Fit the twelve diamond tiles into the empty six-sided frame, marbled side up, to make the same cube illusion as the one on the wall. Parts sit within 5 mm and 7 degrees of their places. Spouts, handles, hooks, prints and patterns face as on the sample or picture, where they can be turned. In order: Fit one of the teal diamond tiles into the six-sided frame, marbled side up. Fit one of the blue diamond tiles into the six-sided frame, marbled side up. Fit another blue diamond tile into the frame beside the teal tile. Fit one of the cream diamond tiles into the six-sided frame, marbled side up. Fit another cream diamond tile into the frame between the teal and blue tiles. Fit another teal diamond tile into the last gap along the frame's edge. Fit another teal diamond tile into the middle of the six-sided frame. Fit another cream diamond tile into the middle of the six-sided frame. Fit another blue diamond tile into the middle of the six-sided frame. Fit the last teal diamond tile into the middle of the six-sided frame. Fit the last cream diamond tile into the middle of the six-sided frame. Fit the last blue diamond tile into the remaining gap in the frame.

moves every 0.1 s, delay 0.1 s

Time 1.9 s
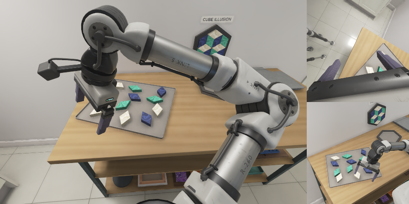C542 R458572314460592500436472571110e564554306 E503541

hold
R500498500
R500492500e500492500
R500484500e500483500
R500477500e500477500
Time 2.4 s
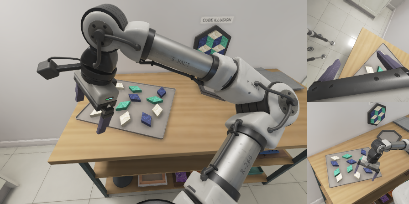C542 R458571314460592500436472571110e563555306 E503541

R500473500e499475500
R500473500e499476500
R500478500e499478500
R500480500e500480500
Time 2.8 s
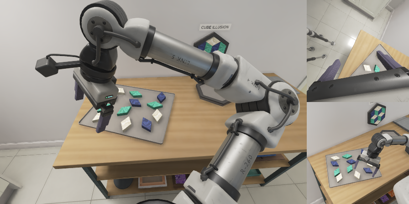C542 R458570314460592500436472571110e563554306 E503541

R500480500e500480500
R500480500e500480500
R500480500e500480500
R500484500e501482500
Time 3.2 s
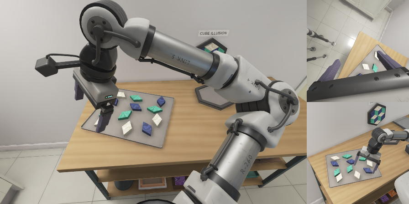C542 R458570314460592500436472571110e563553306 E503541

R500491500e502488500
R500498500
hold
hold
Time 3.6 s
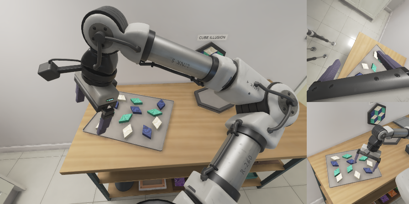C542 R458572314460592500436472571110e564554306 E503541

hold
hold
B501498500
B504494500
B508489500
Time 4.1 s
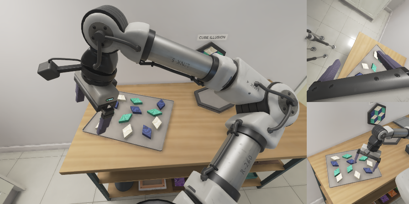C542 R458572314460592500436472571110e564554306 E503541

B511483500
B515477500
B518472500
B521468500
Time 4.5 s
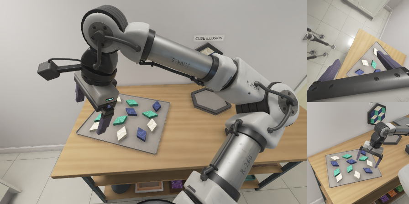C542 R458571314460592500436472571110e562554305 E503541

B523465500
B525462500
B527460499
B528458499
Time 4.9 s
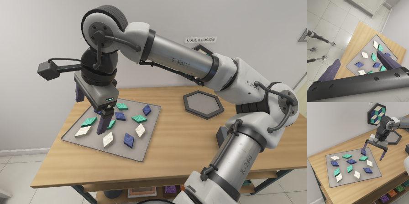C542 R458572314460592500436472571110e561554305 E503541

B529457500
B529456500
B528456500
B527458500
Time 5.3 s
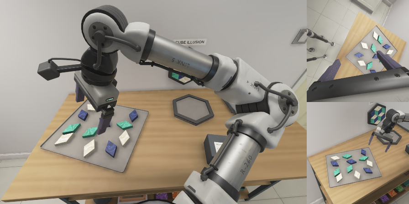C542 R458572314460592500436472571110e561554304 E503541

B526460500
B525463499
B523466500
B520470500
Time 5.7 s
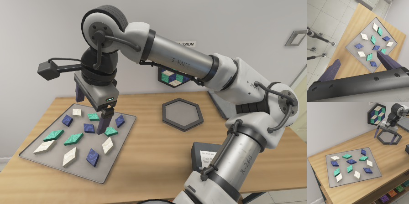C542 R458571314460592500436472571110e562554305 E503541

B517474500
B514479500
B510484500
B507490500
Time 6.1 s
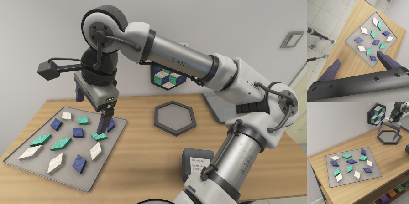C542 R458571314460591499436472571110e563554305 E503541

B503495500
hold
hold
hold
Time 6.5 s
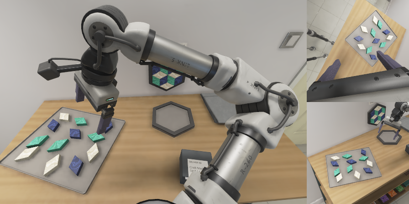C542 R458571314460592500436472571110e564554306 E503541

hold
E501500
E514504
E539512
E564519
E575522
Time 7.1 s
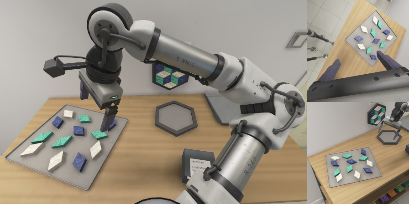C543 R463571316460592502439472575110e567554303 E506542

E563519
hold
hold
hold
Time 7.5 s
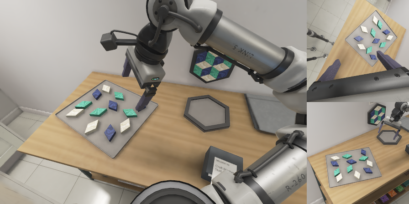C547 R488569324462592512462472588110e585552283 E521547

hold
hold
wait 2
R496498503499501501500
R490498508498502502500
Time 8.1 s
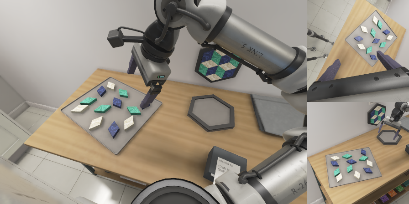C548 R489569325462592513464472589110e586552281 E522547

R482505514496503503500
R476514520494504505460
R469523525493506507460
R465529528493507508460
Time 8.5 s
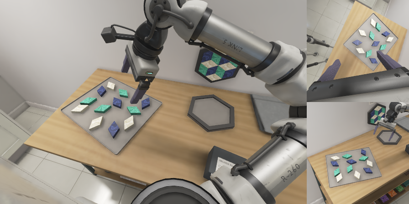C548 R481573331457590509470477592110e583551288 E522547

R463532530493508509500
R464534530493508510462
R465536530493508510500
R465537530493507511500
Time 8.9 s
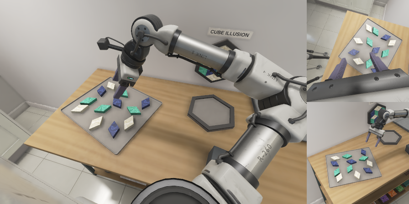C548 R464588345445584504484485598070e574559303 E522547

R465537529494507511500
R465538529495508512500
R466538528495508512500
R467539528495508513500
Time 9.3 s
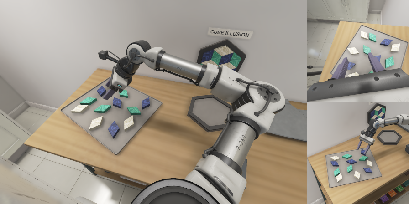C548 R450604357433574503497493600060e567572313 E522547

R469540527496508512500
R471539525497508512500
R476535520498507510500
R482530516498506508500
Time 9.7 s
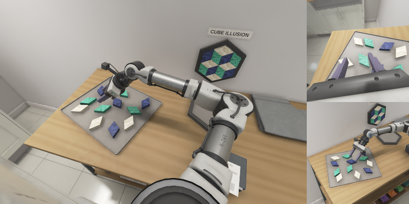C548 R438619366423564507507498600060e562584317 E522547

R488523511499504505500
R493518507500502503500
R497511503
R499506501
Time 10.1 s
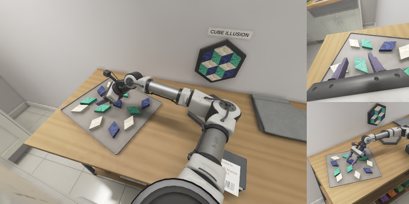C548 R434629370420559509511500599060e558594319 E522547

R500503500
hold
hold
hold
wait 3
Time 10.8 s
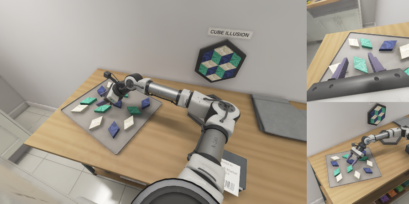C548 R434629370420559509511500599060e558595319 E522547

R498510500
R495521499
R494526499
R495525499
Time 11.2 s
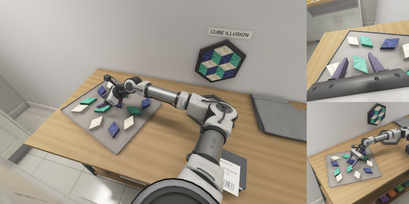C548 R432635370420559509511500599060e557597319 E522547

R497520499
R498515500
R500511500
R500508500
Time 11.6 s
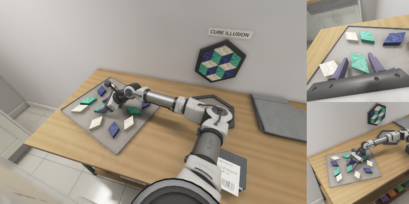C548 R431643370419559509511500599060e556601319 E522547

hold
R500501500
hold
hold
R500500500500500500477
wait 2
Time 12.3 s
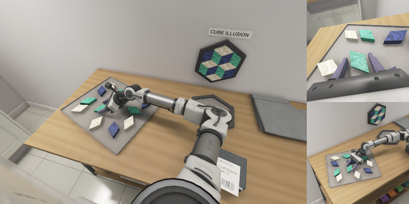C548 R431644370420559509511500599060e556602319 E522547

hold
hold
hold
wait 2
R500493500
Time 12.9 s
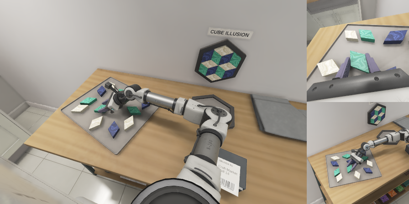C548 R431644370420559509511500599045e556602319 E522547

R501486500
R507481500500502500500
R515481500499505499500
R527481500499509499500
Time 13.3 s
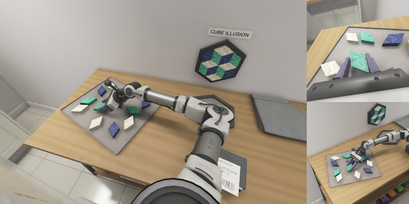C548 R433638370420559511513500599045e559597318 E522547

R538482500500512499500
R548484501500515499500
R554486501499516498500
R556489501499517498500
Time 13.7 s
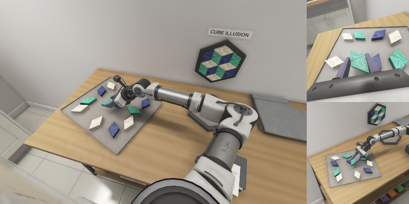C548 R450631370425560526532500595045e573587307 E522547

R556490501499517498500
R556491501499518499500
R557493501499518499500
R558494501499518499500
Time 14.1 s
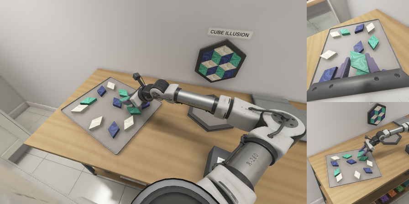C548 R474627370435562543555500583045e586580291 E522547

R558494501499518499500
R558495502499518499500
R558496502499518499500e516495459
R558497501500518499500e512496461
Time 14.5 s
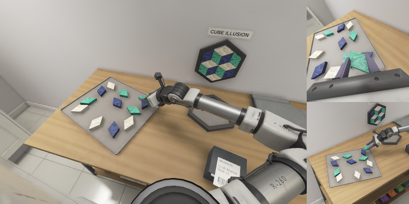C548 R496625371447564556573500568045e592578277 E522547

R558497501500518500500
R559497501500518500500
R559497501500518500500
R559499501500519500500
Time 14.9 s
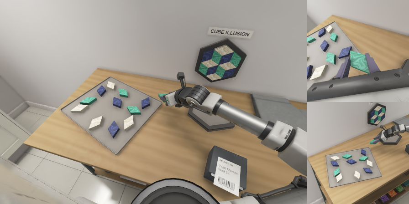C548 R520623371464564568588501547045e597577261 E522547

R559500501501519500500e503505471
R560500501501519500500e502504474
R560500500501518500500
R559501500501518500500
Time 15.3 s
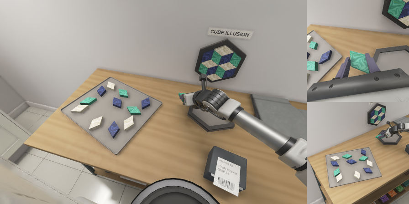C548 R545623371483563576598500521045e598580248 E522547

R560502501502519500500
R559504501502519500500e499513486
R559505500502518500500e498512490
R557507500502518499500e498515493
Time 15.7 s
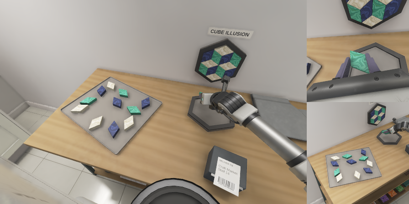C548 R570624371504562579600501494045e598585240 E522547

R553510499502517499500e498517495
R544511500502514499500e498516499
R535512500501511500500e498515500
R523513500501507500500e498513501
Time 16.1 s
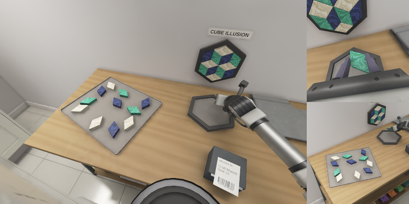C548 R592628371523559577596500471045e597591238 E522547

R513514500501504500500e498511500
R505510500500502499500
R502506500
hold
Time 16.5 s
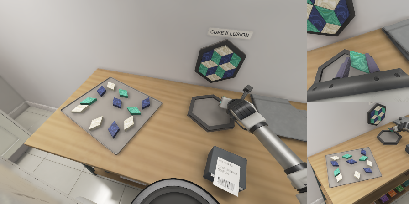C548 R599633371529559576593500464045e597596238 E522547

R500501500
hold
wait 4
R500504498
R501508497
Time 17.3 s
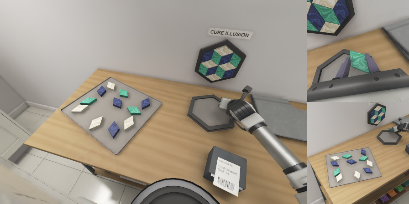C548 R599634371529559576593500464045e597596238 E522547

R501512497
R500513499
R500511500
R501509500
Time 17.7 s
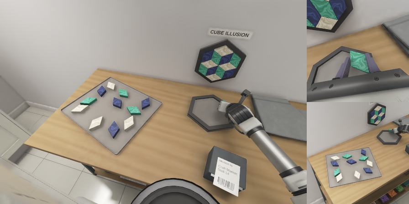C548 R599639370529559576593500464045e596599237 E522547

R502507500
R503505500
R502503500
R501502500500500500515
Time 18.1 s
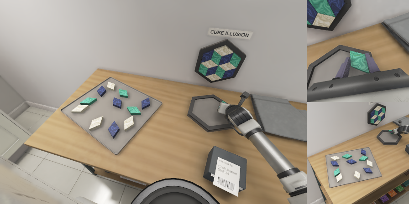C548 R600642370529559576593500464045e595601237 E522547

hold
hold
hold
hold
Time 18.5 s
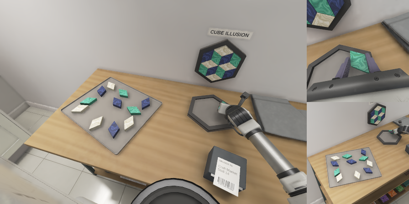C548 R600642370529559576593500464053e595602237 E522547

hold
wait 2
R500495500
R499488500
R493483500499500501500e504485501
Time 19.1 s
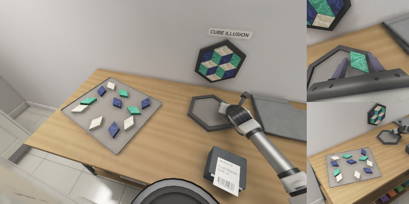C548 R600641370529559576593500464060e595601237 E522547

R485481500498500501500
R473480499497501501500
R461482498495501502500
R451485498494500503500e503485520
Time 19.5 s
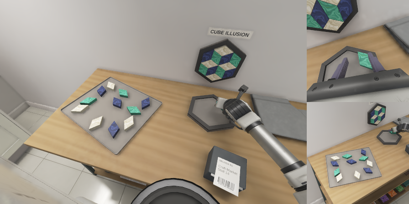C548 R592633370529562573593500463060e597596239 E522547

R447488498494500503500e502485526
R444490497494500502500e501487530
R444492496494500502500
R444493495494500503500
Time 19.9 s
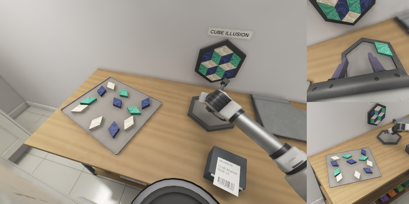C548 R567627369526570567593500463060e598589252 E522547

R444494494494500503500
R443496493494500502500
R443497492494501502500
R444498490495501502500
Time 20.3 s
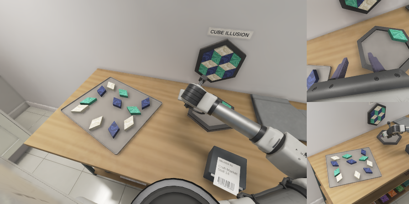C548 R546625366524575561593500463060e596587264 E522547

R444498489495500502500e485493545
R444498488495500502500e481493547
R444499487496500502500
R445501485496500502500
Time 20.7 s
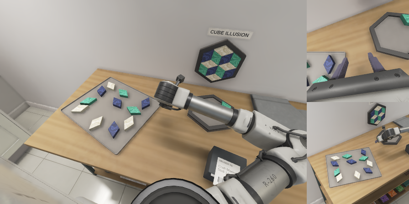C548 R523624361523580556593500462060e590585284 E522547

R445501484496500502500e471488546
R445502483497500502500e465467545
R445502482497500501500e461463544
R446503481497500501500e457465541
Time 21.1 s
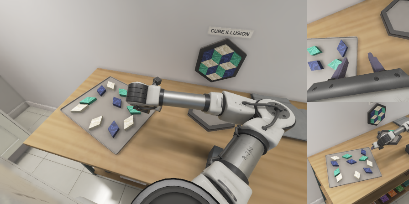C548 R499624355521583552592500462060e577578303 E522547

R446505481497500502500e453467537
R447506480497501502500e449473534
R447506480497501501500e445480532
R449508480498500501500e444484527
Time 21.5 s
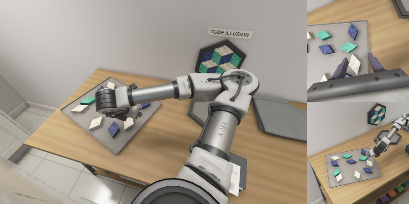C548 R477627346520585549592500461060e557565320 E522547

R453510481498500501500e447493522
R460513484498500501500e457505518
R468514487
R479514491499500501500
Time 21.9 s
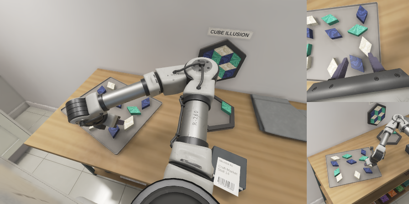C548 R457632339520586546592500461060e531563331 E522547

R489513495
R496510498
R499507500
R500504500
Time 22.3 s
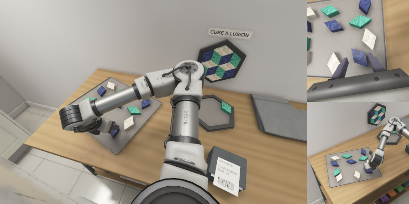C548 R454636337520587546592500461060e528566332 E522547

R500502500
hold
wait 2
R498496496
R496491491
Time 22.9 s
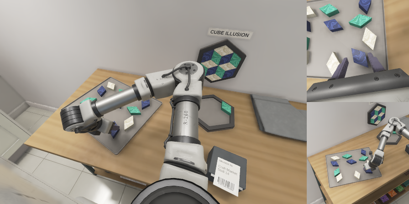C548 R454637337519587546592500461060e528567332 E522547

R493487483e487480499
R491486477e481474498
R489485473
R489487474
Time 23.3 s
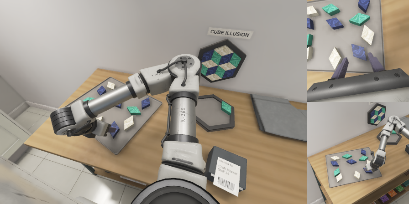C548 R451632331519587546592500461060e523560332 E522547

R491491479
R493496485
R497501492
R499504497
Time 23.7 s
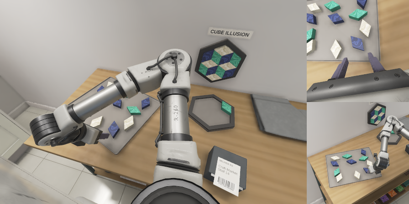C548 R447628322519586546592500461060e515557333 E522547

hold
R500502500
hold
hold
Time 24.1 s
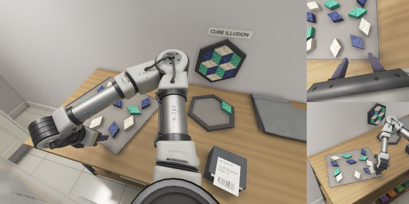C548 R447629321520587546592500461060e514558333 E522547

hold
R501496504
R504494510
R509497520
R513504528
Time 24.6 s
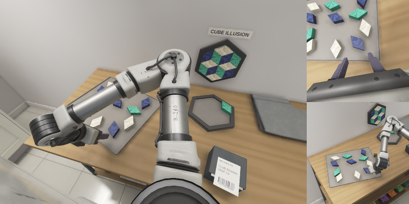C548 R448628323519587546592500461060e516557332 E522547

R514510531
R512514528
R509515520
R505514512
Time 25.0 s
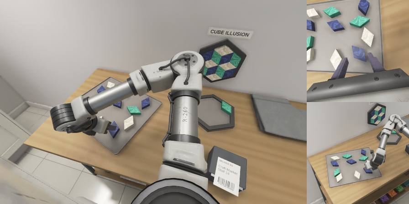C548 R453631335520587546592500461060e526559331 E522547

R502510505
R501506501
R500503499
R500502499
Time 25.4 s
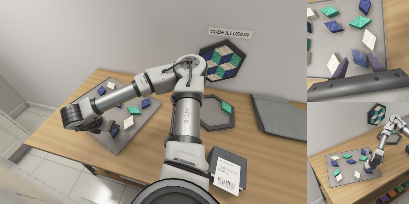C548 R455636338519587546592500461060e528561331 E522547

R500501500
hold
hold
R501507502
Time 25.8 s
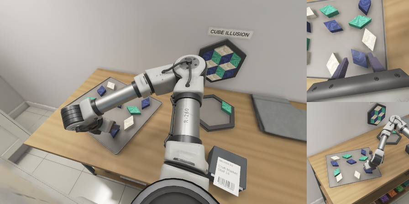C548 R455636338519587546592500461060e527561332 E522547

R502514503
R501516502
R500514501
R500510500
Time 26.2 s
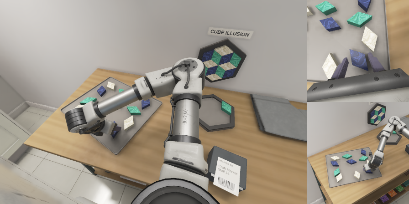C548 R455642338519587546592500461060e527564332 E522547

R500508500
R500504500
hold
hold
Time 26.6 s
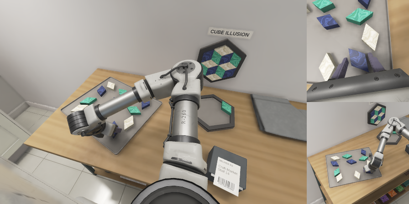C548 R455644339519587546592500461060e527566332 E522547

R500500500500500499477
hold
hold
hold
hold
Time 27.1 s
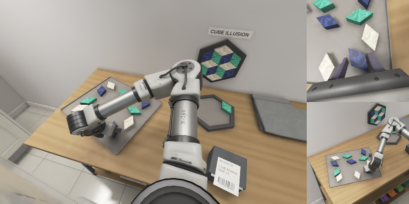C548 R455644339520586546592499461060e526566333 E522547

hold
hold
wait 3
R500493500
R501486500
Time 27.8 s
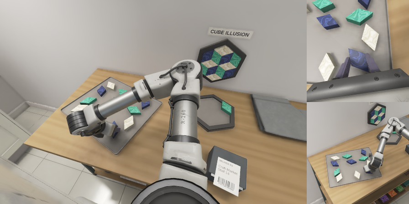C548 R455644339520586546592499461045e526566333 E522547

R505481502500497500500
R511480505499494500500
R519480509499490501500
R527482511499486501500
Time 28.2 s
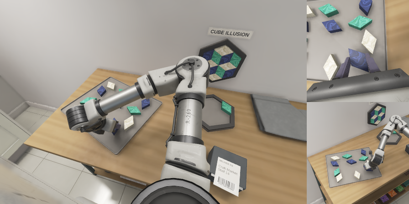C548 R458636340517587546594499466045e535560329 E522547

R532485513499482500500
R534487514498481500500
R534489515498481500500
R535490515499481500500
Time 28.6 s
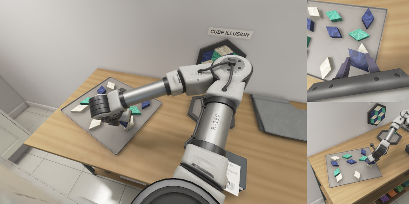C548 R470631345506588547599500488045e553556320 E522547

R535492515499480500500
R535493515499480500500
R535494515499481499500
R535494514499481499500
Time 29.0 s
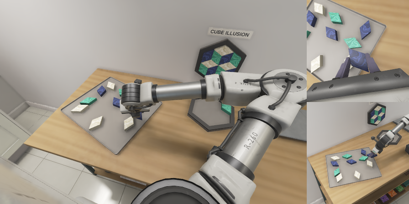C548 R486627352491589545598500519045e577556298 E522547

R535495514499480499500
R535495514500480499500
R535496514500480500500
R535497514500480500500
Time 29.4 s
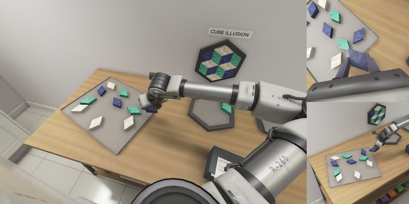C548 R501625357480590539589500546045e587559283 E522547

R535498514500480499500
R535498514500480499500
R535498514500480499500
R535498513501481500500
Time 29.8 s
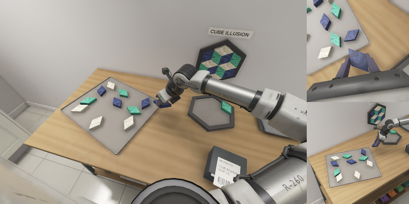C548 R514624362471590532574500567045e591564277 E522547

R535499513501481500500
R536500513501480500500
R535501514500480500500
R535501514500480501500
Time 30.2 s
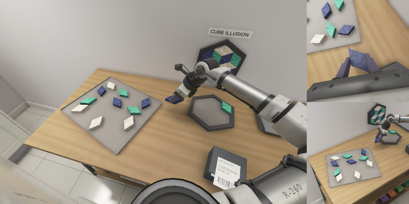C548 R531623369461589522550500587045e593574275 E522547

R535502513501480501500
R536503513501481501500
R535504513501481501500
R535505513501480501500
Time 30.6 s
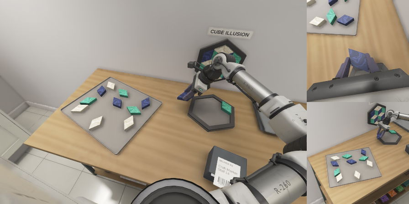C548 R545624374454588510523501597045e591579281 E522547

R534507512501481501500
R533508512500482501500
R529511511500485500500
R523513509500487500500
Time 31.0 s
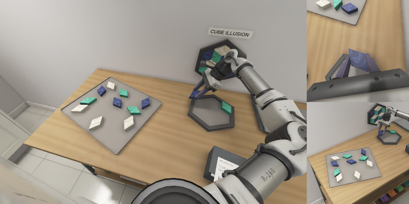C548 R560627379450587498496500600045e585582292 E522547

R516514506500491500500
R509514503500495500500
R504511502
R502506501
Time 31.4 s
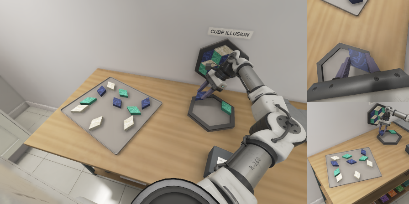C548 R565632381450586492485500599045e582583297 E522547

R500503500
hold
hold
hold
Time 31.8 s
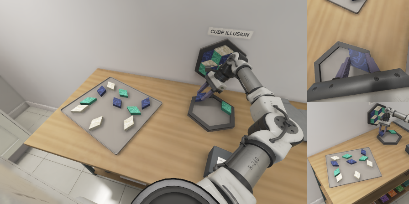C548 R566634381451587492485500599045e582584297 E522547

hold
hold
R500500500500499500500
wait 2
R502503499
R502507498500499499500
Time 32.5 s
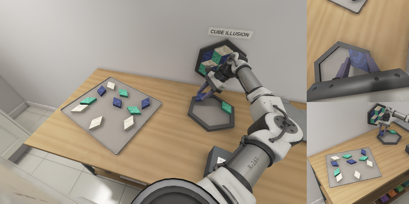C548 R566634381451587492484500599045e582584297 E522547

R502511498
R501512499
R500511500
R500509501
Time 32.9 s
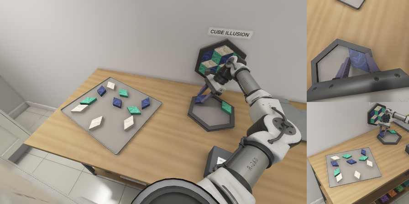C548 R566639381451587491483500599045e582586297 E522547

R499507502
R498504502
R498503502
R499502501500500500515
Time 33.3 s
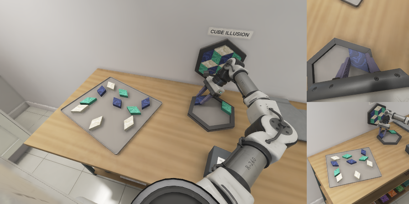C548 R566641381452587492483500599045e581587297 E522547

hold
hold
hold
R500500500500500500500
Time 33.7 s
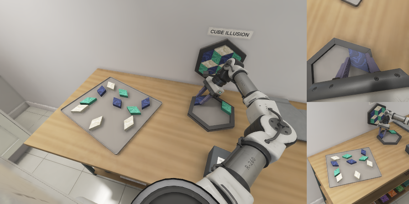C548 R566642382452587491484501599051e581588298 E522547

R500501500
hold
hold
hold
R500494500
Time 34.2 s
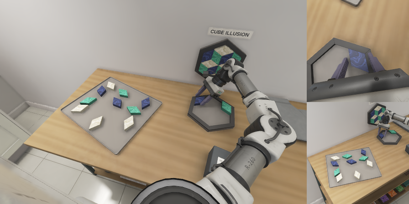C548 R566642382452587491484501599060e581588298 E522547

R499488500
R494482500500499500500
R487481499500498501500
R475481499499496502500
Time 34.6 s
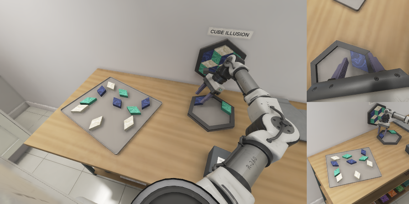C548 R563636381451587491482500598060e582585297 E522547

R464483499499494503500
R454486500499493504500
R450488499499492505500
R447491499498491506500
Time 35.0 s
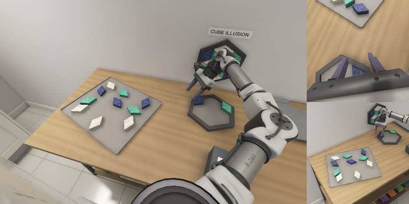C548 R548630381449585486474501597060e580584299 E522547

R446493499498491506500
R446496499498491507500
R446497499497491508500
R446500499496491510500
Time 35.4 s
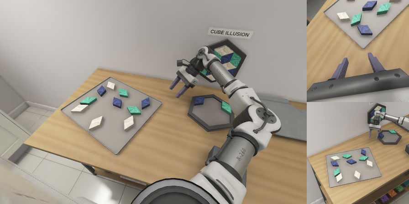C548 R526627381444579476461500592060e575586306 E522547

R446502499495491510500e476511521
R449505499495492510500e475511521
R453506500495492509500
R461510500496494508500
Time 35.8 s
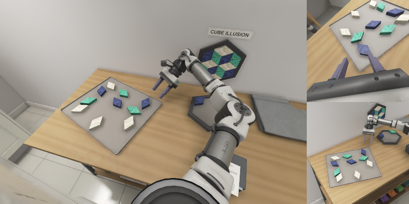C548 R504629381437569463450500587060e565590314 E522547

R469512500496495507500
R481513500
R490512500499498502500
R496510500
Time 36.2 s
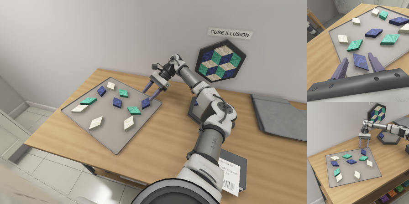C548 R492634381434562456445500583060e556596320 E522547

R499507500
R501504500
hold
hold
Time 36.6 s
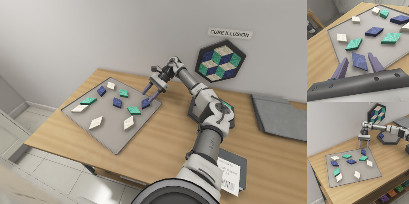C548 R492636381434561456444500583060e555598320 E522547

hold
R496507497
R493513494499499500500
R495516495499498500500
R498514498
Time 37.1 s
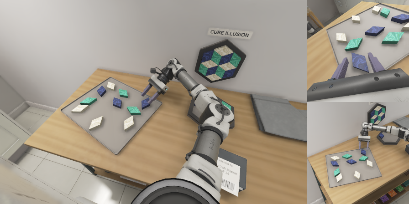C548 R490639379435561455444500583060e555599320 E522547

R500510499
R500507500
R500504500
hold
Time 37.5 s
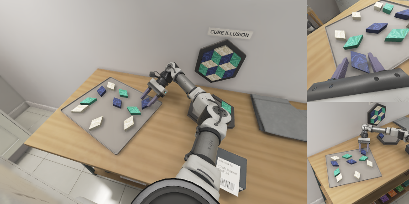C548 R490644379435561454443501582060e554601320 E522547

hold
R500500500500500500477
hold
hold
hold
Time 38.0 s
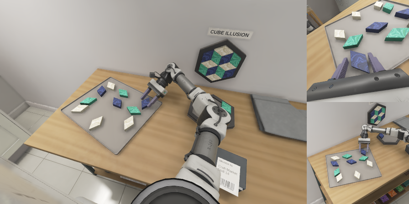C548 R490644379435561454443501582053e554602320 E522547

hold
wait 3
R500493500500500500490
R501486500500501500500
R504481499500504500500
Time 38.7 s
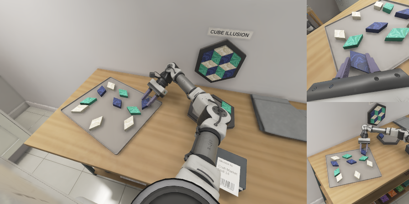C548 R490643379435561454443501582045e554601320 E522547

R508481498500508500500
R513483497501513500500
R517486496501517499500
R519488495500519499500
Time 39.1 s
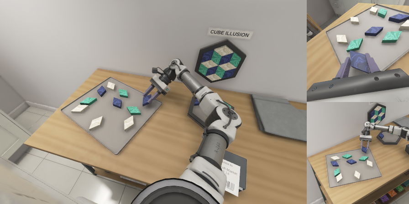C548 R493636378431561462452500588045e562599315 E522547

R520489495500520499500e534498467
R521490495500521499500e532499465
R521492495500521499500e530498463
R521493495500521500500
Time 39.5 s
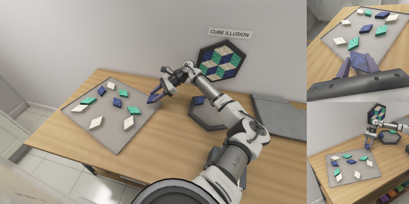C548 R501631376424563484480501598045e576599301 E522547

R521494495500521499500
R521494495500521499500
R521495495500521499500
R521495495500520499500
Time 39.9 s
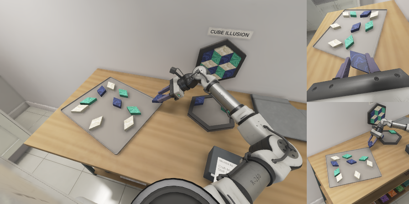C548 R511628374424564511515501599045e589598282 E522547

R521495495500520499500
R521496495500521499500
R521496495500521500500
R521496494500521500500
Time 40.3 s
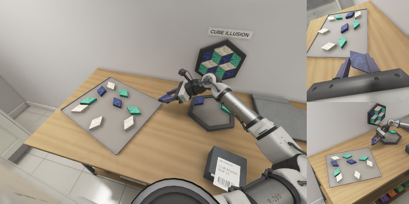C548 R518626372431565530540500592045e593595271 E522547

R521497495499521500500
R521497495499521499500
R521497495500521499500
R522497494500521500500
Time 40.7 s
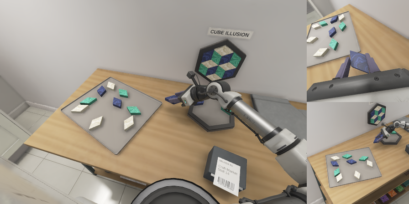C548 R527625370444566550566500575045e597588258 E522547

R522497494500521500500
R521498495500521500500
R521498495500521500500
R521499494499521500500
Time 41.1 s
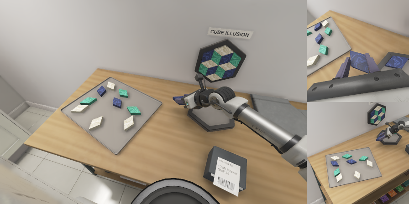C548 R537624367462566565586500551045e598577249 E522547

R522499494500521500500
R522498495500521501500
R522498495500522501500
R522499494500522500500
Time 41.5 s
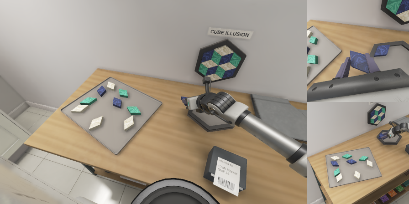C548 R546623365483566573597500523045e598576243 E522547

R522500494501521500500
R522500494501521500500
R522500494500522500500
R521500494500522500500
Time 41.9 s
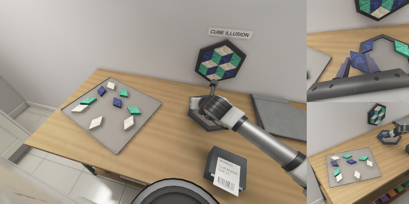C548 R555623362506566575600500492045e598583241 E522547

R521500494500521500500
R521501494501521500500
R522501494501521499500e500502512
R521501494501521499500
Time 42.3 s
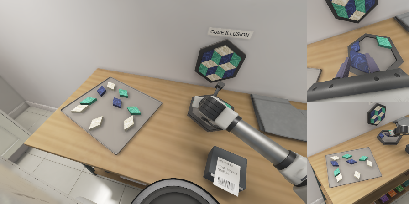C548 R564623360529565570592500462045e598587244 E522547

R522501494500521499500
R521502494500521500500
R521502493501522499500
R521503493501522499500
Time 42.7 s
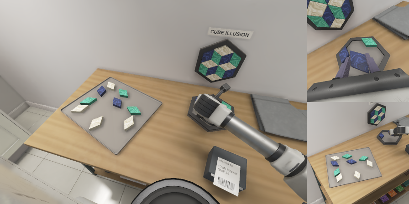C548 R573624357549564558576500436045e598588250 E522547

R521504493501521499500e498493519
R521505494500521499500e500477519
R520505494500521499500e499468522
R520506494500521499500e497469522
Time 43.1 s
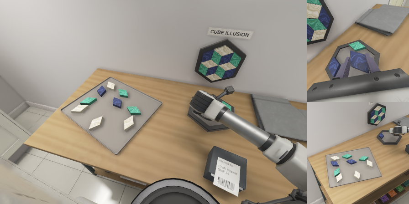C548 R582625354566563541553500415045e597585258 E522547

R519507494501520499500e495472521
R517508494501517499500e494478519
R514510495500514500500e495485515
R510511497500510500500e495488514
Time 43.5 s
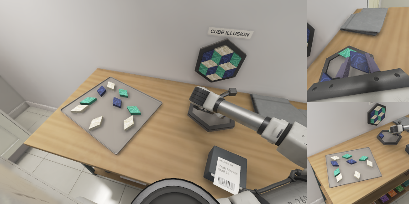C548 R591628351577561519524500403045e595571268 E522547

R507513498500507500500e496487511
R503510499e495488510
R501506500500501500500e498491504
R499503500e499496502
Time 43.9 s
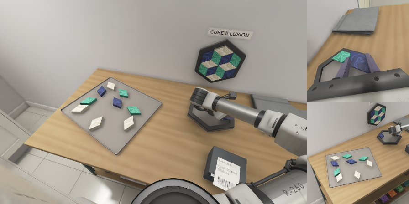C548 R593633350578561512516500401045e594568271 E522547

Re499499502
R500501500
hold
hold
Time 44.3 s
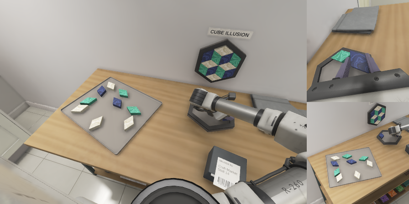C548 R593634350578561512516500401045e593567272 E522547

hold
hold
R500503501499501500500
R501507501498501500500
R501511501
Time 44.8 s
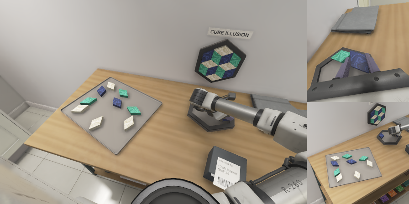C548 R593635351578561511515499401045e593568273 E522547

R501513500
R500512500
R500509500
R501506499
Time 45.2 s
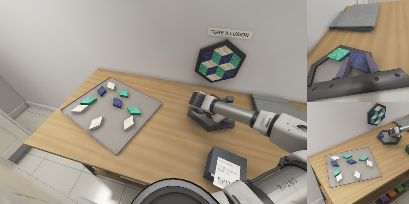C548 R594640351578561511515498401045e593570274 E522547

R503504497
R503503497
R501503499500500500515
hold
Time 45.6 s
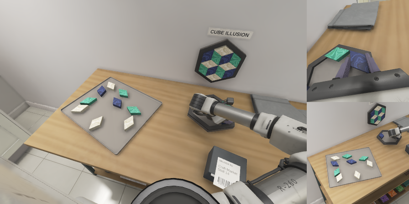C548 R594641350578561511515498401045e593571273 E522547

hold
hold
hold
hold
R500494500
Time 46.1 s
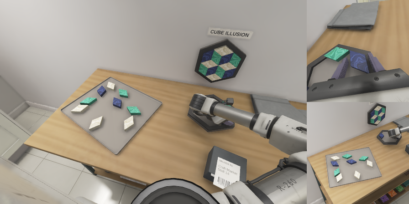C548 R595642350579561511515498401060e593572274 E522547

R499488500
R494483501500498501500
R486481502500496501500
R473481504500493501500
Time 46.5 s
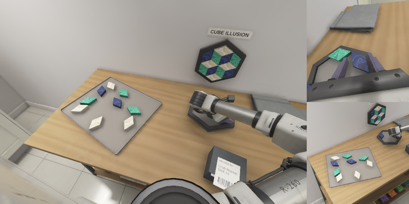C548 R593637350578562512517499401060e593569273 E522547

R461483506500491501500e495486510
R452486507499488502500e489474517
R447488507499487502500e487477521
R445490507499486502500e488487521
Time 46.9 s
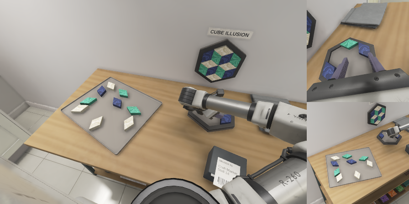C548 R576630353574563523531498405060e591562277 E522547

R444492507499486503500e489494521
R444493506499486502500e489498523
R443494505500486502500e486500526
R443495505500486502500
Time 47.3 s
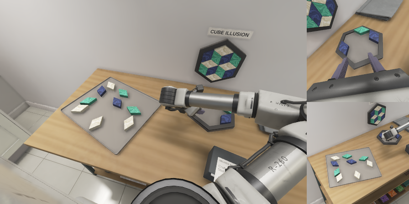C548 R552626355566566537550499413060e586558286 E522547

R443496504499486502500
R443497502499485501500
R443497501499485501500
R443497500500486501500
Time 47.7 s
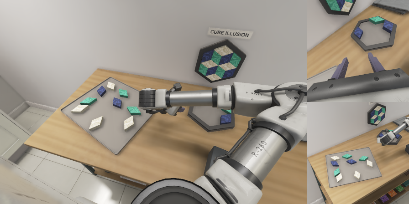C548 R528624357555567549567499426060e578559298 E522547

R442498500500486501500e470498531
R442499499500485500500e462485530
R442500497500485500500e461484528
R443500495500486500500e462493527
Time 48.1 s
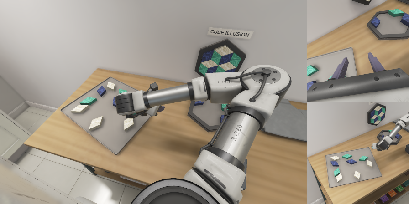C548 R504623357544567560581499441060e565557311 E522547

R443501494501486500500
R443501493501486500500
R443502492501486500500
R443503492501486500500
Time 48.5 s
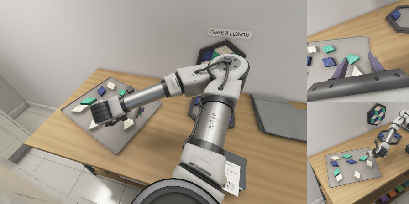C548 R480624354531567568591499459060e549556322 E522547

R443504491501486500500
R443505490502485500500
R444506489502486500500
R446508489502486500500
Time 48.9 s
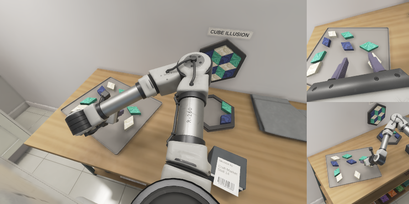C548 R456626350516565574598500479060e530559330 E522547

R450510490502487500500
R458512491501489500500e467507505
R467513493501492501500e473506503
R478514495501495501500
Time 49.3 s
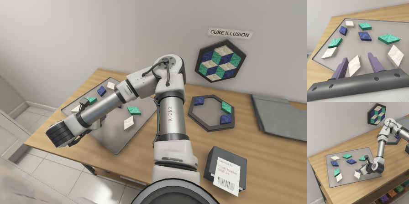C548 R436630346504563577600499496060e513562334 E522547

R488513498500497500500
R495510499500498500500
R499506500
R500504500
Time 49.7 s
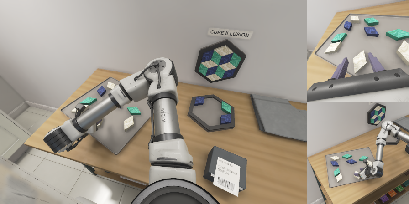C548 R431635345500563578600500500060e507565334 E522547

hold
hold
hold
R500508505
R500516510500500499500
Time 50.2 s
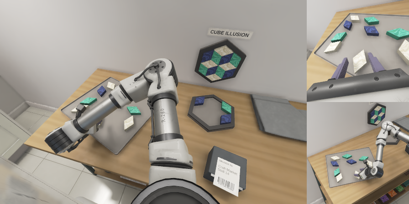C548 R431636346500563578600500500060e507566335 E522547

R500518508
R500514503
R500510499
R500507499
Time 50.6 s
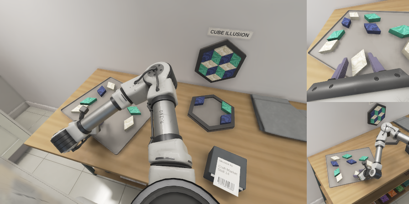C548 R431642348501563578600499500060e507569335 E522547

R500504500
hold
hold
R500499500500500500478
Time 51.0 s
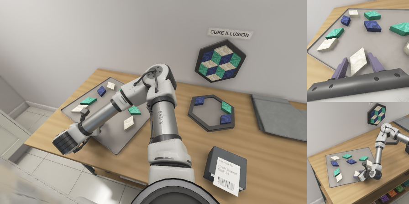C548 R431644348501563578600499500060e506571335 E522547

hold
R500500500
hold
hold
hold
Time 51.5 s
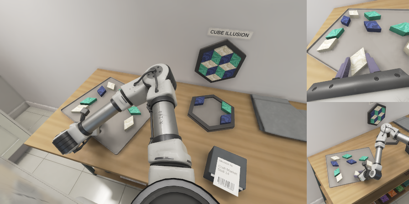C548 R431644348501563578600499500045e506571335 E522547

hold
R500500500500500500490
hold
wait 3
R500493500
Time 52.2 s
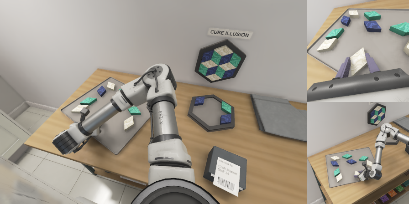C548 R431644348501563578600499500045e506571335 E522547

R501486500
R506482501499498500500
R513481503498495500500
R525480506496491500500e547475492
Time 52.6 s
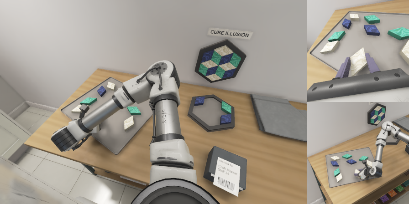C548 R433639348499564577600499502045e509568335 E522547

R535481508494488499500e563470485
R544484510493485499500e577471475
R548486510493483499500e583476465
R550488510493482498500e586491457
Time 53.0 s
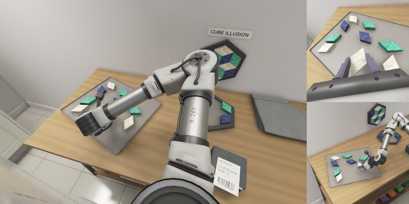C548 R448631352486570570598499520045e534556329 E522547

R550490509493482497500e581497450
R551492509494482497500e573503445
R552493508495481497500e561498441
R553494507495481497500e551501441
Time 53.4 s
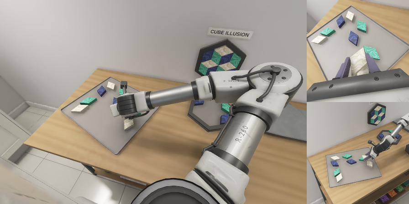C548 R469627355471577557589499546045e567554309 E522547

R554494506496481497500e540494442
R553495505498481498500
R552496503499481498500
R552497501500481499500e520507457
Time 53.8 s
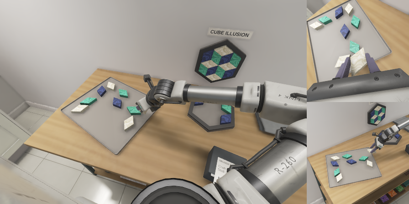C548 R494625357459581542571500570045e587551280 E522547

R552497500500481500500e523528460
R553498498501481501500
R554499496501480502500
R554500495501480502500
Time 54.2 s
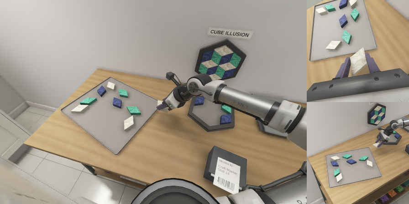C548 R514623357449580532553500585045e594561267 E522547

R553500494502480503500
R553501493502481504500
R553503492501481505500
R553504491501481506500
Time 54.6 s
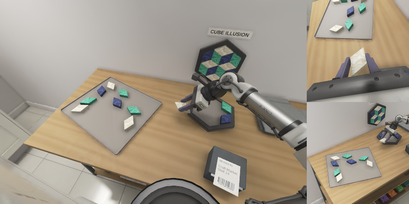C548 R539623354435575516524500597045e598581257 E522547

R552505491501481506500
R550507491501482506500
R547509491500483506500
R541512492499485506500
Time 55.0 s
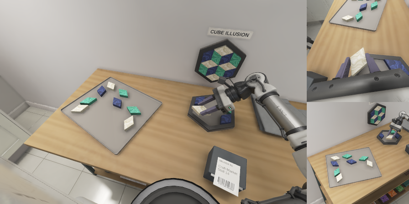C548 R558625350427568502502499600045e597587259 E522547

R534514494499487505500
R523515496499491502500
R512515498499495501500
R505512499
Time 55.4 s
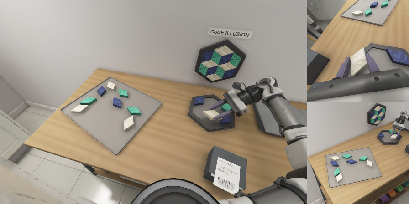C548 R571632347423562489486500599045e595592267 E522547

R501508500
R500504501500499499500
hold
hold
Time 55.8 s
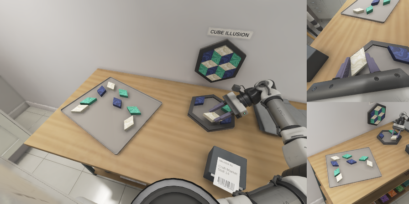C548 R572634347423563488484500599045e595593268 E522547

hold
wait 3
R498504499
R497508499499500499500
R498511500
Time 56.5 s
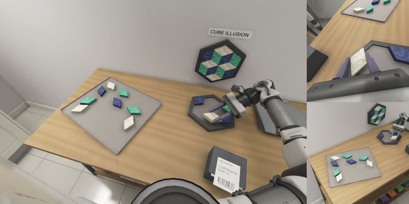C548 R571635347423563488484500599045e595593267 E522547

R499512500
R500511500
R500509500
R500506498
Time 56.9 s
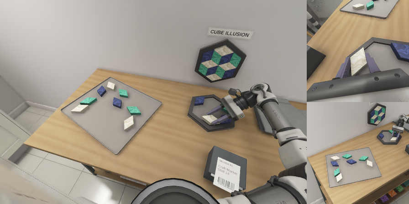C548 R571639347423563487484501599045e594595268 E522547

R500505496
R500503497e501498496
R500503499500500500515
hold
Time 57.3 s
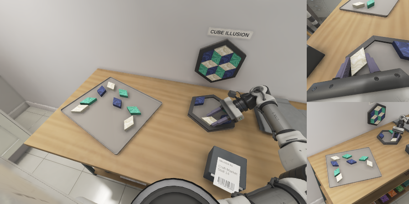C548 R571641346424563487484501599045e594596267 E522547

hold
hold
hold
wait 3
R500494500
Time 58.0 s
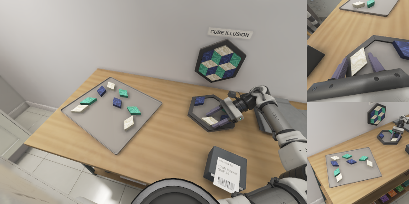C548 R571642346424563487484501599060e594596267 E522547

R499488500
R494482500
R487480500500498499500
R475480500500496499500
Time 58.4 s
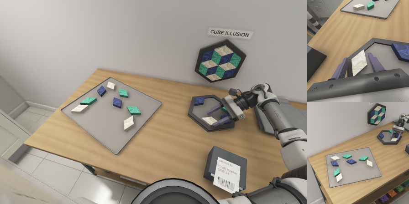C548 R570637346424563487484501599060e595594266 E522547

R464482500501494498500
R454484500501493498500
R449486500501492498500
R446490500500491499500e497492514
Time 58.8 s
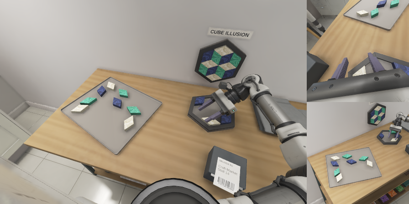C548 R556630346427566482477500597060e595591267 E522547

R446492501500491499500
R446494501500492499500
R446495500501492500500
R446497500501491501500
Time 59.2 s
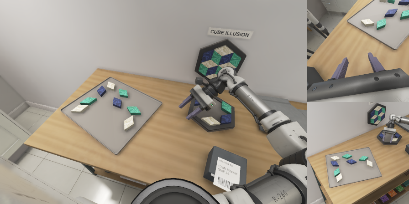C548 R533626346431567473465501594060e593588275 E522547

R445498501500491501500
R445499501499492501500
R445500501499492502500e483501532
R446503500499491502500
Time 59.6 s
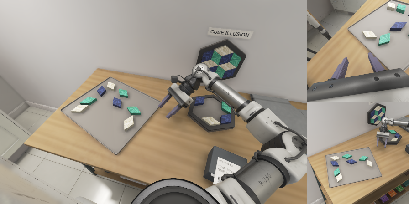C548 R510625347435567465453501588060e588589287 E522547

R446505500499491503500
R448508501499492503500
R452510501498493503500
R460512500498494502500
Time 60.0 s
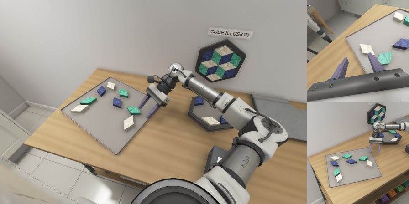C548 R487627347437564455442500581060e578591301 E522547

R469514500499495502500
R481515501
R490514501500499501500
R496511500
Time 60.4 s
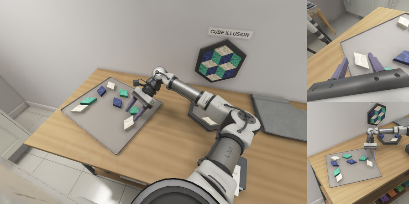C548 R473633347439561449436500577060e569597310 E522547

R499507500
R500504500
hold
hold
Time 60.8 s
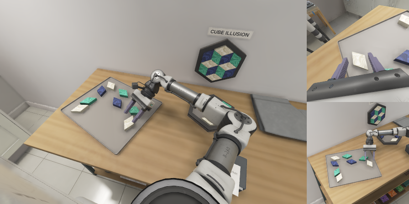C548 R473636347439561449436500577060e568598310 E522547

hold
R496507496500499500500
R492513492
R492515494
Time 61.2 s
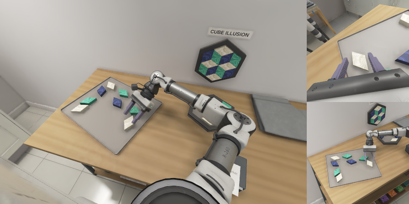C548 R471639345440561449435500576060e568599310 E522547

R497514498e499502500
R500511500e499502500
R501507500
R500504500
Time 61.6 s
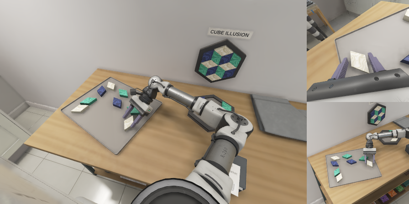C548 R470643345440561449435500576060e567601310 E522547

hold
hold
R500500500500500500477
hold
hold
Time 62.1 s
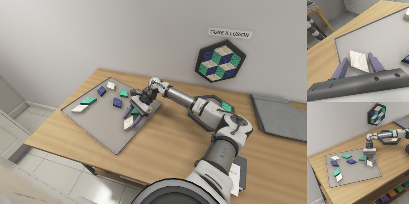C548 R470644345440561449435500576060e567601310 E522547

hold
hold
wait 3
R500493500
R501486500
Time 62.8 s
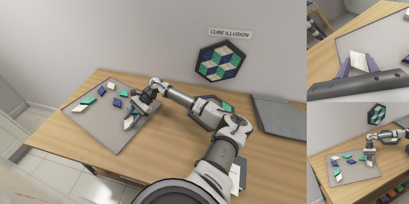C548 R470644345440561449435500576045e567601310 E522547

R506481502500502500500
R513479505500505499500
R526478509500510499500
R537478512501515499500
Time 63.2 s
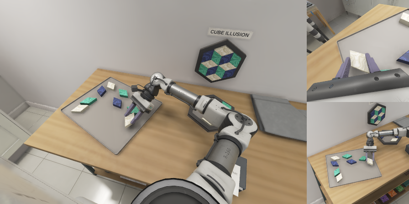C548 R473637346438562451438500578045e570598309 E522547

R545481516501518498500
R548485517501519498500
R549488518501520498500e526487465
R550490518501520498500
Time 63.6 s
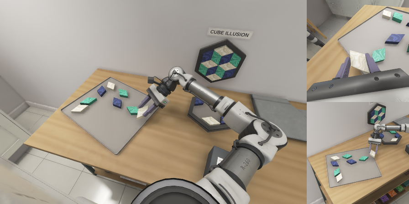C548 R493628353429564471462500593045e584592292 E522547

R551491517500520498500
R550492518500520499500
R550494518500520499500
R551495518500520499500
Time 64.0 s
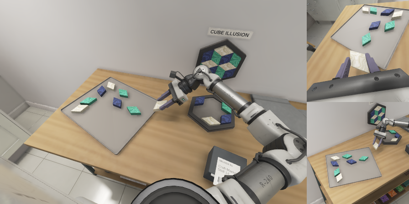C548 R511625359425566490487501599045e590589282 E522547

R551496518500520499500
R551496518501520500500
R550497518501520500500
R551499518500520501500
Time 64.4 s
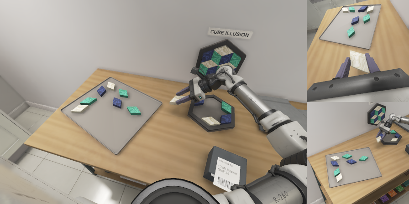C548 R536623368427566515520500598045e595588270 E522547

R551500518500520501500e504498485
R551501518501520501500e504496484
R550502517501520501500
R550504517501521502500
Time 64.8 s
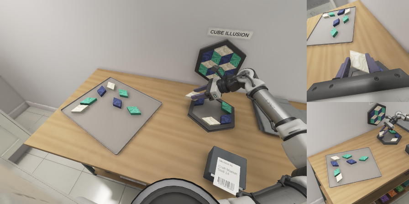C548 R554623375432565533544500590045e596587265 E522547

R550506518502520502500
R548509516502519502500
R541511514502516501500
R533514511501513501500
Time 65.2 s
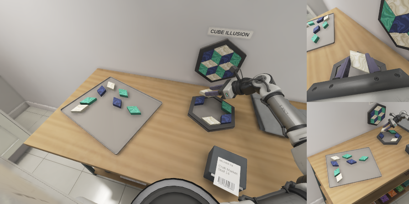C548 R575625382442562553568500573045e596588262 E522547

R522515508501509501500
R512515504501505500500
R504511502500502500500
R501507500
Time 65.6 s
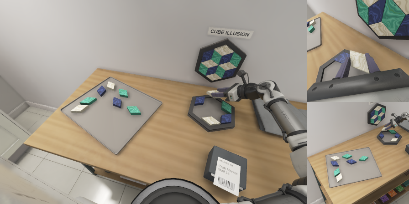C548 R586631385450561561577500563045e596592261 E522547

hold
R500501500
R500500500
hold
hold
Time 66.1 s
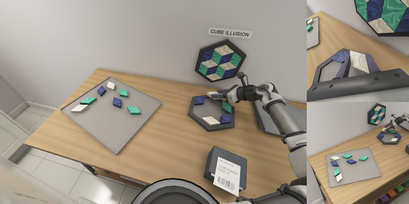C548 R586633385450561561578501563045e596593261 E522547

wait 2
R500505500501500499500
R500510500
R500513500
R500513500501500500500
R500512500
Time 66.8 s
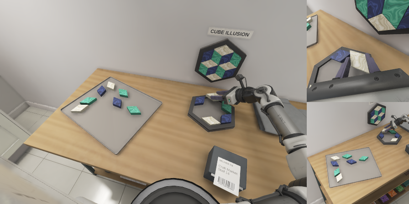C548 R586636385450561562578499563045e596595261 E522547

R500510500
R500507501
R501504503
R501503502
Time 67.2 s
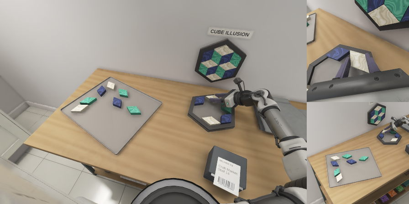C548 R586641385450561562578499563045e595598261 E522547

R500502501500500500515
R500502500
hold
hold
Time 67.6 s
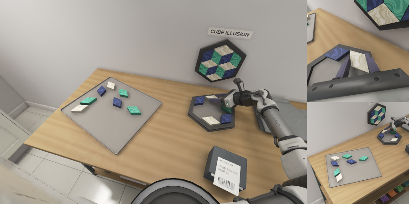C548 R586641386450560562578499563045e595598262 E522547

hold
hold
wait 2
R500494500
R499488500
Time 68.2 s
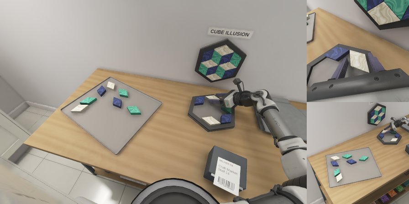C548 R586642386450561562578499563060e595598262 E522547

R494482499499501499500
R487480497
R475480495497501498500
R463482494496501497500
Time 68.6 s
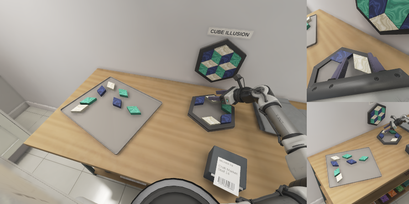C548 R583635385452562562578499562060e596594260 E522547

R453484492496501497500
R449486491496501497500
R447489490495502497500e500459501
R445492490495502497500e497455507
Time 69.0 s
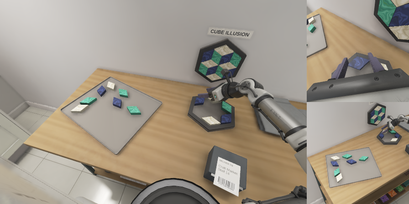C548 R566628382456567559579499561060e597581258 E522547

R444493490496502498500e494456511
R445495490497501499500e491458514
R445495490498501499500e488458517
R445497490499502499500e485459520
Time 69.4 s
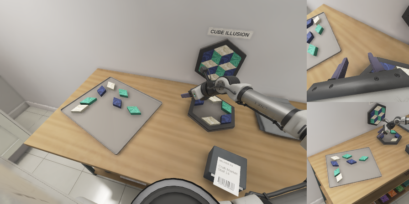C548 R540625377460573556581499558060e594558264 E522547

R444498489500502501500e488475519
R444499489e494497519
R445501490501502502500e497510521
R445502490502502502500
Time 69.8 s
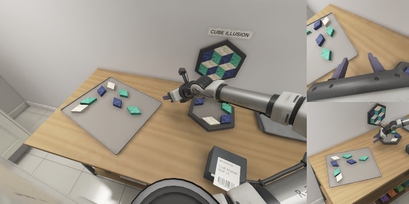C548 R516625373461572557583499556060e590553273 E522547

R445504489503502503500
R446505489504502503500
R448507490505503504500
R452509491505502504500e490547531
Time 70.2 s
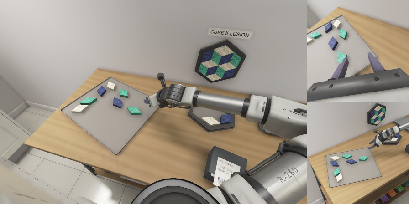C548 R496626369461569561584500554060e589563282 E522547

R460512493504502503500e488541528
R469514494503501502500
R479516496502501501500
R489515498
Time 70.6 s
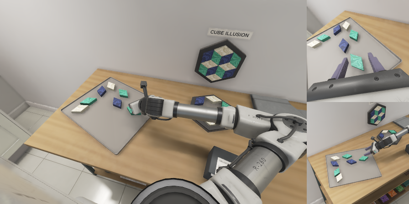C548 R479631366460563566585500552060e585581293 E522547

R496511499501500500500
R499507500
hold
hold
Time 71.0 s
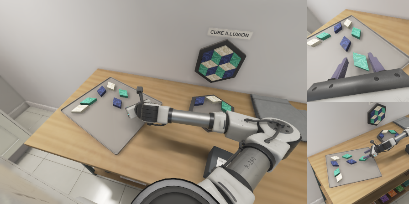C548 R476636365460562567586500552060e583588295 E522547

hold
R498509505e497504504
R497517509e495509506
R497519507
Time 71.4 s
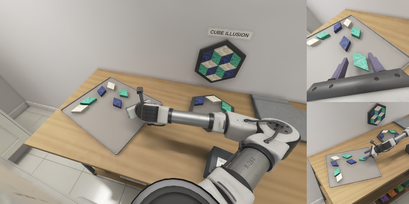C548 R475637366460562567586500552060e582588296 E522547

R500514503
R500510499
R500507500
R500505500
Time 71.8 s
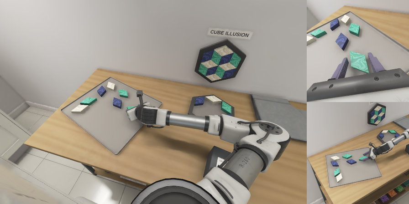C548 R475644368460562567586500552060e581593296 E522547

hold
hold
R500499500500500500477
hold
hold
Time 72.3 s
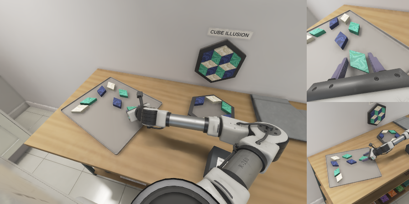C548 R475645368460562567586500552060e581594296 E522547

hold
hold
hold
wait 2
R500493500
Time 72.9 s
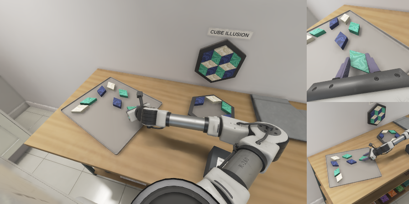C548 R475645368460562567586500552045e581594296 E522547

R501486500
R506481500499502500500e504482499
R514478501499504500500e506477495
R528477502498508499500
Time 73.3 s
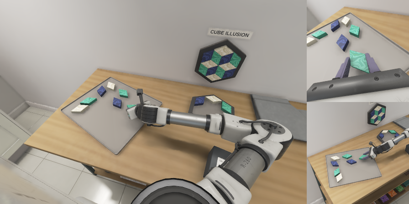C548 R476640368460563567586500551045e582590296 E522547

R541477503498512499500
R552481503497516499500e517480473
R557484503497518499500
R560487502498519499500e516484467
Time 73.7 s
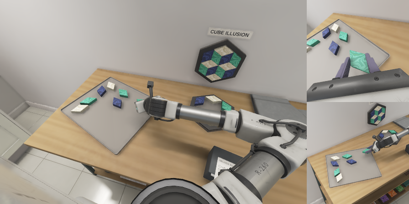C548 R491631369472565571593500536045e588581288 E522547

R561490501498519499500e514488467
R562493499499519500500e513491465
R562494498500519500500
R562497495501519500500
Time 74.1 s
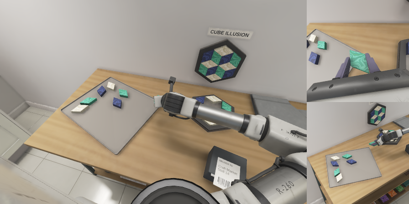C548 R517627369493567573600501509045e594576273 E522547

R561500494502519499500e508506466
R560502493503518499500e506505467
R556505493503517499500e505508470
R548509493503515499500e503511477
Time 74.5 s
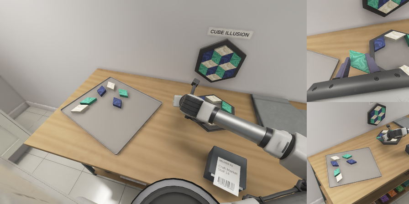C548 R546626366515565574598500479045e598578255 E522547

R537514494503512499500
R524515496502508499500
R513515498501504500500
R505511499500502500500
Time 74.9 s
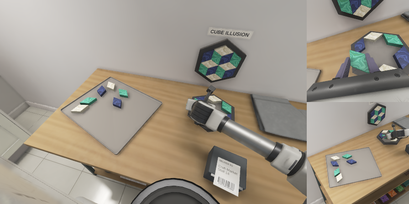C548 R560632364527562573594500465045e598584250 E522547

R501507500
hold
R500502500
hold
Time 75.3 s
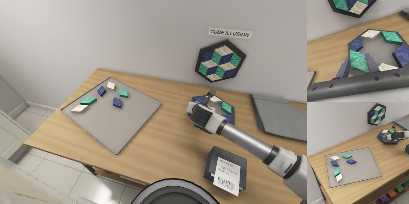C548 R560634364528562573593500464045e598585250 E522547

hold
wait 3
R501503501
R501507501
R501511501e499505502
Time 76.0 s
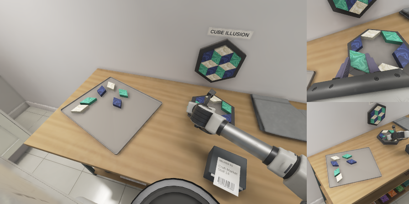C548 R561635364528562573593500464045e598586250 E522547

R500512501e499504503
R500511500
R500509499
R499507499
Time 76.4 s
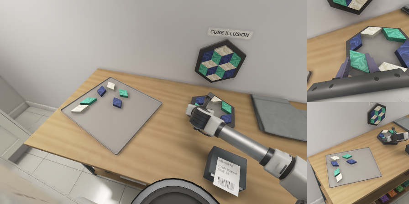C548 R561640364528562573593500464045e598588251 E522547

R498504500
R498503500
R499503500500500500515
hold
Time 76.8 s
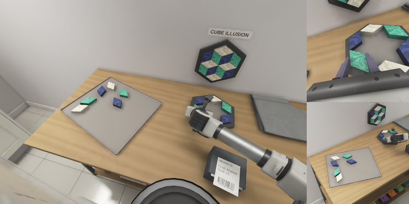C548 R560642364528562573593500464045e598590251 E522547

hold
hold
hold
hold
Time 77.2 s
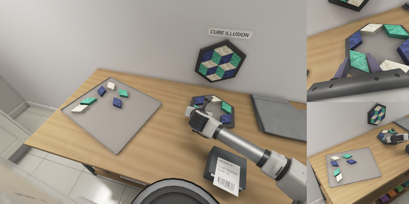C548 R560642364528562573593500464058e598590251 E522547

hold
hold
R500494500
R499488500
R494482502500499500500
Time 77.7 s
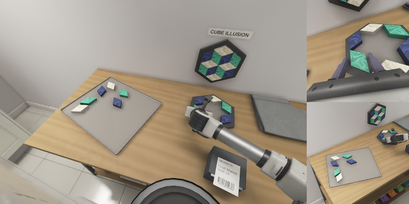C548 R560641364528562573593500464060e598589251 E522547

R487479504499498500500
R473478509499495500500e499482522
R461479514498493500500
R451482517498491500500
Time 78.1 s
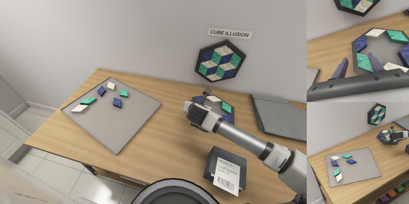C548 R554633366525563573594500467060e598584256 E522547

R446485519498490501500e490492545
R444489520499490501500e487492547
R443491520499490500500
R443493519500489500500
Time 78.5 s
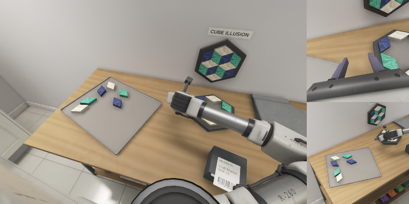C548 R533627374515565574598500480060e594580274 E522547

R443495519500489500500
R443496519501489501500e476500543
R442498519501490501500e473499542
R442500519502490500500
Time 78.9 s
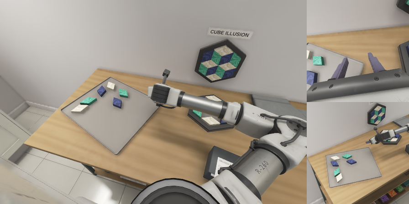C548 R508624382503565576600500496060e584580293 E522547

R442501519502489500500
R443503519503489500500
R444505519504489501500e467508531
R445508518504490501500e468508528
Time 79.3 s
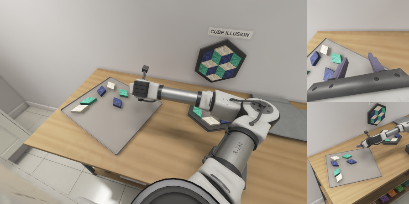C548 R481625391490563577599500513060e568583313 E522547

R448510516504491501500e468509525
R456514514503492501500
R467516511503493501500
R480517507
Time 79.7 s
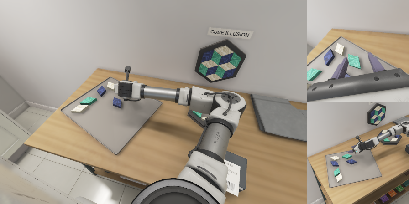C548 R463629397481559578597500524060e558586320 E522547

R489515504501498500500
R495511501
R499507500
R501503500
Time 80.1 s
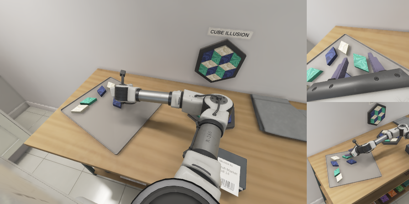C548 R456636399477558578596500528060e553591323 E522547

hold
hold
hold
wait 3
R499508505500501500500
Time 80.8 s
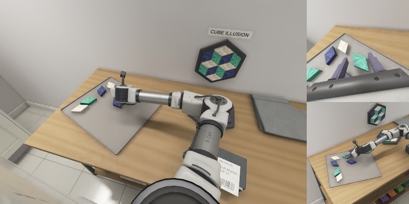C548 R457636399477558579596500528060e554591322 E522547

R498515509
R498517507500501500500
R500513503e497504501
R500509500e499503500
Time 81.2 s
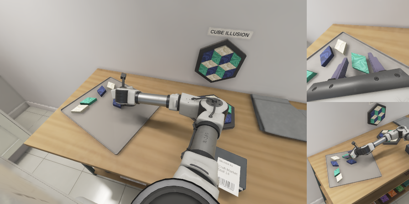C548 R456642402478558579596500527060e552595323 E522547

R500505500e499502500
hold
hold
R500500500500500500477
hold
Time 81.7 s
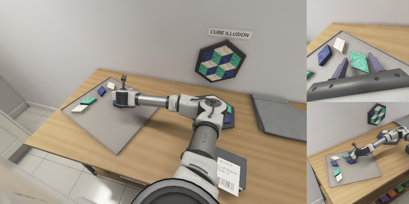C548 R456644402479557579596500527060e551595323 E522547

hold
hold
hold
hold
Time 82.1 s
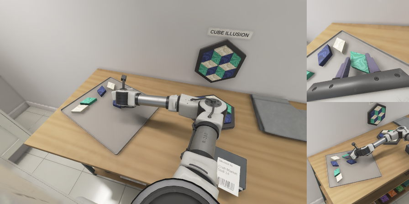C548 R456644402479557579596500527045e551595323 E522547

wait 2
R500493500
R501486500
R506481499499501500500
R513479497499502500500
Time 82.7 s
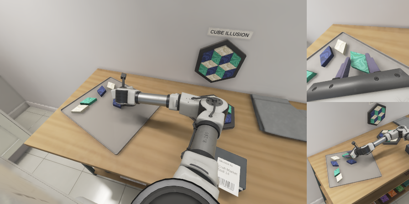C548 R456640402479558579596500526045e552594323 E522547

R525479495499504500500
R536480494499505500500e525483486
R546482492498507499500
R552484490497508499500
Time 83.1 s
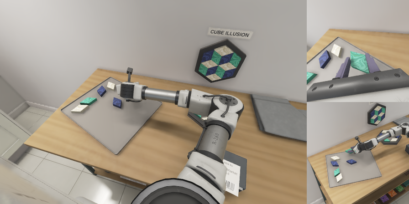C548 R471630399485559579598500519045e562586317 E522547

R554487490497508500500e533488473
R555489490498508500500e533488470
R555491490498508500500e529488470
R555493490498508500500
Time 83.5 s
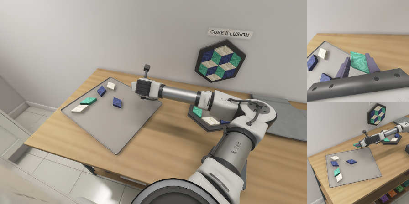C548 R491626395493562578600500509045e573583308 E522547

R555493490499508499500
R555494490500509500500e524495466
R555496490500509500500e522495465
R556497489500508500500
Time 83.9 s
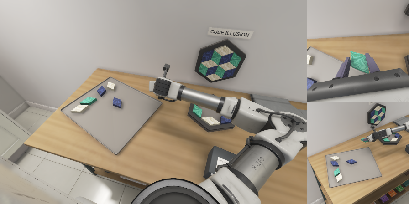C548 R514623391502563578600500497045e584580294 E522547

R556498489500508500500
R556499489501509500500e515497464
R555500490501509499500e515496463
R556501489501508499500e512500463
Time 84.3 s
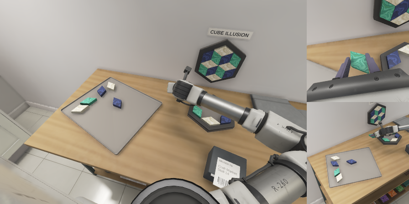C548 R538623386512562577599500484045e592579278 E522547

R556502489502508500500e510503464
R555504489502509500500e509504465
R553506490502508499500e506505470
R549510491502508499500
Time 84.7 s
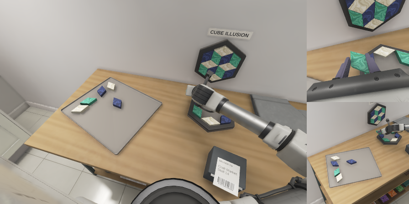C548 R561624382522560577596500473045e597579263 E522547

R542512492502506499500
R532513493502505499500e501511484
R520514496e500509491
R511514498501502500500e500507495
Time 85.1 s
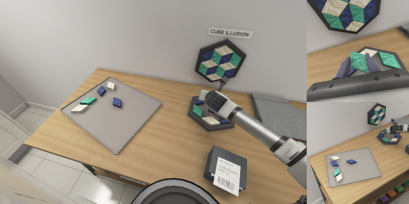C548 R577629378529558576594500465045e598584253 E522547

R504511499e500507497
R501507500e500505499
R500503500e500502500
R500501500e500501500
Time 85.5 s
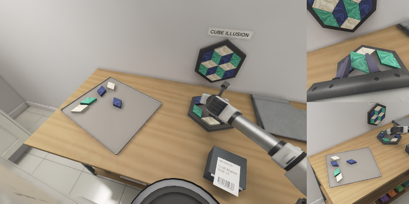C548 R579633378529557577593500464045e598587252 E522547

Re500500500
R500500500
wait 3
R500503500
R499506500
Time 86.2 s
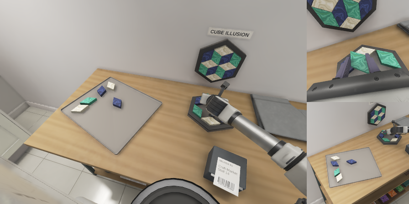C548 R579633378529557576593500464045e598587252 E522547

R499507500
R500506500
R500507500499499500500
R500508500
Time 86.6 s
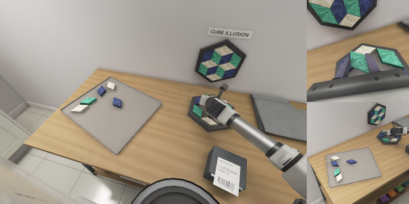C548 R579636378529557576593500464045e598589252 E522547

R500508501500500500500
R500506501
R500504502
R499502503500500500515
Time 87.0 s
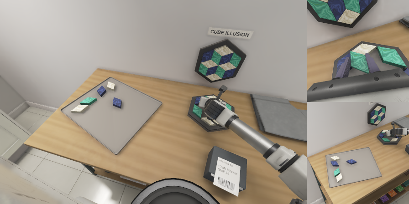C548 R579639378529558576593500464045e597591252 E522547

R499501502
hold
hold
hold
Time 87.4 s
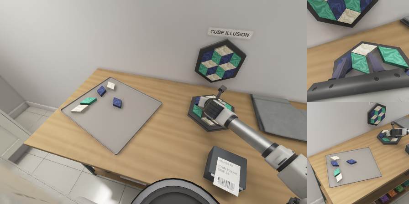C548 R579639379529558576593500464060e597591253 E522547

hold
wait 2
R500494500
R499488500
R494483501
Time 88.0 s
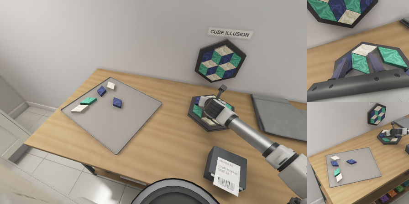C548 R579638379529558576593500464060e597591253 E522547

R486482504499499500496e501484509
R473482507499497500500
R463483510499497500500
R454486512498496501500e494492533
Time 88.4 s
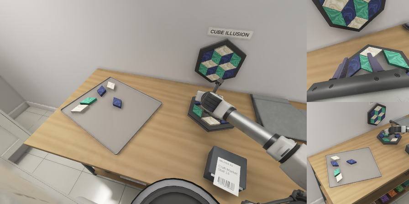C548 R571630381527558576594500467056e598585256 E522547

R449488514498496501500e492491538
R446490514498496501500e490494540
R445492513498495501500e487497541
R445494513499495500500e485498541
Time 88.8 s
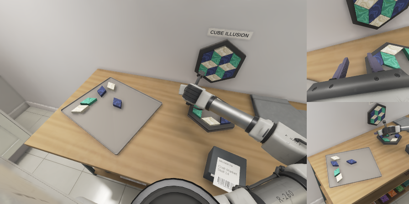C548 R549626387522561576596500472056e595583271 E522547

R446495514499496500500e482496543
R445496514499496501500
R445497514499495501500
R446497514499495500500
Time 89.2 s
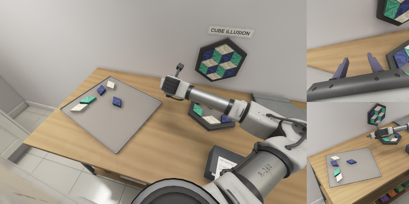C548 R523622393516563576598500479056e585580293 E522547

R446498514500495500500e471499539
R445499514500496500500e468499539
R445500513500496500500e466500537
R445502513501495500500e465502534
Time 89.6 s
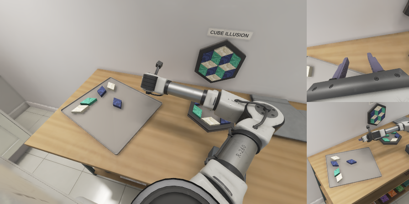C548 R500623399512563577599500485056e571582310 E522547

R446500514502495500500
R446501513501495500500
R445501513501495500500
R445504513502496500500
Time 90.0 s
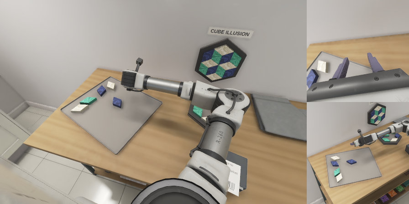C548 R480623404507562578600500491056e560582319 E522547

R446505514502496500500
R446506514502495500500e458504519
R446507513502495501500e456503517
R449509512503496501500
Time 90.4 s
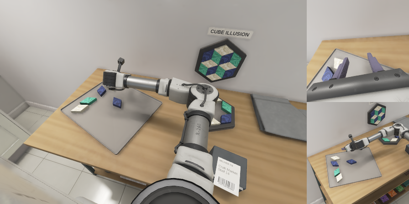C548 R457626410502560580600500498056e542585329 E522547

R453512511503496500500
R460514510502496500500
R468515507
R480514505501498500500
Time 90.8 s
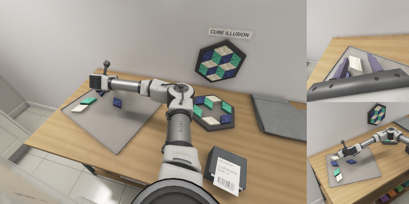C548 R439631415498557582600500503056e525588334 E522547

R489513503
R496510501
R499506500
R501503500
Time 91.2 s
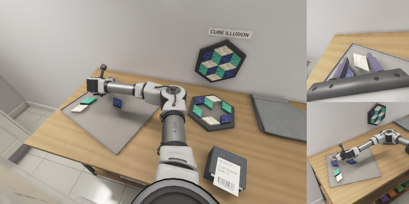C548 R434636416497557582600500504056e519591334 E522547

R501502500
hold
hold
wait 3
R501507506
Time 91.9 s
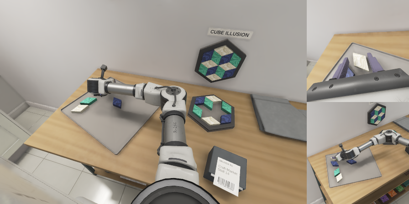C548 R434636416497557582600500504056e519592334 E522547

R501514510
R501517508
R500513503
R500508500
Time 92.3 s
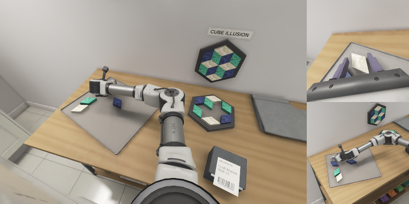C548 R435641419497557582600500504056e518594334 E522547

R500505500
hold
hold
R500500500500500501481
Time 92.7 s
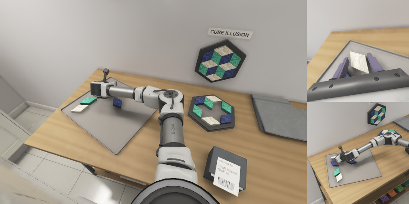C548 R435644419497557582600500504056e517595334 E522547

hold
R500500500
hold
hold
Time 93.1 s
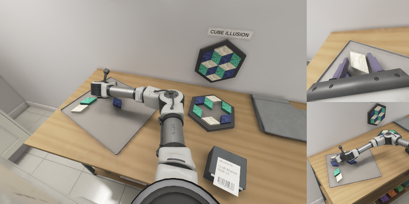C548 R435644419496557582600500504056e518596334 E522547

hold
hold
hold
R500493500
R501486499e501490502
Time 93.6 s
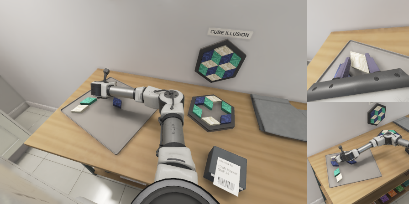C548 R435643419496557582600501504045e518595334 E522547

R505481498e508486501
R512480496499498499500
R524480492497497499500
R534481488496495500500
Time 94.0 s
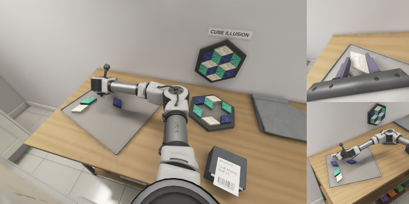C548 R438636417495558582600500506045e521591334 E522547

R543484486496494500500
R547486484496494499500
R549488483495493499500e553486479
R550490483495493499500e554485474
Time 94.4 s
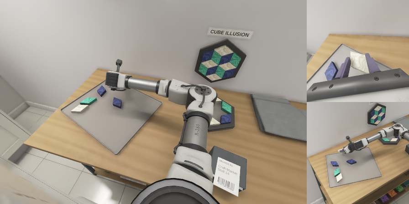C548 R456629411489562578599500514045e541586329 E522547

R551491483496493499500e551487471
R551493483496493499500e549488468
R551494483497493499500e546489465
R551494483498493499500
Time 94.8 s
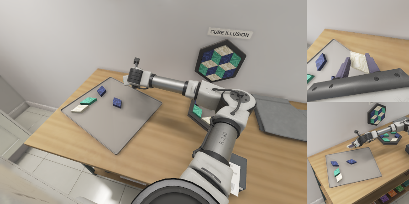C548 R477625404482567572597500524045e563580317 E522547

R551495482498493500500
R551497482498493500500e536489457
R551496483499493500500e532488456
R551497482500493500500e529490454
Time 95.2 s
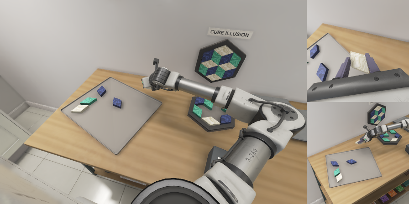C548 R499623396475569568594500534045e580576300 E522547

R551497482501493500500e526493453
R551500482502493500500e523494451
R551500482502493501500
R551500482502493501500
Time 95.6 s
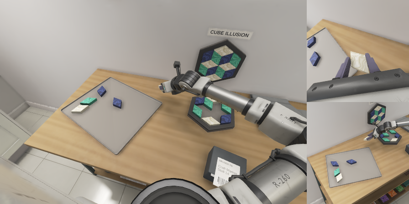C548 R520623388468567567590500543045e591573280 E522547

R551500483503493501500
R551503483503493501500
R551504483503493502500
R550506482504493502500
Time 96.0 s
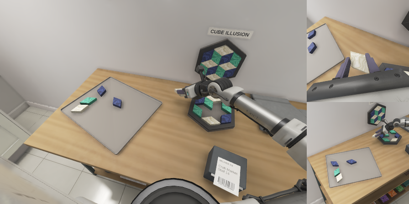C548 R542623381460564566585500552045e597577261 E522547

R547508482504493502500
R544509484504494502500
R537511487503495502500
R529514490502496501500
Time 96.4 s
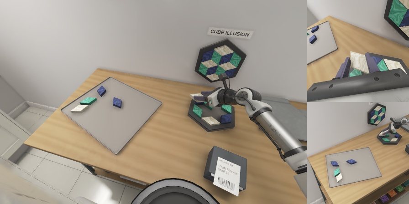C548 R561626374451558565580500560045e597593247 E522547

R519514494501497501500
R510513497
R504510498
R501507499
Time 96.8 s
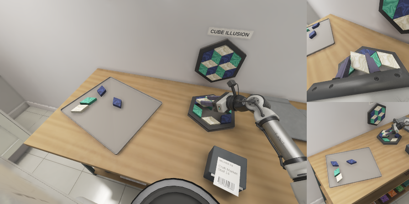C548 R568632371448556564578501563045e596601244 E522547

R500504500
hold
hold
hold
R500500500501500500500
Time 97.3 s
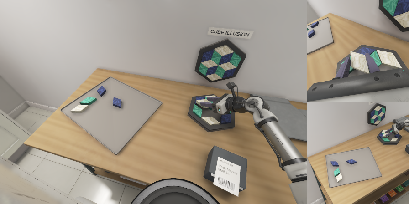C548 R568633371448557564578501563045e596602244 E522547

hold
hold
hold
R499502500500499501500
R498505501500499502500
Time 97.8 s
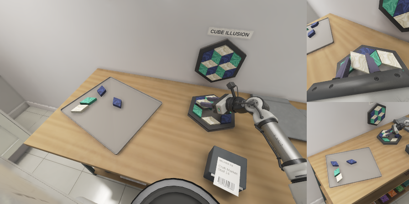C548 R568633371448556565578500563045e595603244 E522547

R498507501500499502500
R499506500
R500507500
R500508500
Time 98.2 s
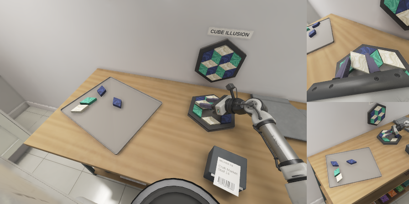C548 R567635371446555564577502564045e595605244 E522547

R500507500
R500506500
R500504500
hold
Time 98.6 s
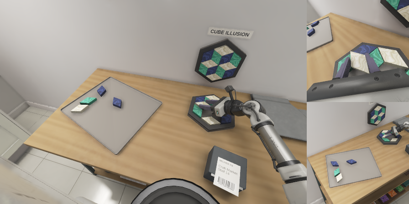C548 R567639371446555564577502564045e594607244 E522547

R500501500
hold
R500500500
hold
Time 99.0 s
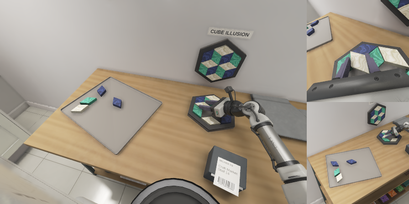C548 R567639371446555564577502564045e594607244 E522547

R500500500500500500515
hold
R500500500
hold
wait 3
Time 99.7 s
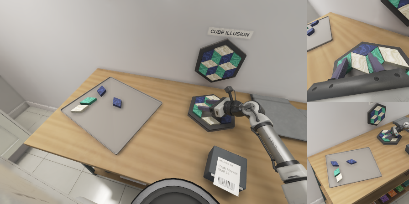C548 R567639371446555564577502564060e594607244 E522547

hold
R500494500
R499488500
R493483501
R486481503
R474481507499500499500
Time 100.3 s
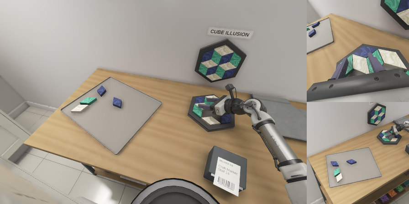C548 R566635372446555564577502564060e595604244 E522547

R462483509
R453486511498500499500
R449488512498500498500
R446490512498500498500
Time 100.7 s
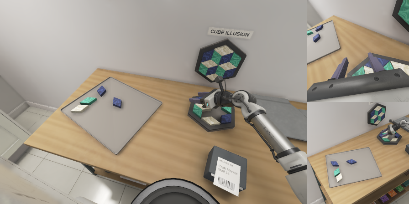C548 R552628375447557563577502563060e597596249 E522547

R446492512
R446494512499500499500
R446495513499500499500e494473539
R445496513499500499500e490476541
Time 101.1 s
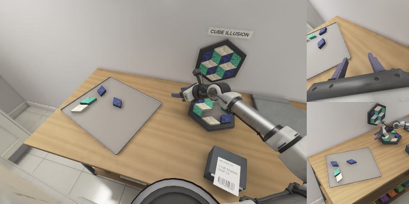C548 R529624380449560562577501563060e597584262 E522547

R445496512499501499500e486481543
R445497512e485486541
R445499512
R446499512499500500500
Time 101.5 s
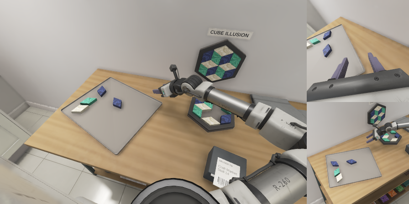C548 R506623386450562561578501563060e591576280 E522547

R446498512
R446500512
R446501513501501500500
R446502513
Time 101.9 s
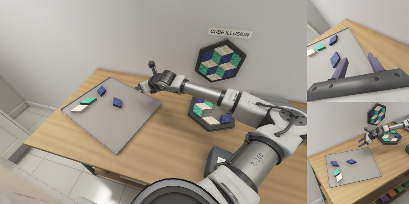C548 R483623391450562561578501563060e581577298 E522547

R445503512501501501500
R446504512e462511535
R446504512501500501500e461508532
R446505512502500501500e458510530
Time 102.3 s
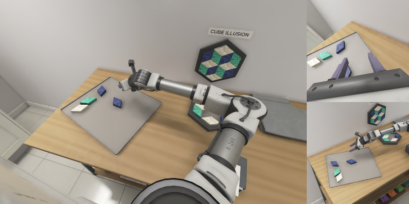C548 R460624397451561562579501562060e566583314 E522547

R447508512e457513527
R449509512502500501500e457514523
R452511511e458515519
R460513509501501501500e464513514
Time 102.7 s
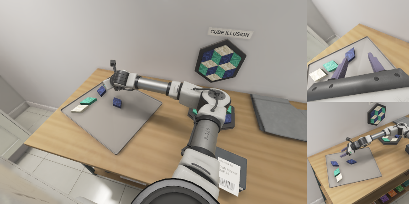C548 R438627402450559563578500562060e548587326 E522547

R468515507501501501500e470512510
R480515504
R489514502
R496510502
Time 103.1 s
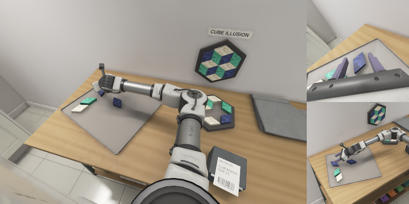C548 R423634405450558564579500561060e534594331 E522547

R499506500
R500503500
hold
R500501500
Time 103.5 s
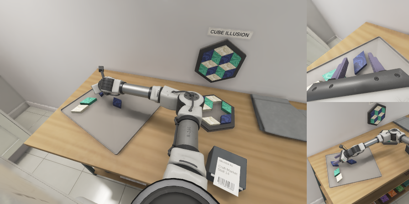C548 R423636405450558564579500561060e534595330 E522547

hold
hold
hold
hold
R498507504501499500500
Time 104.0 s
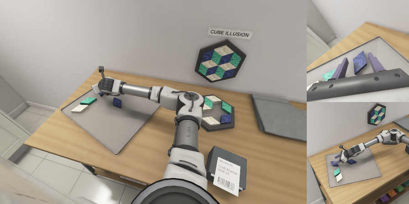C548 R423636405450558564579500561060e534595330 E522547

R495514507501498500500
R496517505
R498513501
R500509500
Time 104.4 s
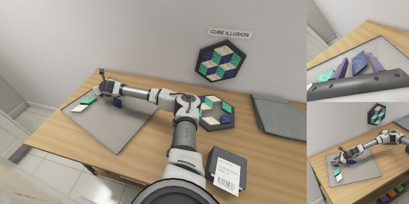C548 R421642407449558564578500563060e532597330 E522547

R500505500
hold
hold
R501500500500500500477
hold
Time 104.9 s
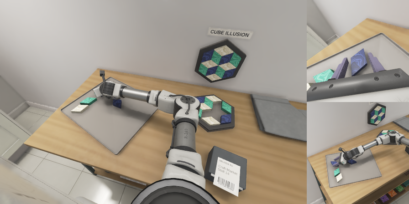C548 R421644407449557564578500563060e532599330 E522547

R500500500
hold
hold
hold
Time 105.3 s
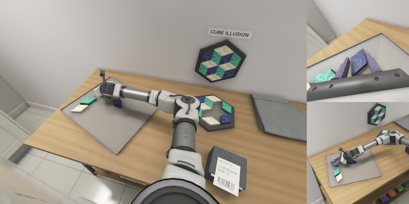C548 R421644407449557564578500563045e532599330 E522547

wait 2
R500493500500500500490
R501486500e502488502
R507481498500501500500
R514480495499503500500
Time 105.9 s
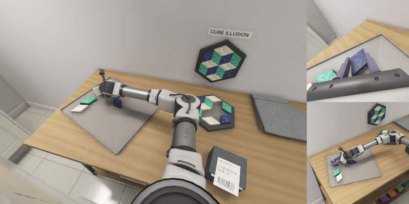C548 R421641407449557564578500563045e532597330 E522547

R527480492499505500500
R538481489499507499500
R547484486498509499500e538489486
R552486484498511499500
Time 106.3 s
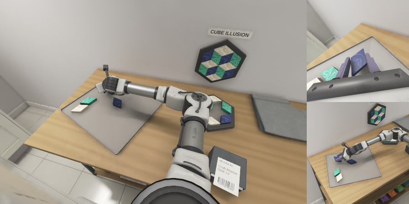C548 R432633404454558567582500557045e541594328 E522547

R555488483498511499500
R555490483498511499500
R556492483498512499500e537492476
R556493483498512499500
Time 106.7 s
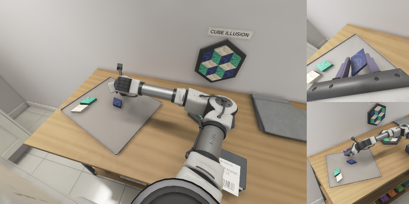C548 R457627396466561572591500542045e562590317 E522547

R556494483498511499500
R556495483499511499500
R557496483499512500500e533495466
R557496483499512500500
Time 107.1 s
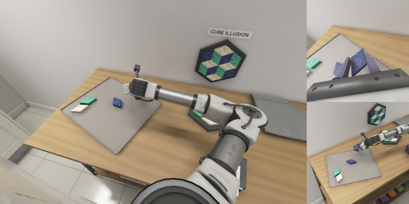C548 R478624389478562575596500529045e572589308 E522547

R557497482499512500500
R556498482500511500500
R556498483500511500500e525498458
R556498483500511500500e522496457
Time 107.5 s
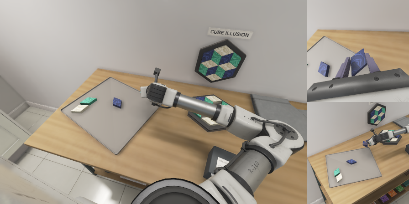C548 R504623381492563577599501510045e588588287 E522547

R557499483501512500500e520497455
R557500483501512499500
R556501482501512499500
R556502482501511500500
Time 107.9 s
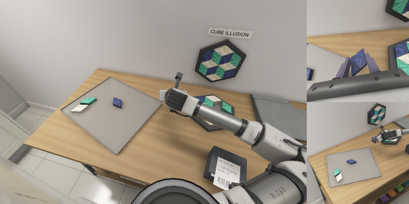C548 R525622374504562579600500495045e594587272 E522547

R557504482502511500500e508505451
R556505482502511499500e505503454
R554507483502511499500e502504458
R550509484502511500500e500506462
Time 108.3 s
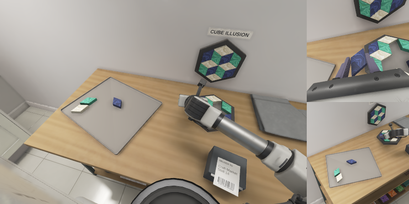C548 R549624367517560578598500479045e598590252 E522547

R543511486502509500500
R534513489501507499500
R523514493500505499500
R513514496
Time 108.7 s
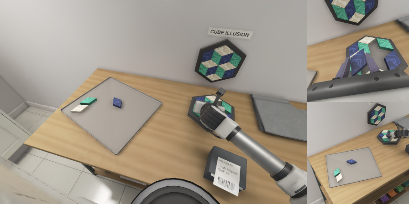C548 R567628361527558577594500467045e597593238 E522547

R505510499500501500500
R501506500
hold
R500502500
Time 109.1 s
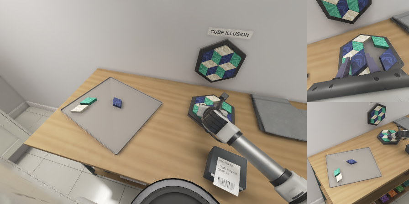C548 R571632360529558576593500464045e596596236 E522547

hold
hold
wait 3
R501503500
R501505500
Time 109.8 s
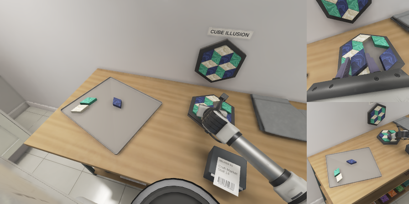C548 R571633360529558576593500464045e596597236 E522547

R501506501
R501506501
R500507500e499502501
R500508499e499502500
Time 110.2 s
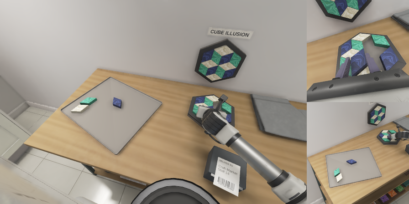C548 R571635360529558576593500464045e596598236 E522547

R500508499
R500507500
R499504500
R499502500
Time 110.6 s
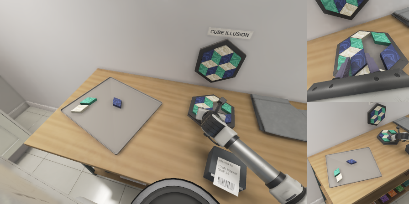C548 R571639360529558576593500464045e596600235 E522547

R500501500
hold
R500500500
hold
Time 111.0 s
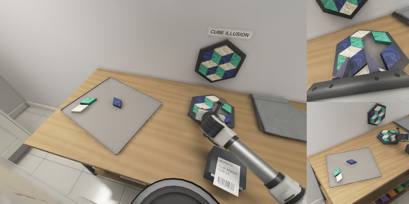C548 R571639360529558576593500464045e595600235 E522547

hold
hold
R500500500500500500515
hold
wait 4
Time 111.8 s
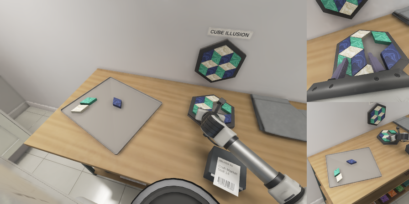C548 R571639360529558576593500464060e595600235 E522547

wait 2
R500494500
R499488500
R493483501
R484481502499501500500
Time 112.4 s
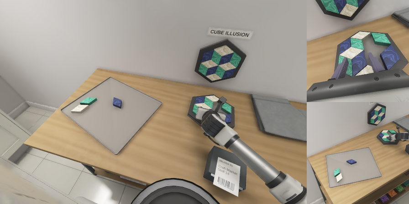C548 R571637360529558576593500464060e596599236 E522547

R471482504497502501500e504490529
R460484506497502501500e503491541
R452487508496502502500e499494553
R446489509496502502500e494497562
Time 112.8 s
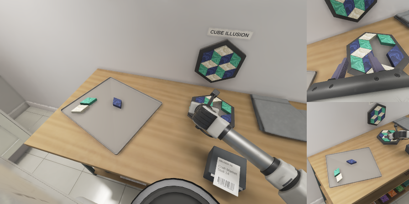C548 R560629361530560574593500462060e597595247 E522547

R444491509496503502500e488497568
R443493508496503502500
R444494508496503502500
R443495508497502502500e473479566
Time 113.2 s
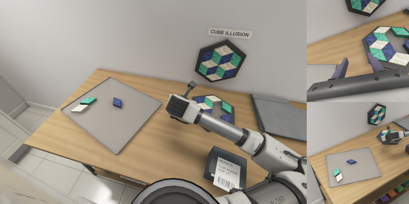C548 R537625365531565569591500459060e593594274 E522547

R443497509497502501500e469458565
R443497508498502501500e462450562
R443497508498503501500e454455557
R443498508498503501500e449462551
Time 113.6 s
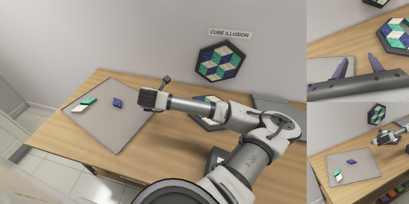C548 R513624368532569565590500456060e579581301 E522547

R443498508499502501500e446470544
R443498508500502501500e444472538
R443500507500502501500e439474533
R443501508500502500500e439480528
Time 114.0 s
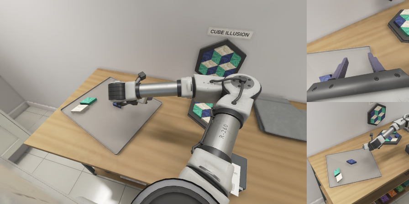C548 R489623372535570563588500452060e556567320 E522547

R443501508501502500500e440493524
R444501507501502500500e439495519
R444503507501502499500e438493514
R444503508502502499500e438498510
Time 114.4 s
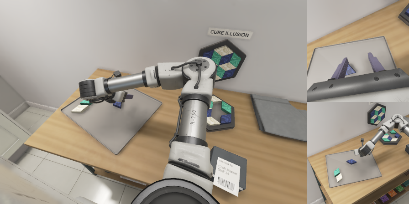C548 R465624375537569562586500449060e531561331 E522547

R444503507503502499500
R444505507503502498500e437505502
R444506507503502498500e435503497
R444507507504502498500e436508493
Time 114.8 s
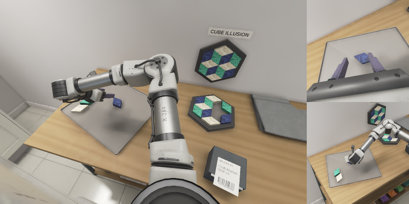C548 R442625379541566563584500446060e504562334 E522547

R447509507504502498500e439516490
R450512507504502498500
R458513506503502499500
R467514504502501499500
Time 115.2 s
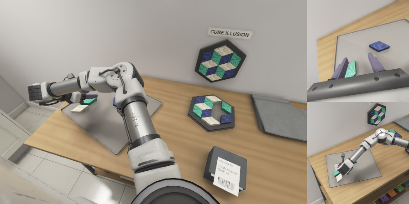C548 R417629382546560565582500442060e472570328 E522547

R479515504502500499500
R488514503
R495511501
R498507500
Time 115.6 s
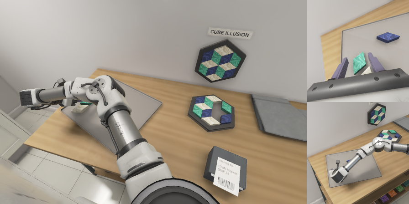C548 R409634383548558566581500441060e465574325 E522547

hold
hold
hold
R500501500
hold
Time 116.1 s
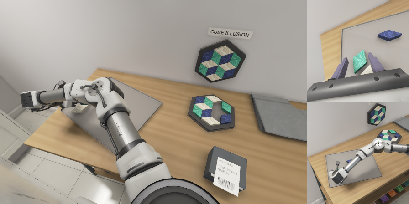C548 R408636383547558566581500442060e464576324 E522547

hold
hold
R504506505500501500500
R507512509
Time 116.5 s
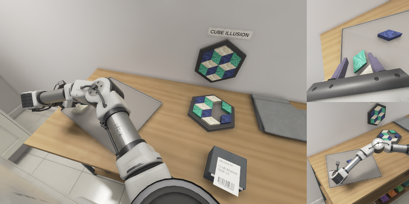C548 R408637383547558566581500442060e464576324 E522547

R506515507
R502513503
R500509500
R500505500
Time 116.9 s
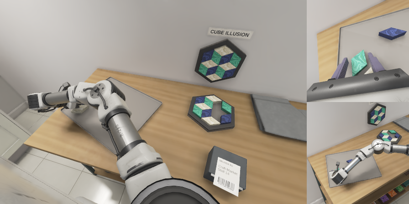C548 R410642386548558566581500441060e465579325 E522547

hold
R500501500
R499500500500500500478
hold
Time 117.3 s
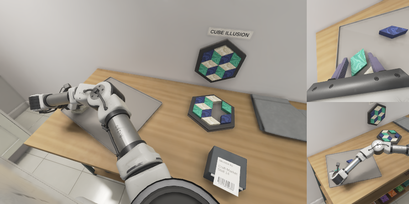C548 R410643386548558566581500441060e464580324 E522547

R500500500
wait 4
R500500500500500500490
hold
hold
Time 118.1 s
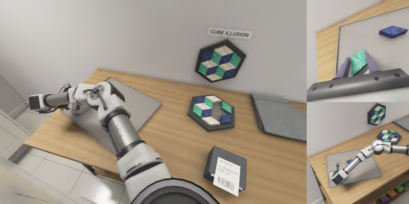C548 R410643386548558566581500441045e464580324 E522547

hold
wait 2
R500494500
R501487499
R507481498499499501500
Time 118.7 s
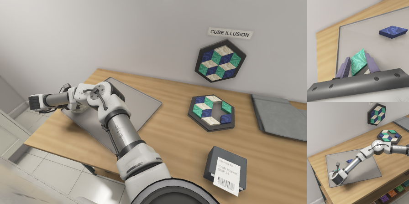C548 R410642386548558566581500441045e465578325 E522547

R516480498498497501500
R528481496497494502500
R538482494496492503500
R547484493495490503500
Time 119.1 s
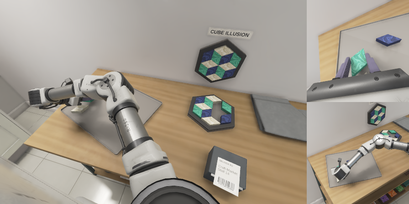C548 R417635385543561566584500445045e475571329 E522547

R552487492494489503500
R554489492494488502500
R555490492494488502500
R555492491494488502500e573476489
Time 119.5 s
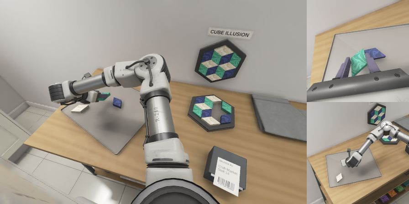C548 R437629381530567568591501459045e505560333 E522547

R555493491494488502500
R555494491495488501500
R556495492495488500500e574501474
R556495492496488500500e573506468
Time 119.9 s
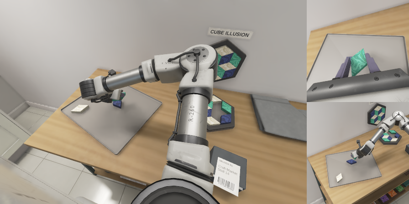C548 R460626377516574566597501476045e535552327 E522547

R556496492497488500500
R555496491498488500500
R555496490498488500500
R556497491499488500500e556511444
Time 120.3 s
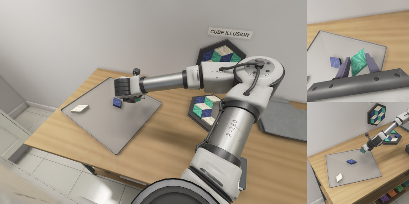C548 R484624373504577564600500494045e564552311 E522547

R556498491500488500500e552515439
R556498491502488500500e543508435
R556498491502488499500
R556499490503488500500
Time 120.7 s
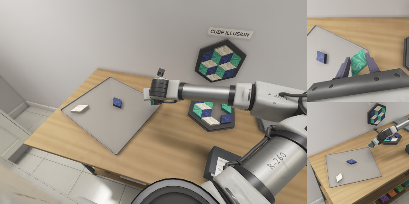C548 R507622369492577564599501511045e585556285 E522547

R556500490503488501500
R556500490504488501500e510492439
R555501490504488500500e504488446
R555501491505488501500e506507449
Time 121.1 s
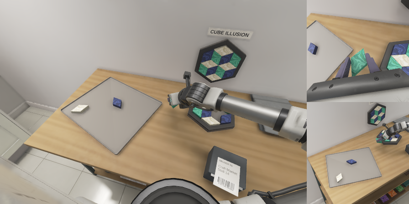C548 R530622365480574565596501529045e594554258 E522547

R554502491505489502500e510537452
R554503491506489502500e510557455
R554505490506488502500e505565464
R552507490506487502500
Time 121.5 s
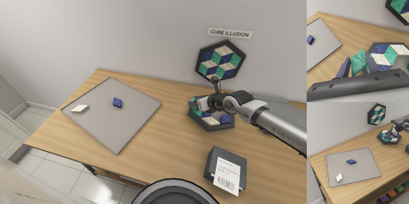C548 R556623360466567566589500546045e597573234 E522547

R549509490506488503500
R543510491505490503500
R535512493504492502500
R524513496502495501500
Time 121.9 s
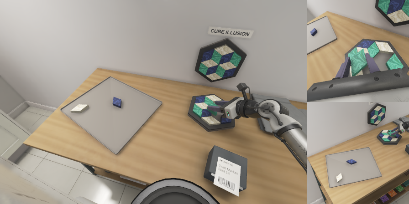C548 R573626357454561565581501558045e596590229 E522547

R514514498501497501500
R506511499
R501507500
R500503500500500499500
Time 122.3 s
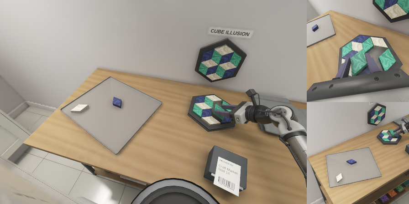C548 R581631355449558563578501563045e595597229 E522547

hold
R500501500
hold
hold
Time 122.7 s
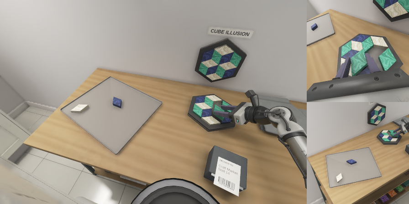C548 R581632355449559563578500563045e595597230 E522547

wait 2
R499503501500500501500
R498506501499499502500
R498507501
R499506501
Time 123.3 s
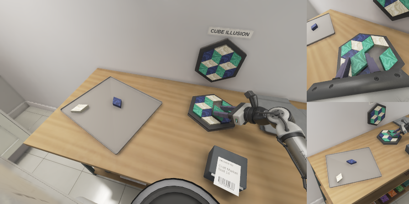C548 R580633356448558563578501563045e595598230 E522547

R500507500
R500508500
R500508500
R500507500
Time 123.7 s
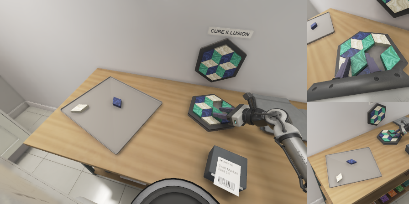C548 R580637356448558562577502563045e595601231 E522547

R500505499
R500503499
hold
hold
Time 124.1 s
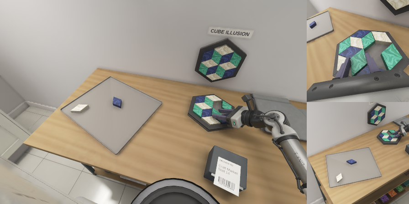C548 R580638356448558562577502563045e595601230 E522547

hold
R500500500500500500515
hold
hold
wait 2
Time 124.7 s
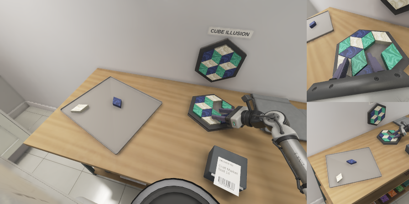C548 R580639356448558562577502563060e594601230 E522547

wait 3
R500494500
R499488500
R493483500500499500500
R484482501500498499500
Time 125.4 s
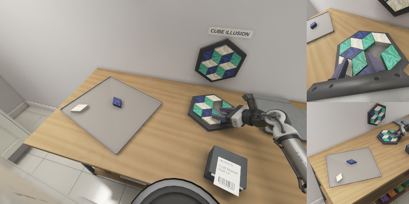C548 R580636356448558562577502563060e595600230 E522547

R471482503499496499500
R460484504499494499500
R450487504499493499500
R446489504499493499500
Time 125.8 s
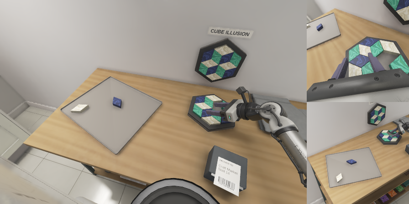C548 R569629357445559559574502567060e596595232 E522547

R443490504499492499500
R443492504499492499500
R443494504499492499500
R443495505499492499500
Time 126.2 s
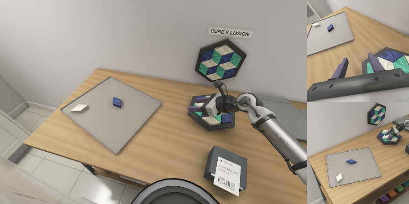C548 R545625358440561552566501575060e598589240 E522547

R442495505500492499500
R443496504500492499500
R443497504500492500500
R443498504500492500500
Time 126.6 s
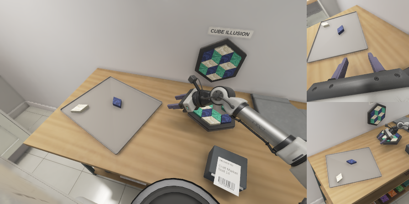C548 R521623360436563544557501582060e598584253 E522547

R443498504500492500500
R443498504500492500500
R443499505500492500500
R443499505500492500500
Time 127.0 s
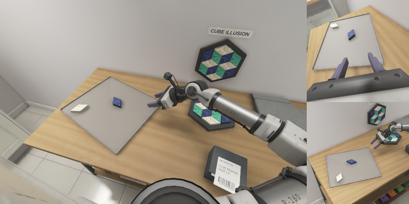C548 R497622362431563536547501588060e594579272 E522547

R443500504501492500500
R443500504501492501500
R443501504501492501500
R443501504500493501500
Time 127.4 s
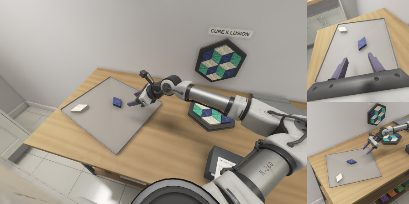C548 R473622364428563528536500593060e585577292 E522547

R443502504500493501500
R443502504501492501500
R443504504501492502500
R444504504501492502500
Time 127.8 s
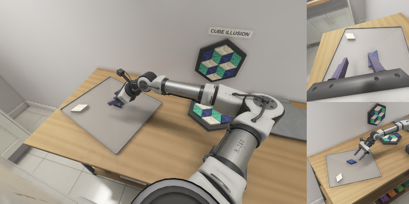C548 R446623366424562518524500597060e567578314 E522547

R444506505501492502500
R444506505501493502500
R446509504500493502500
R450510504500493502500
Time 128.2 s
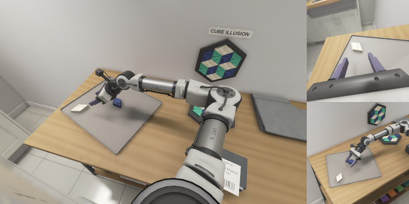C548 R425625368421560511514500599060e553582324 E522547

R458512503500494501500
R467513503501496501500
R478514502501498501500
R488513501500499501500
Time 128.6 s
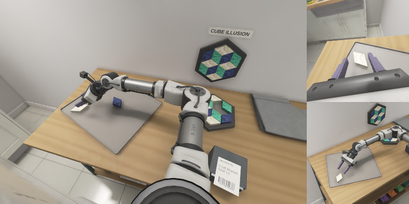C548 R407630369419559504505500600060e536589331 E522547

R495510501
R499506500
R500503500
R501501500
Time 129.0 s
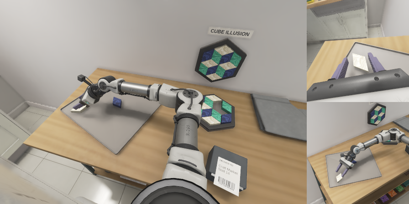C548 R403635369419558503504500600060e533592331 E522547

R500501500
hold
hold
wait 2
R495508500500499500500
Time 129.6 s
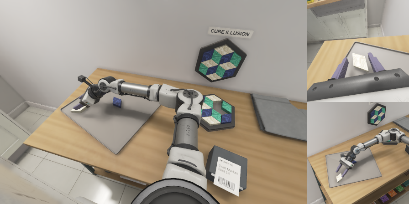C548 R403635369419558503504500600060e533593331 E522547

R491515500
R492518500
R497514500
R500509500
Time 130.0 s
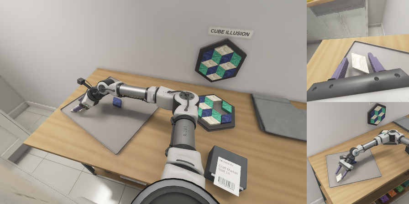C548 R401640369419558502503500600060e530596331 E522547

R501505500
hold
R500501500
R500500500500500500478
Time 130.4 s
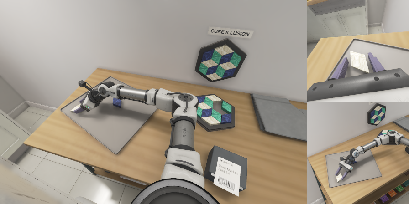C548 R401643370419558502503500600060e530597331 E522547

hold
hold
hold
hold
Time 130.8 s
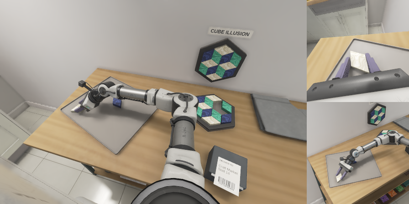C548 R401643370419558502503500600045e530597331 E522547

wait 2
R500500500500499500490
hold
R500500500500500500500
hold
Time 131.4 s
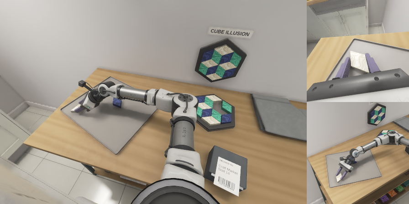C548 R401643369418558502502500600045e530598331 E522547

hold
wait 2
R500493500
R501486500
R507481500500501499500
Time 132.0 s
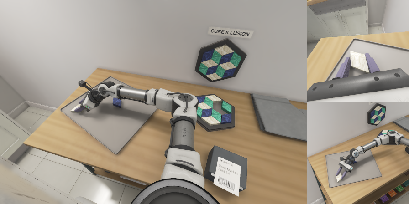C548 R401642369418558502502500600045e530597331 E522547

R515481499500502499500
R528481499500504499500
R540483499500505499500
R549485498500506499500
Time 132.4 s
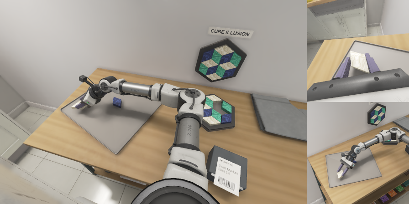C548 R409633369420559506507500600045e541588329 E522547

R553488497500506498500
R555489498500507498500
R556491498499507498500
R556492498499507499500e542485470
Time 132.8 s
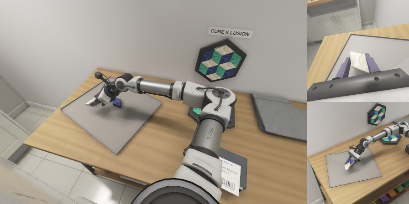C548 R429628368422561513516499599045e555583322 E522547

R556493499499507499500e541488467
R557494499500507499500e539494464
R557494499500507498500e535497462
R557494499499508499500
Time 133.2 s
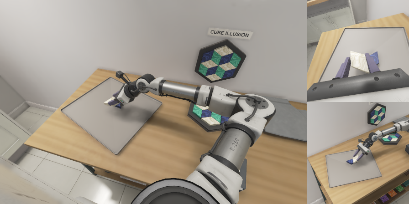C548 R453626368424562521526500597045e573580308 E522547

R556496498499508499500
R556497498500507499500
R557496498500507499500
R557496498500507500500
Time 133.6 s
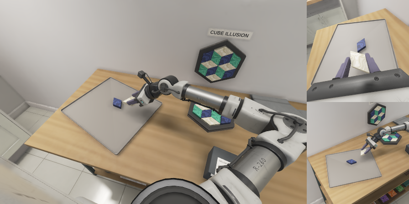C548 R477625367428563529537500593045e586579291 E522547

R557497499500507500500
R557498499499508500500
R557499499499508500500
R558499498500507500500
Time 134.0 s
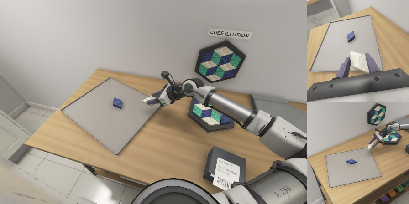C548 R501623366431563536547500588045e594582272 E522547

R557499498501507500500
R557499498500508500500
R557500499500508501500
R557501498501507501500
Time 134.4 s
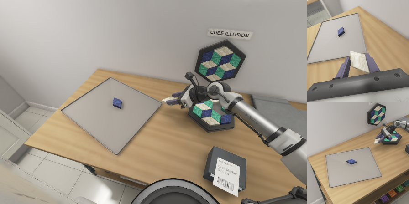C548 R525623365436563544556500583045e597586256 E522547

R558502498501507501500
R557502498501508501500
R557502498501508501500
R557504498501508501500
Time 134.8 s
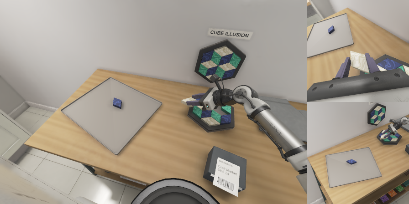C548 R549623364440561551565500576045e598591245 E522547

R557505498501507501500
R555507499501507501500
R551509499501507501500
R544511499501506500500
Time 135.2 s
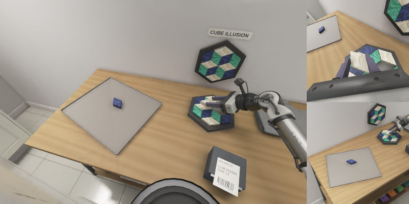C548 R576626363445559559573500568045e597596239 E522547

R535512499501505500500
R523513499500504500500
R513512499500502500500
R505510500
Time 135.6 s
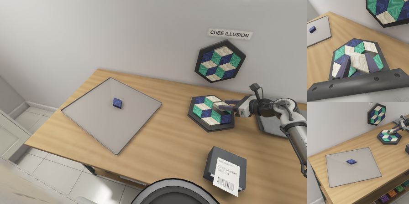C548 R589631363449558563578500563045e596599239 E522547

R502506500
R500503500
R500501500
hold
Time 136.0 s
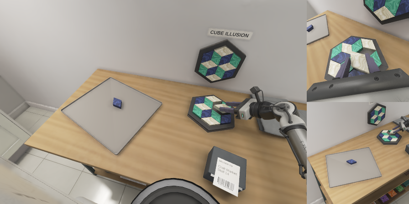C548 R590633363449558563578500563045e596600239 E522547

hold
hold
R500500500
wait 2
R499504500501500501500
R499507500501501502500
R500508500501501502500
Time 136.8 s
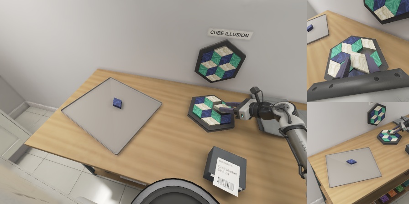C548 R589635363448557564578500563045e595602239 E522547

R500507500
R500507500
R500507500
R500507500
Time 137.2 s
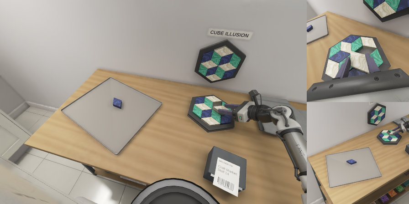C548 R589638363448556564578501563045e595604239 E522547

R500506499
R500504499
R500503500
hold
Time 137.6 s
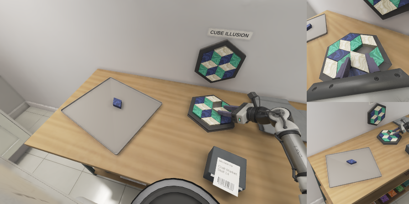C548 R589640362448556564578501563045e594605238 E522547

hold
hold
R501500499500500500515
hold
R500500500
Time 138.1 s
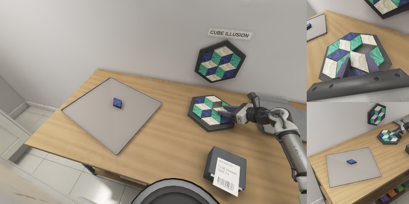C548 R589640362448556564578501563045e594605238 E522547

hold
hold
hold
R500494500
R499487500
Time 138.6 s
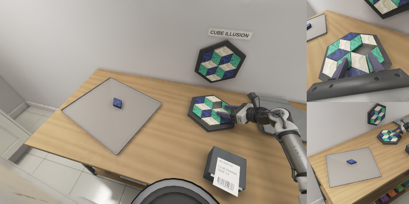C548 R589640362448556564578501563060e594605238 E522547

R494482501500499500500
R486481502500498499500
R473481504499497499500e505482502
R461482505498496499500e505481503
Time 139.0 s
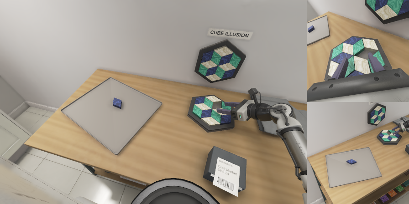C548 R587634363447557564577500564060e595602238 E522547

R451485506498496499500
R446488507498495498500
R444491508499495498500
R444492508499494499500
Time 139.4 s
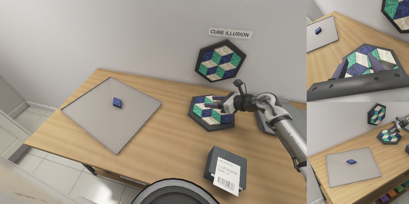C548 R568627365445560559573500568060e597593241 E522547

R444494507499494499500
R444495507499495499500
R444496508499495499500
R443496508499495499500
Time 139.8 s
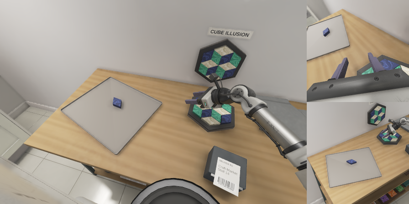C548 R544624369442562553568500573060e598587250 E522547

R443497508499494499500
R444499507500494500500
R444500507500495500500
R443500507500495500500
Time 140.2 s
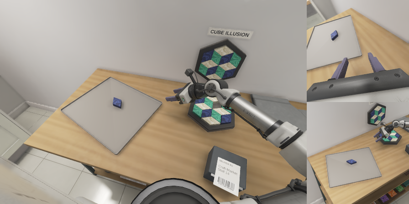C548 R520623372439563548562500579060e596582264 E522547

R443500508501495500500
R444502507501495501500
R444503507501494501500
R444504507501494501500
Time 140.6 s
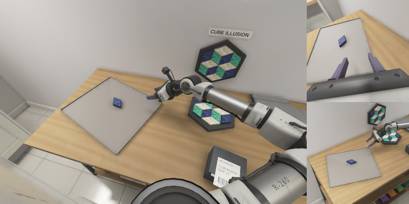C548 R493623376435562543555500584060e589576285 E522547

R443506508501495502500
R444507507501495502500
R447509507501495502500
R450511506501495502500
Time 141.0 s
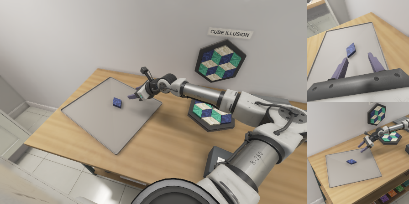C548 R473626379431561539549500587060e581575298 E522547

R458513506501496502500
R467515504
R479515503500499501500
R489514502500499500500
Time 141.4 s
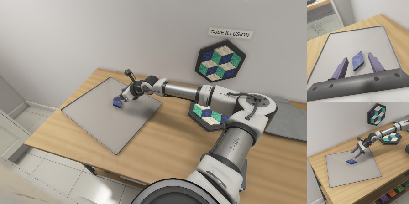C548 R454631381427559535544500590060e570578311 E522547

R496510501
R499506500
R501503500
R501502500
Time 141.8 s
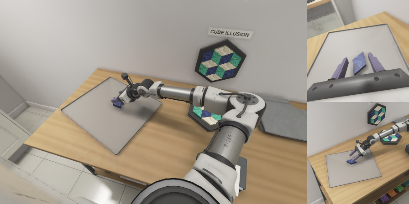C548 R451636381427559535543500590060e568580313 E522547

hold
hold
hold
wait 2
R496507501
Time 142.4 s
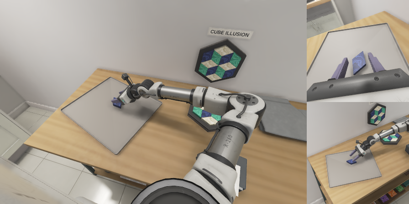C548 R452636381427559535543500590060e568581313 E522547

R492514501
R493517500
R497514500
R500509500
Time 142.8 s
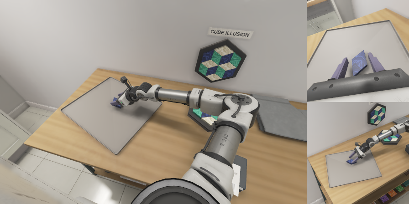C548 R449641381427559535543500590060e566583315 E522547

R500505500
hold
hold
R500500500500500500478
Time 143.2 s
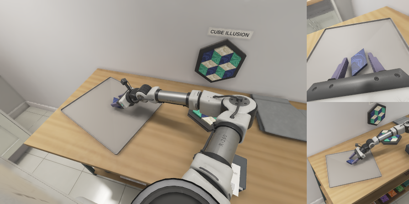C548 R449643382427559535543500590060e565584315 E522547

hold
hold
hold
hold
hold
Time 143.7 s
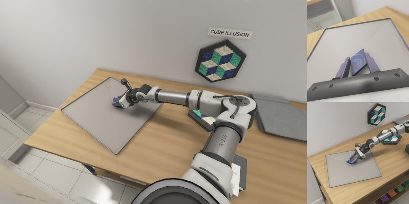C548 R449643382427559535543500590045e565584315 E522547

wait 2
R501493500500500500490
R501486500
R506481500500502500500
R513480499500504500500
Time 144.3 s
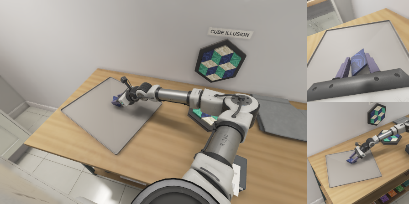C548 R450640382427559535543500590045e566583315 E522547

R525480499500508499500e515477486
R537480499499511499500
R547482498499514499500
R552485497499516498500
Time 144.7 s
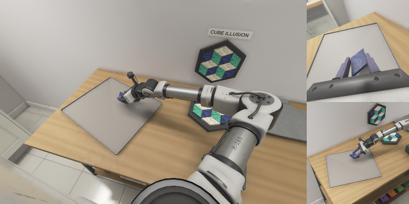C548 R462632381433560544555500584045e572575309 E522547

R555488498498517498500
R556490498498517499500e525495463
R556491498499517499500e522495463
R556492498499517499500
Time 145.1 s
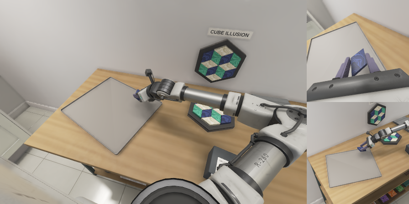C548 R485626380447562557574500568045e584572293 E522547

R557494498499518499500
R557494498499518499500
R557495497499518500500e513499465
R558496497499517500500e510498467
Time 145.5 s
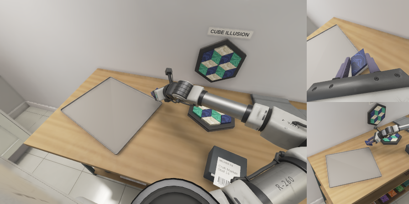C548 R509623379464564568589500546045e592572278 E522547

R558497498500517500500e510501466
R558498498500518500500e508506469
R558499498501518500500e506506471
R558499497501518500500e505506472
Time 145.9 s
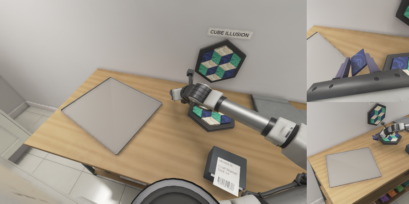C548 R533623378482564575597501522045e596573263 E522547

R559501497501518500500e503508476
R558501497502518500500e503510476
R558503497502518500500e502513480
R558504497502518499500e502514483
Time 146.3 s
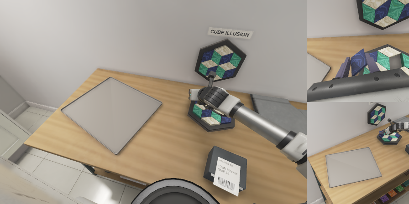C548 R558622376502562578600501497045e598576252 E522547

R555507497502517499500
R551510497502516500500e500516489
R543511498502513500500e499514494
R534513498501511499500e500514494
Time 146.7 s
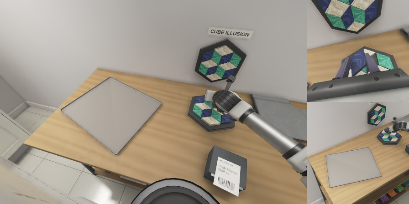C548 R581625375521560577596501473045e598582246 E522547

R521514498501507499500e499513498
R511514499501504500500
R505510500
R502506500
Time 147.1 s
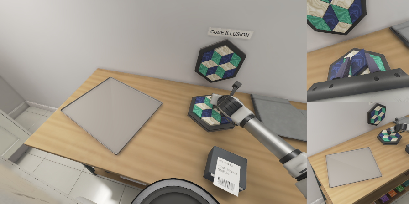C548 R589631375529558576593501464045e598588244 E522547

R500503500
hold
R499501500
hold
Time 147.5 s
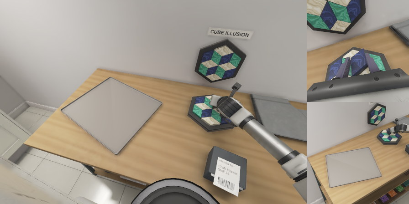C548 R589633375529558576593501464045e598589244 E522547

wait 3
R501503500499500499500
R502507499
R502508499
R501507499
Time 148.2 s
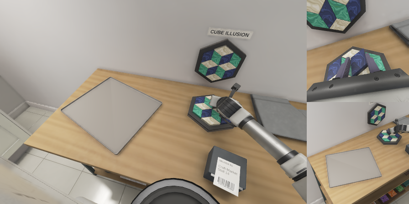C548 R589635374529559575593499464045e598591244 E522547

R500506500
R500507500
R500508500
R500507500
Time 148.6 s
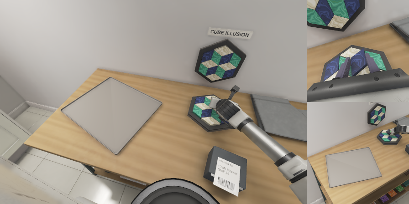C548 R589637374529559575593499464045e597592244 E522547

R500505501
hold
R501501500
hold
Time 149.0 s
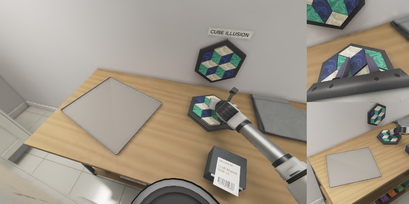C548 R589639375529559575593500464045e597594245 E522547

hold
hold
R500500500499501500515
hold
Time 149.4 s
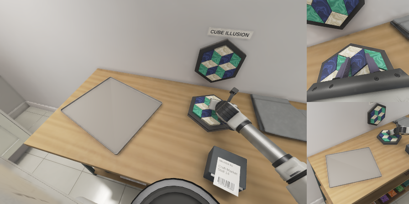C548 R590640374529559575593499464045e597594244 E522547

R500500500500500500500
R500500500
hold
hold
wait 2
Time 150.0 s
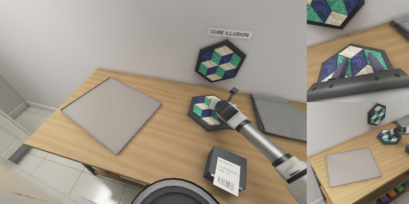C548 R590640374529559575593499464060e597594245 E522547

R500494500
R499488500e502489499
R497483497500501500500e502486499
R494480493500502500540
R491476488500502500540
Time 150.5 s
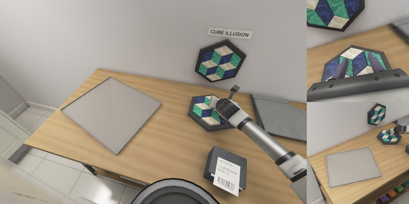C548 R589635374530559575593499463060e598590245 E522547

R487472484499503500540
R483468480499505501540e501480493
R480466477499506501540e501478493
R480468476499506501538e501479494
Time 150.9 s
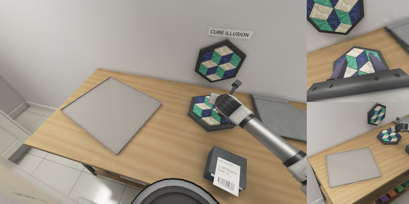C548 R583622366534560572591500458079e598582241 E522547

R482472477499505501500
R484476481499504500500
R486483483499504500500
R489490488500503500500
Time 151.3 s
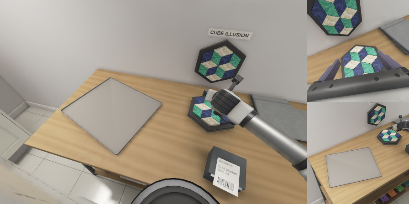C548 R576612358538561569588500452110e598577239 E522547

R493496491500502501500
R496499495
hold
hold
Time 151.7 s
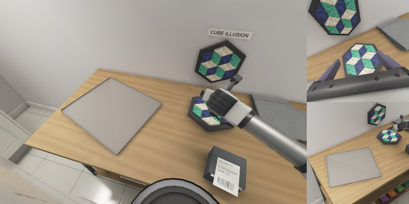C548 R573609354540562568586500449110e598576238 E522547

R500501501
hold
hold
hold
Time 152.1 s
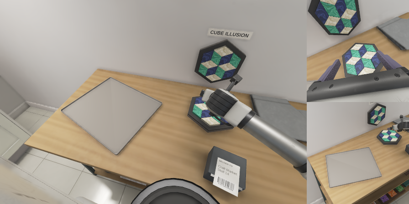C548 R573610354540562568586500449110e598576239 E522547

hold
hold
hold
hold
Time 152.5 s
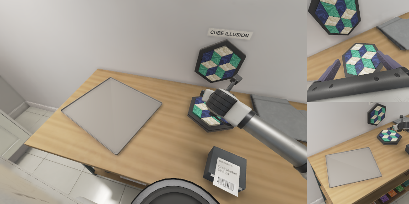C548 R573610354540562568586500449110e598576239 E522547

hold
hold
hold
hold
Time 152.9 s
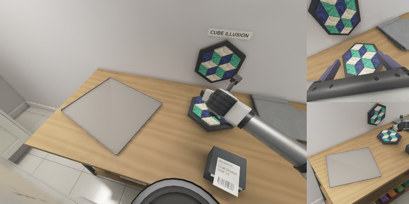C548 R573610354540562568586500449110e598576239 E522547

done
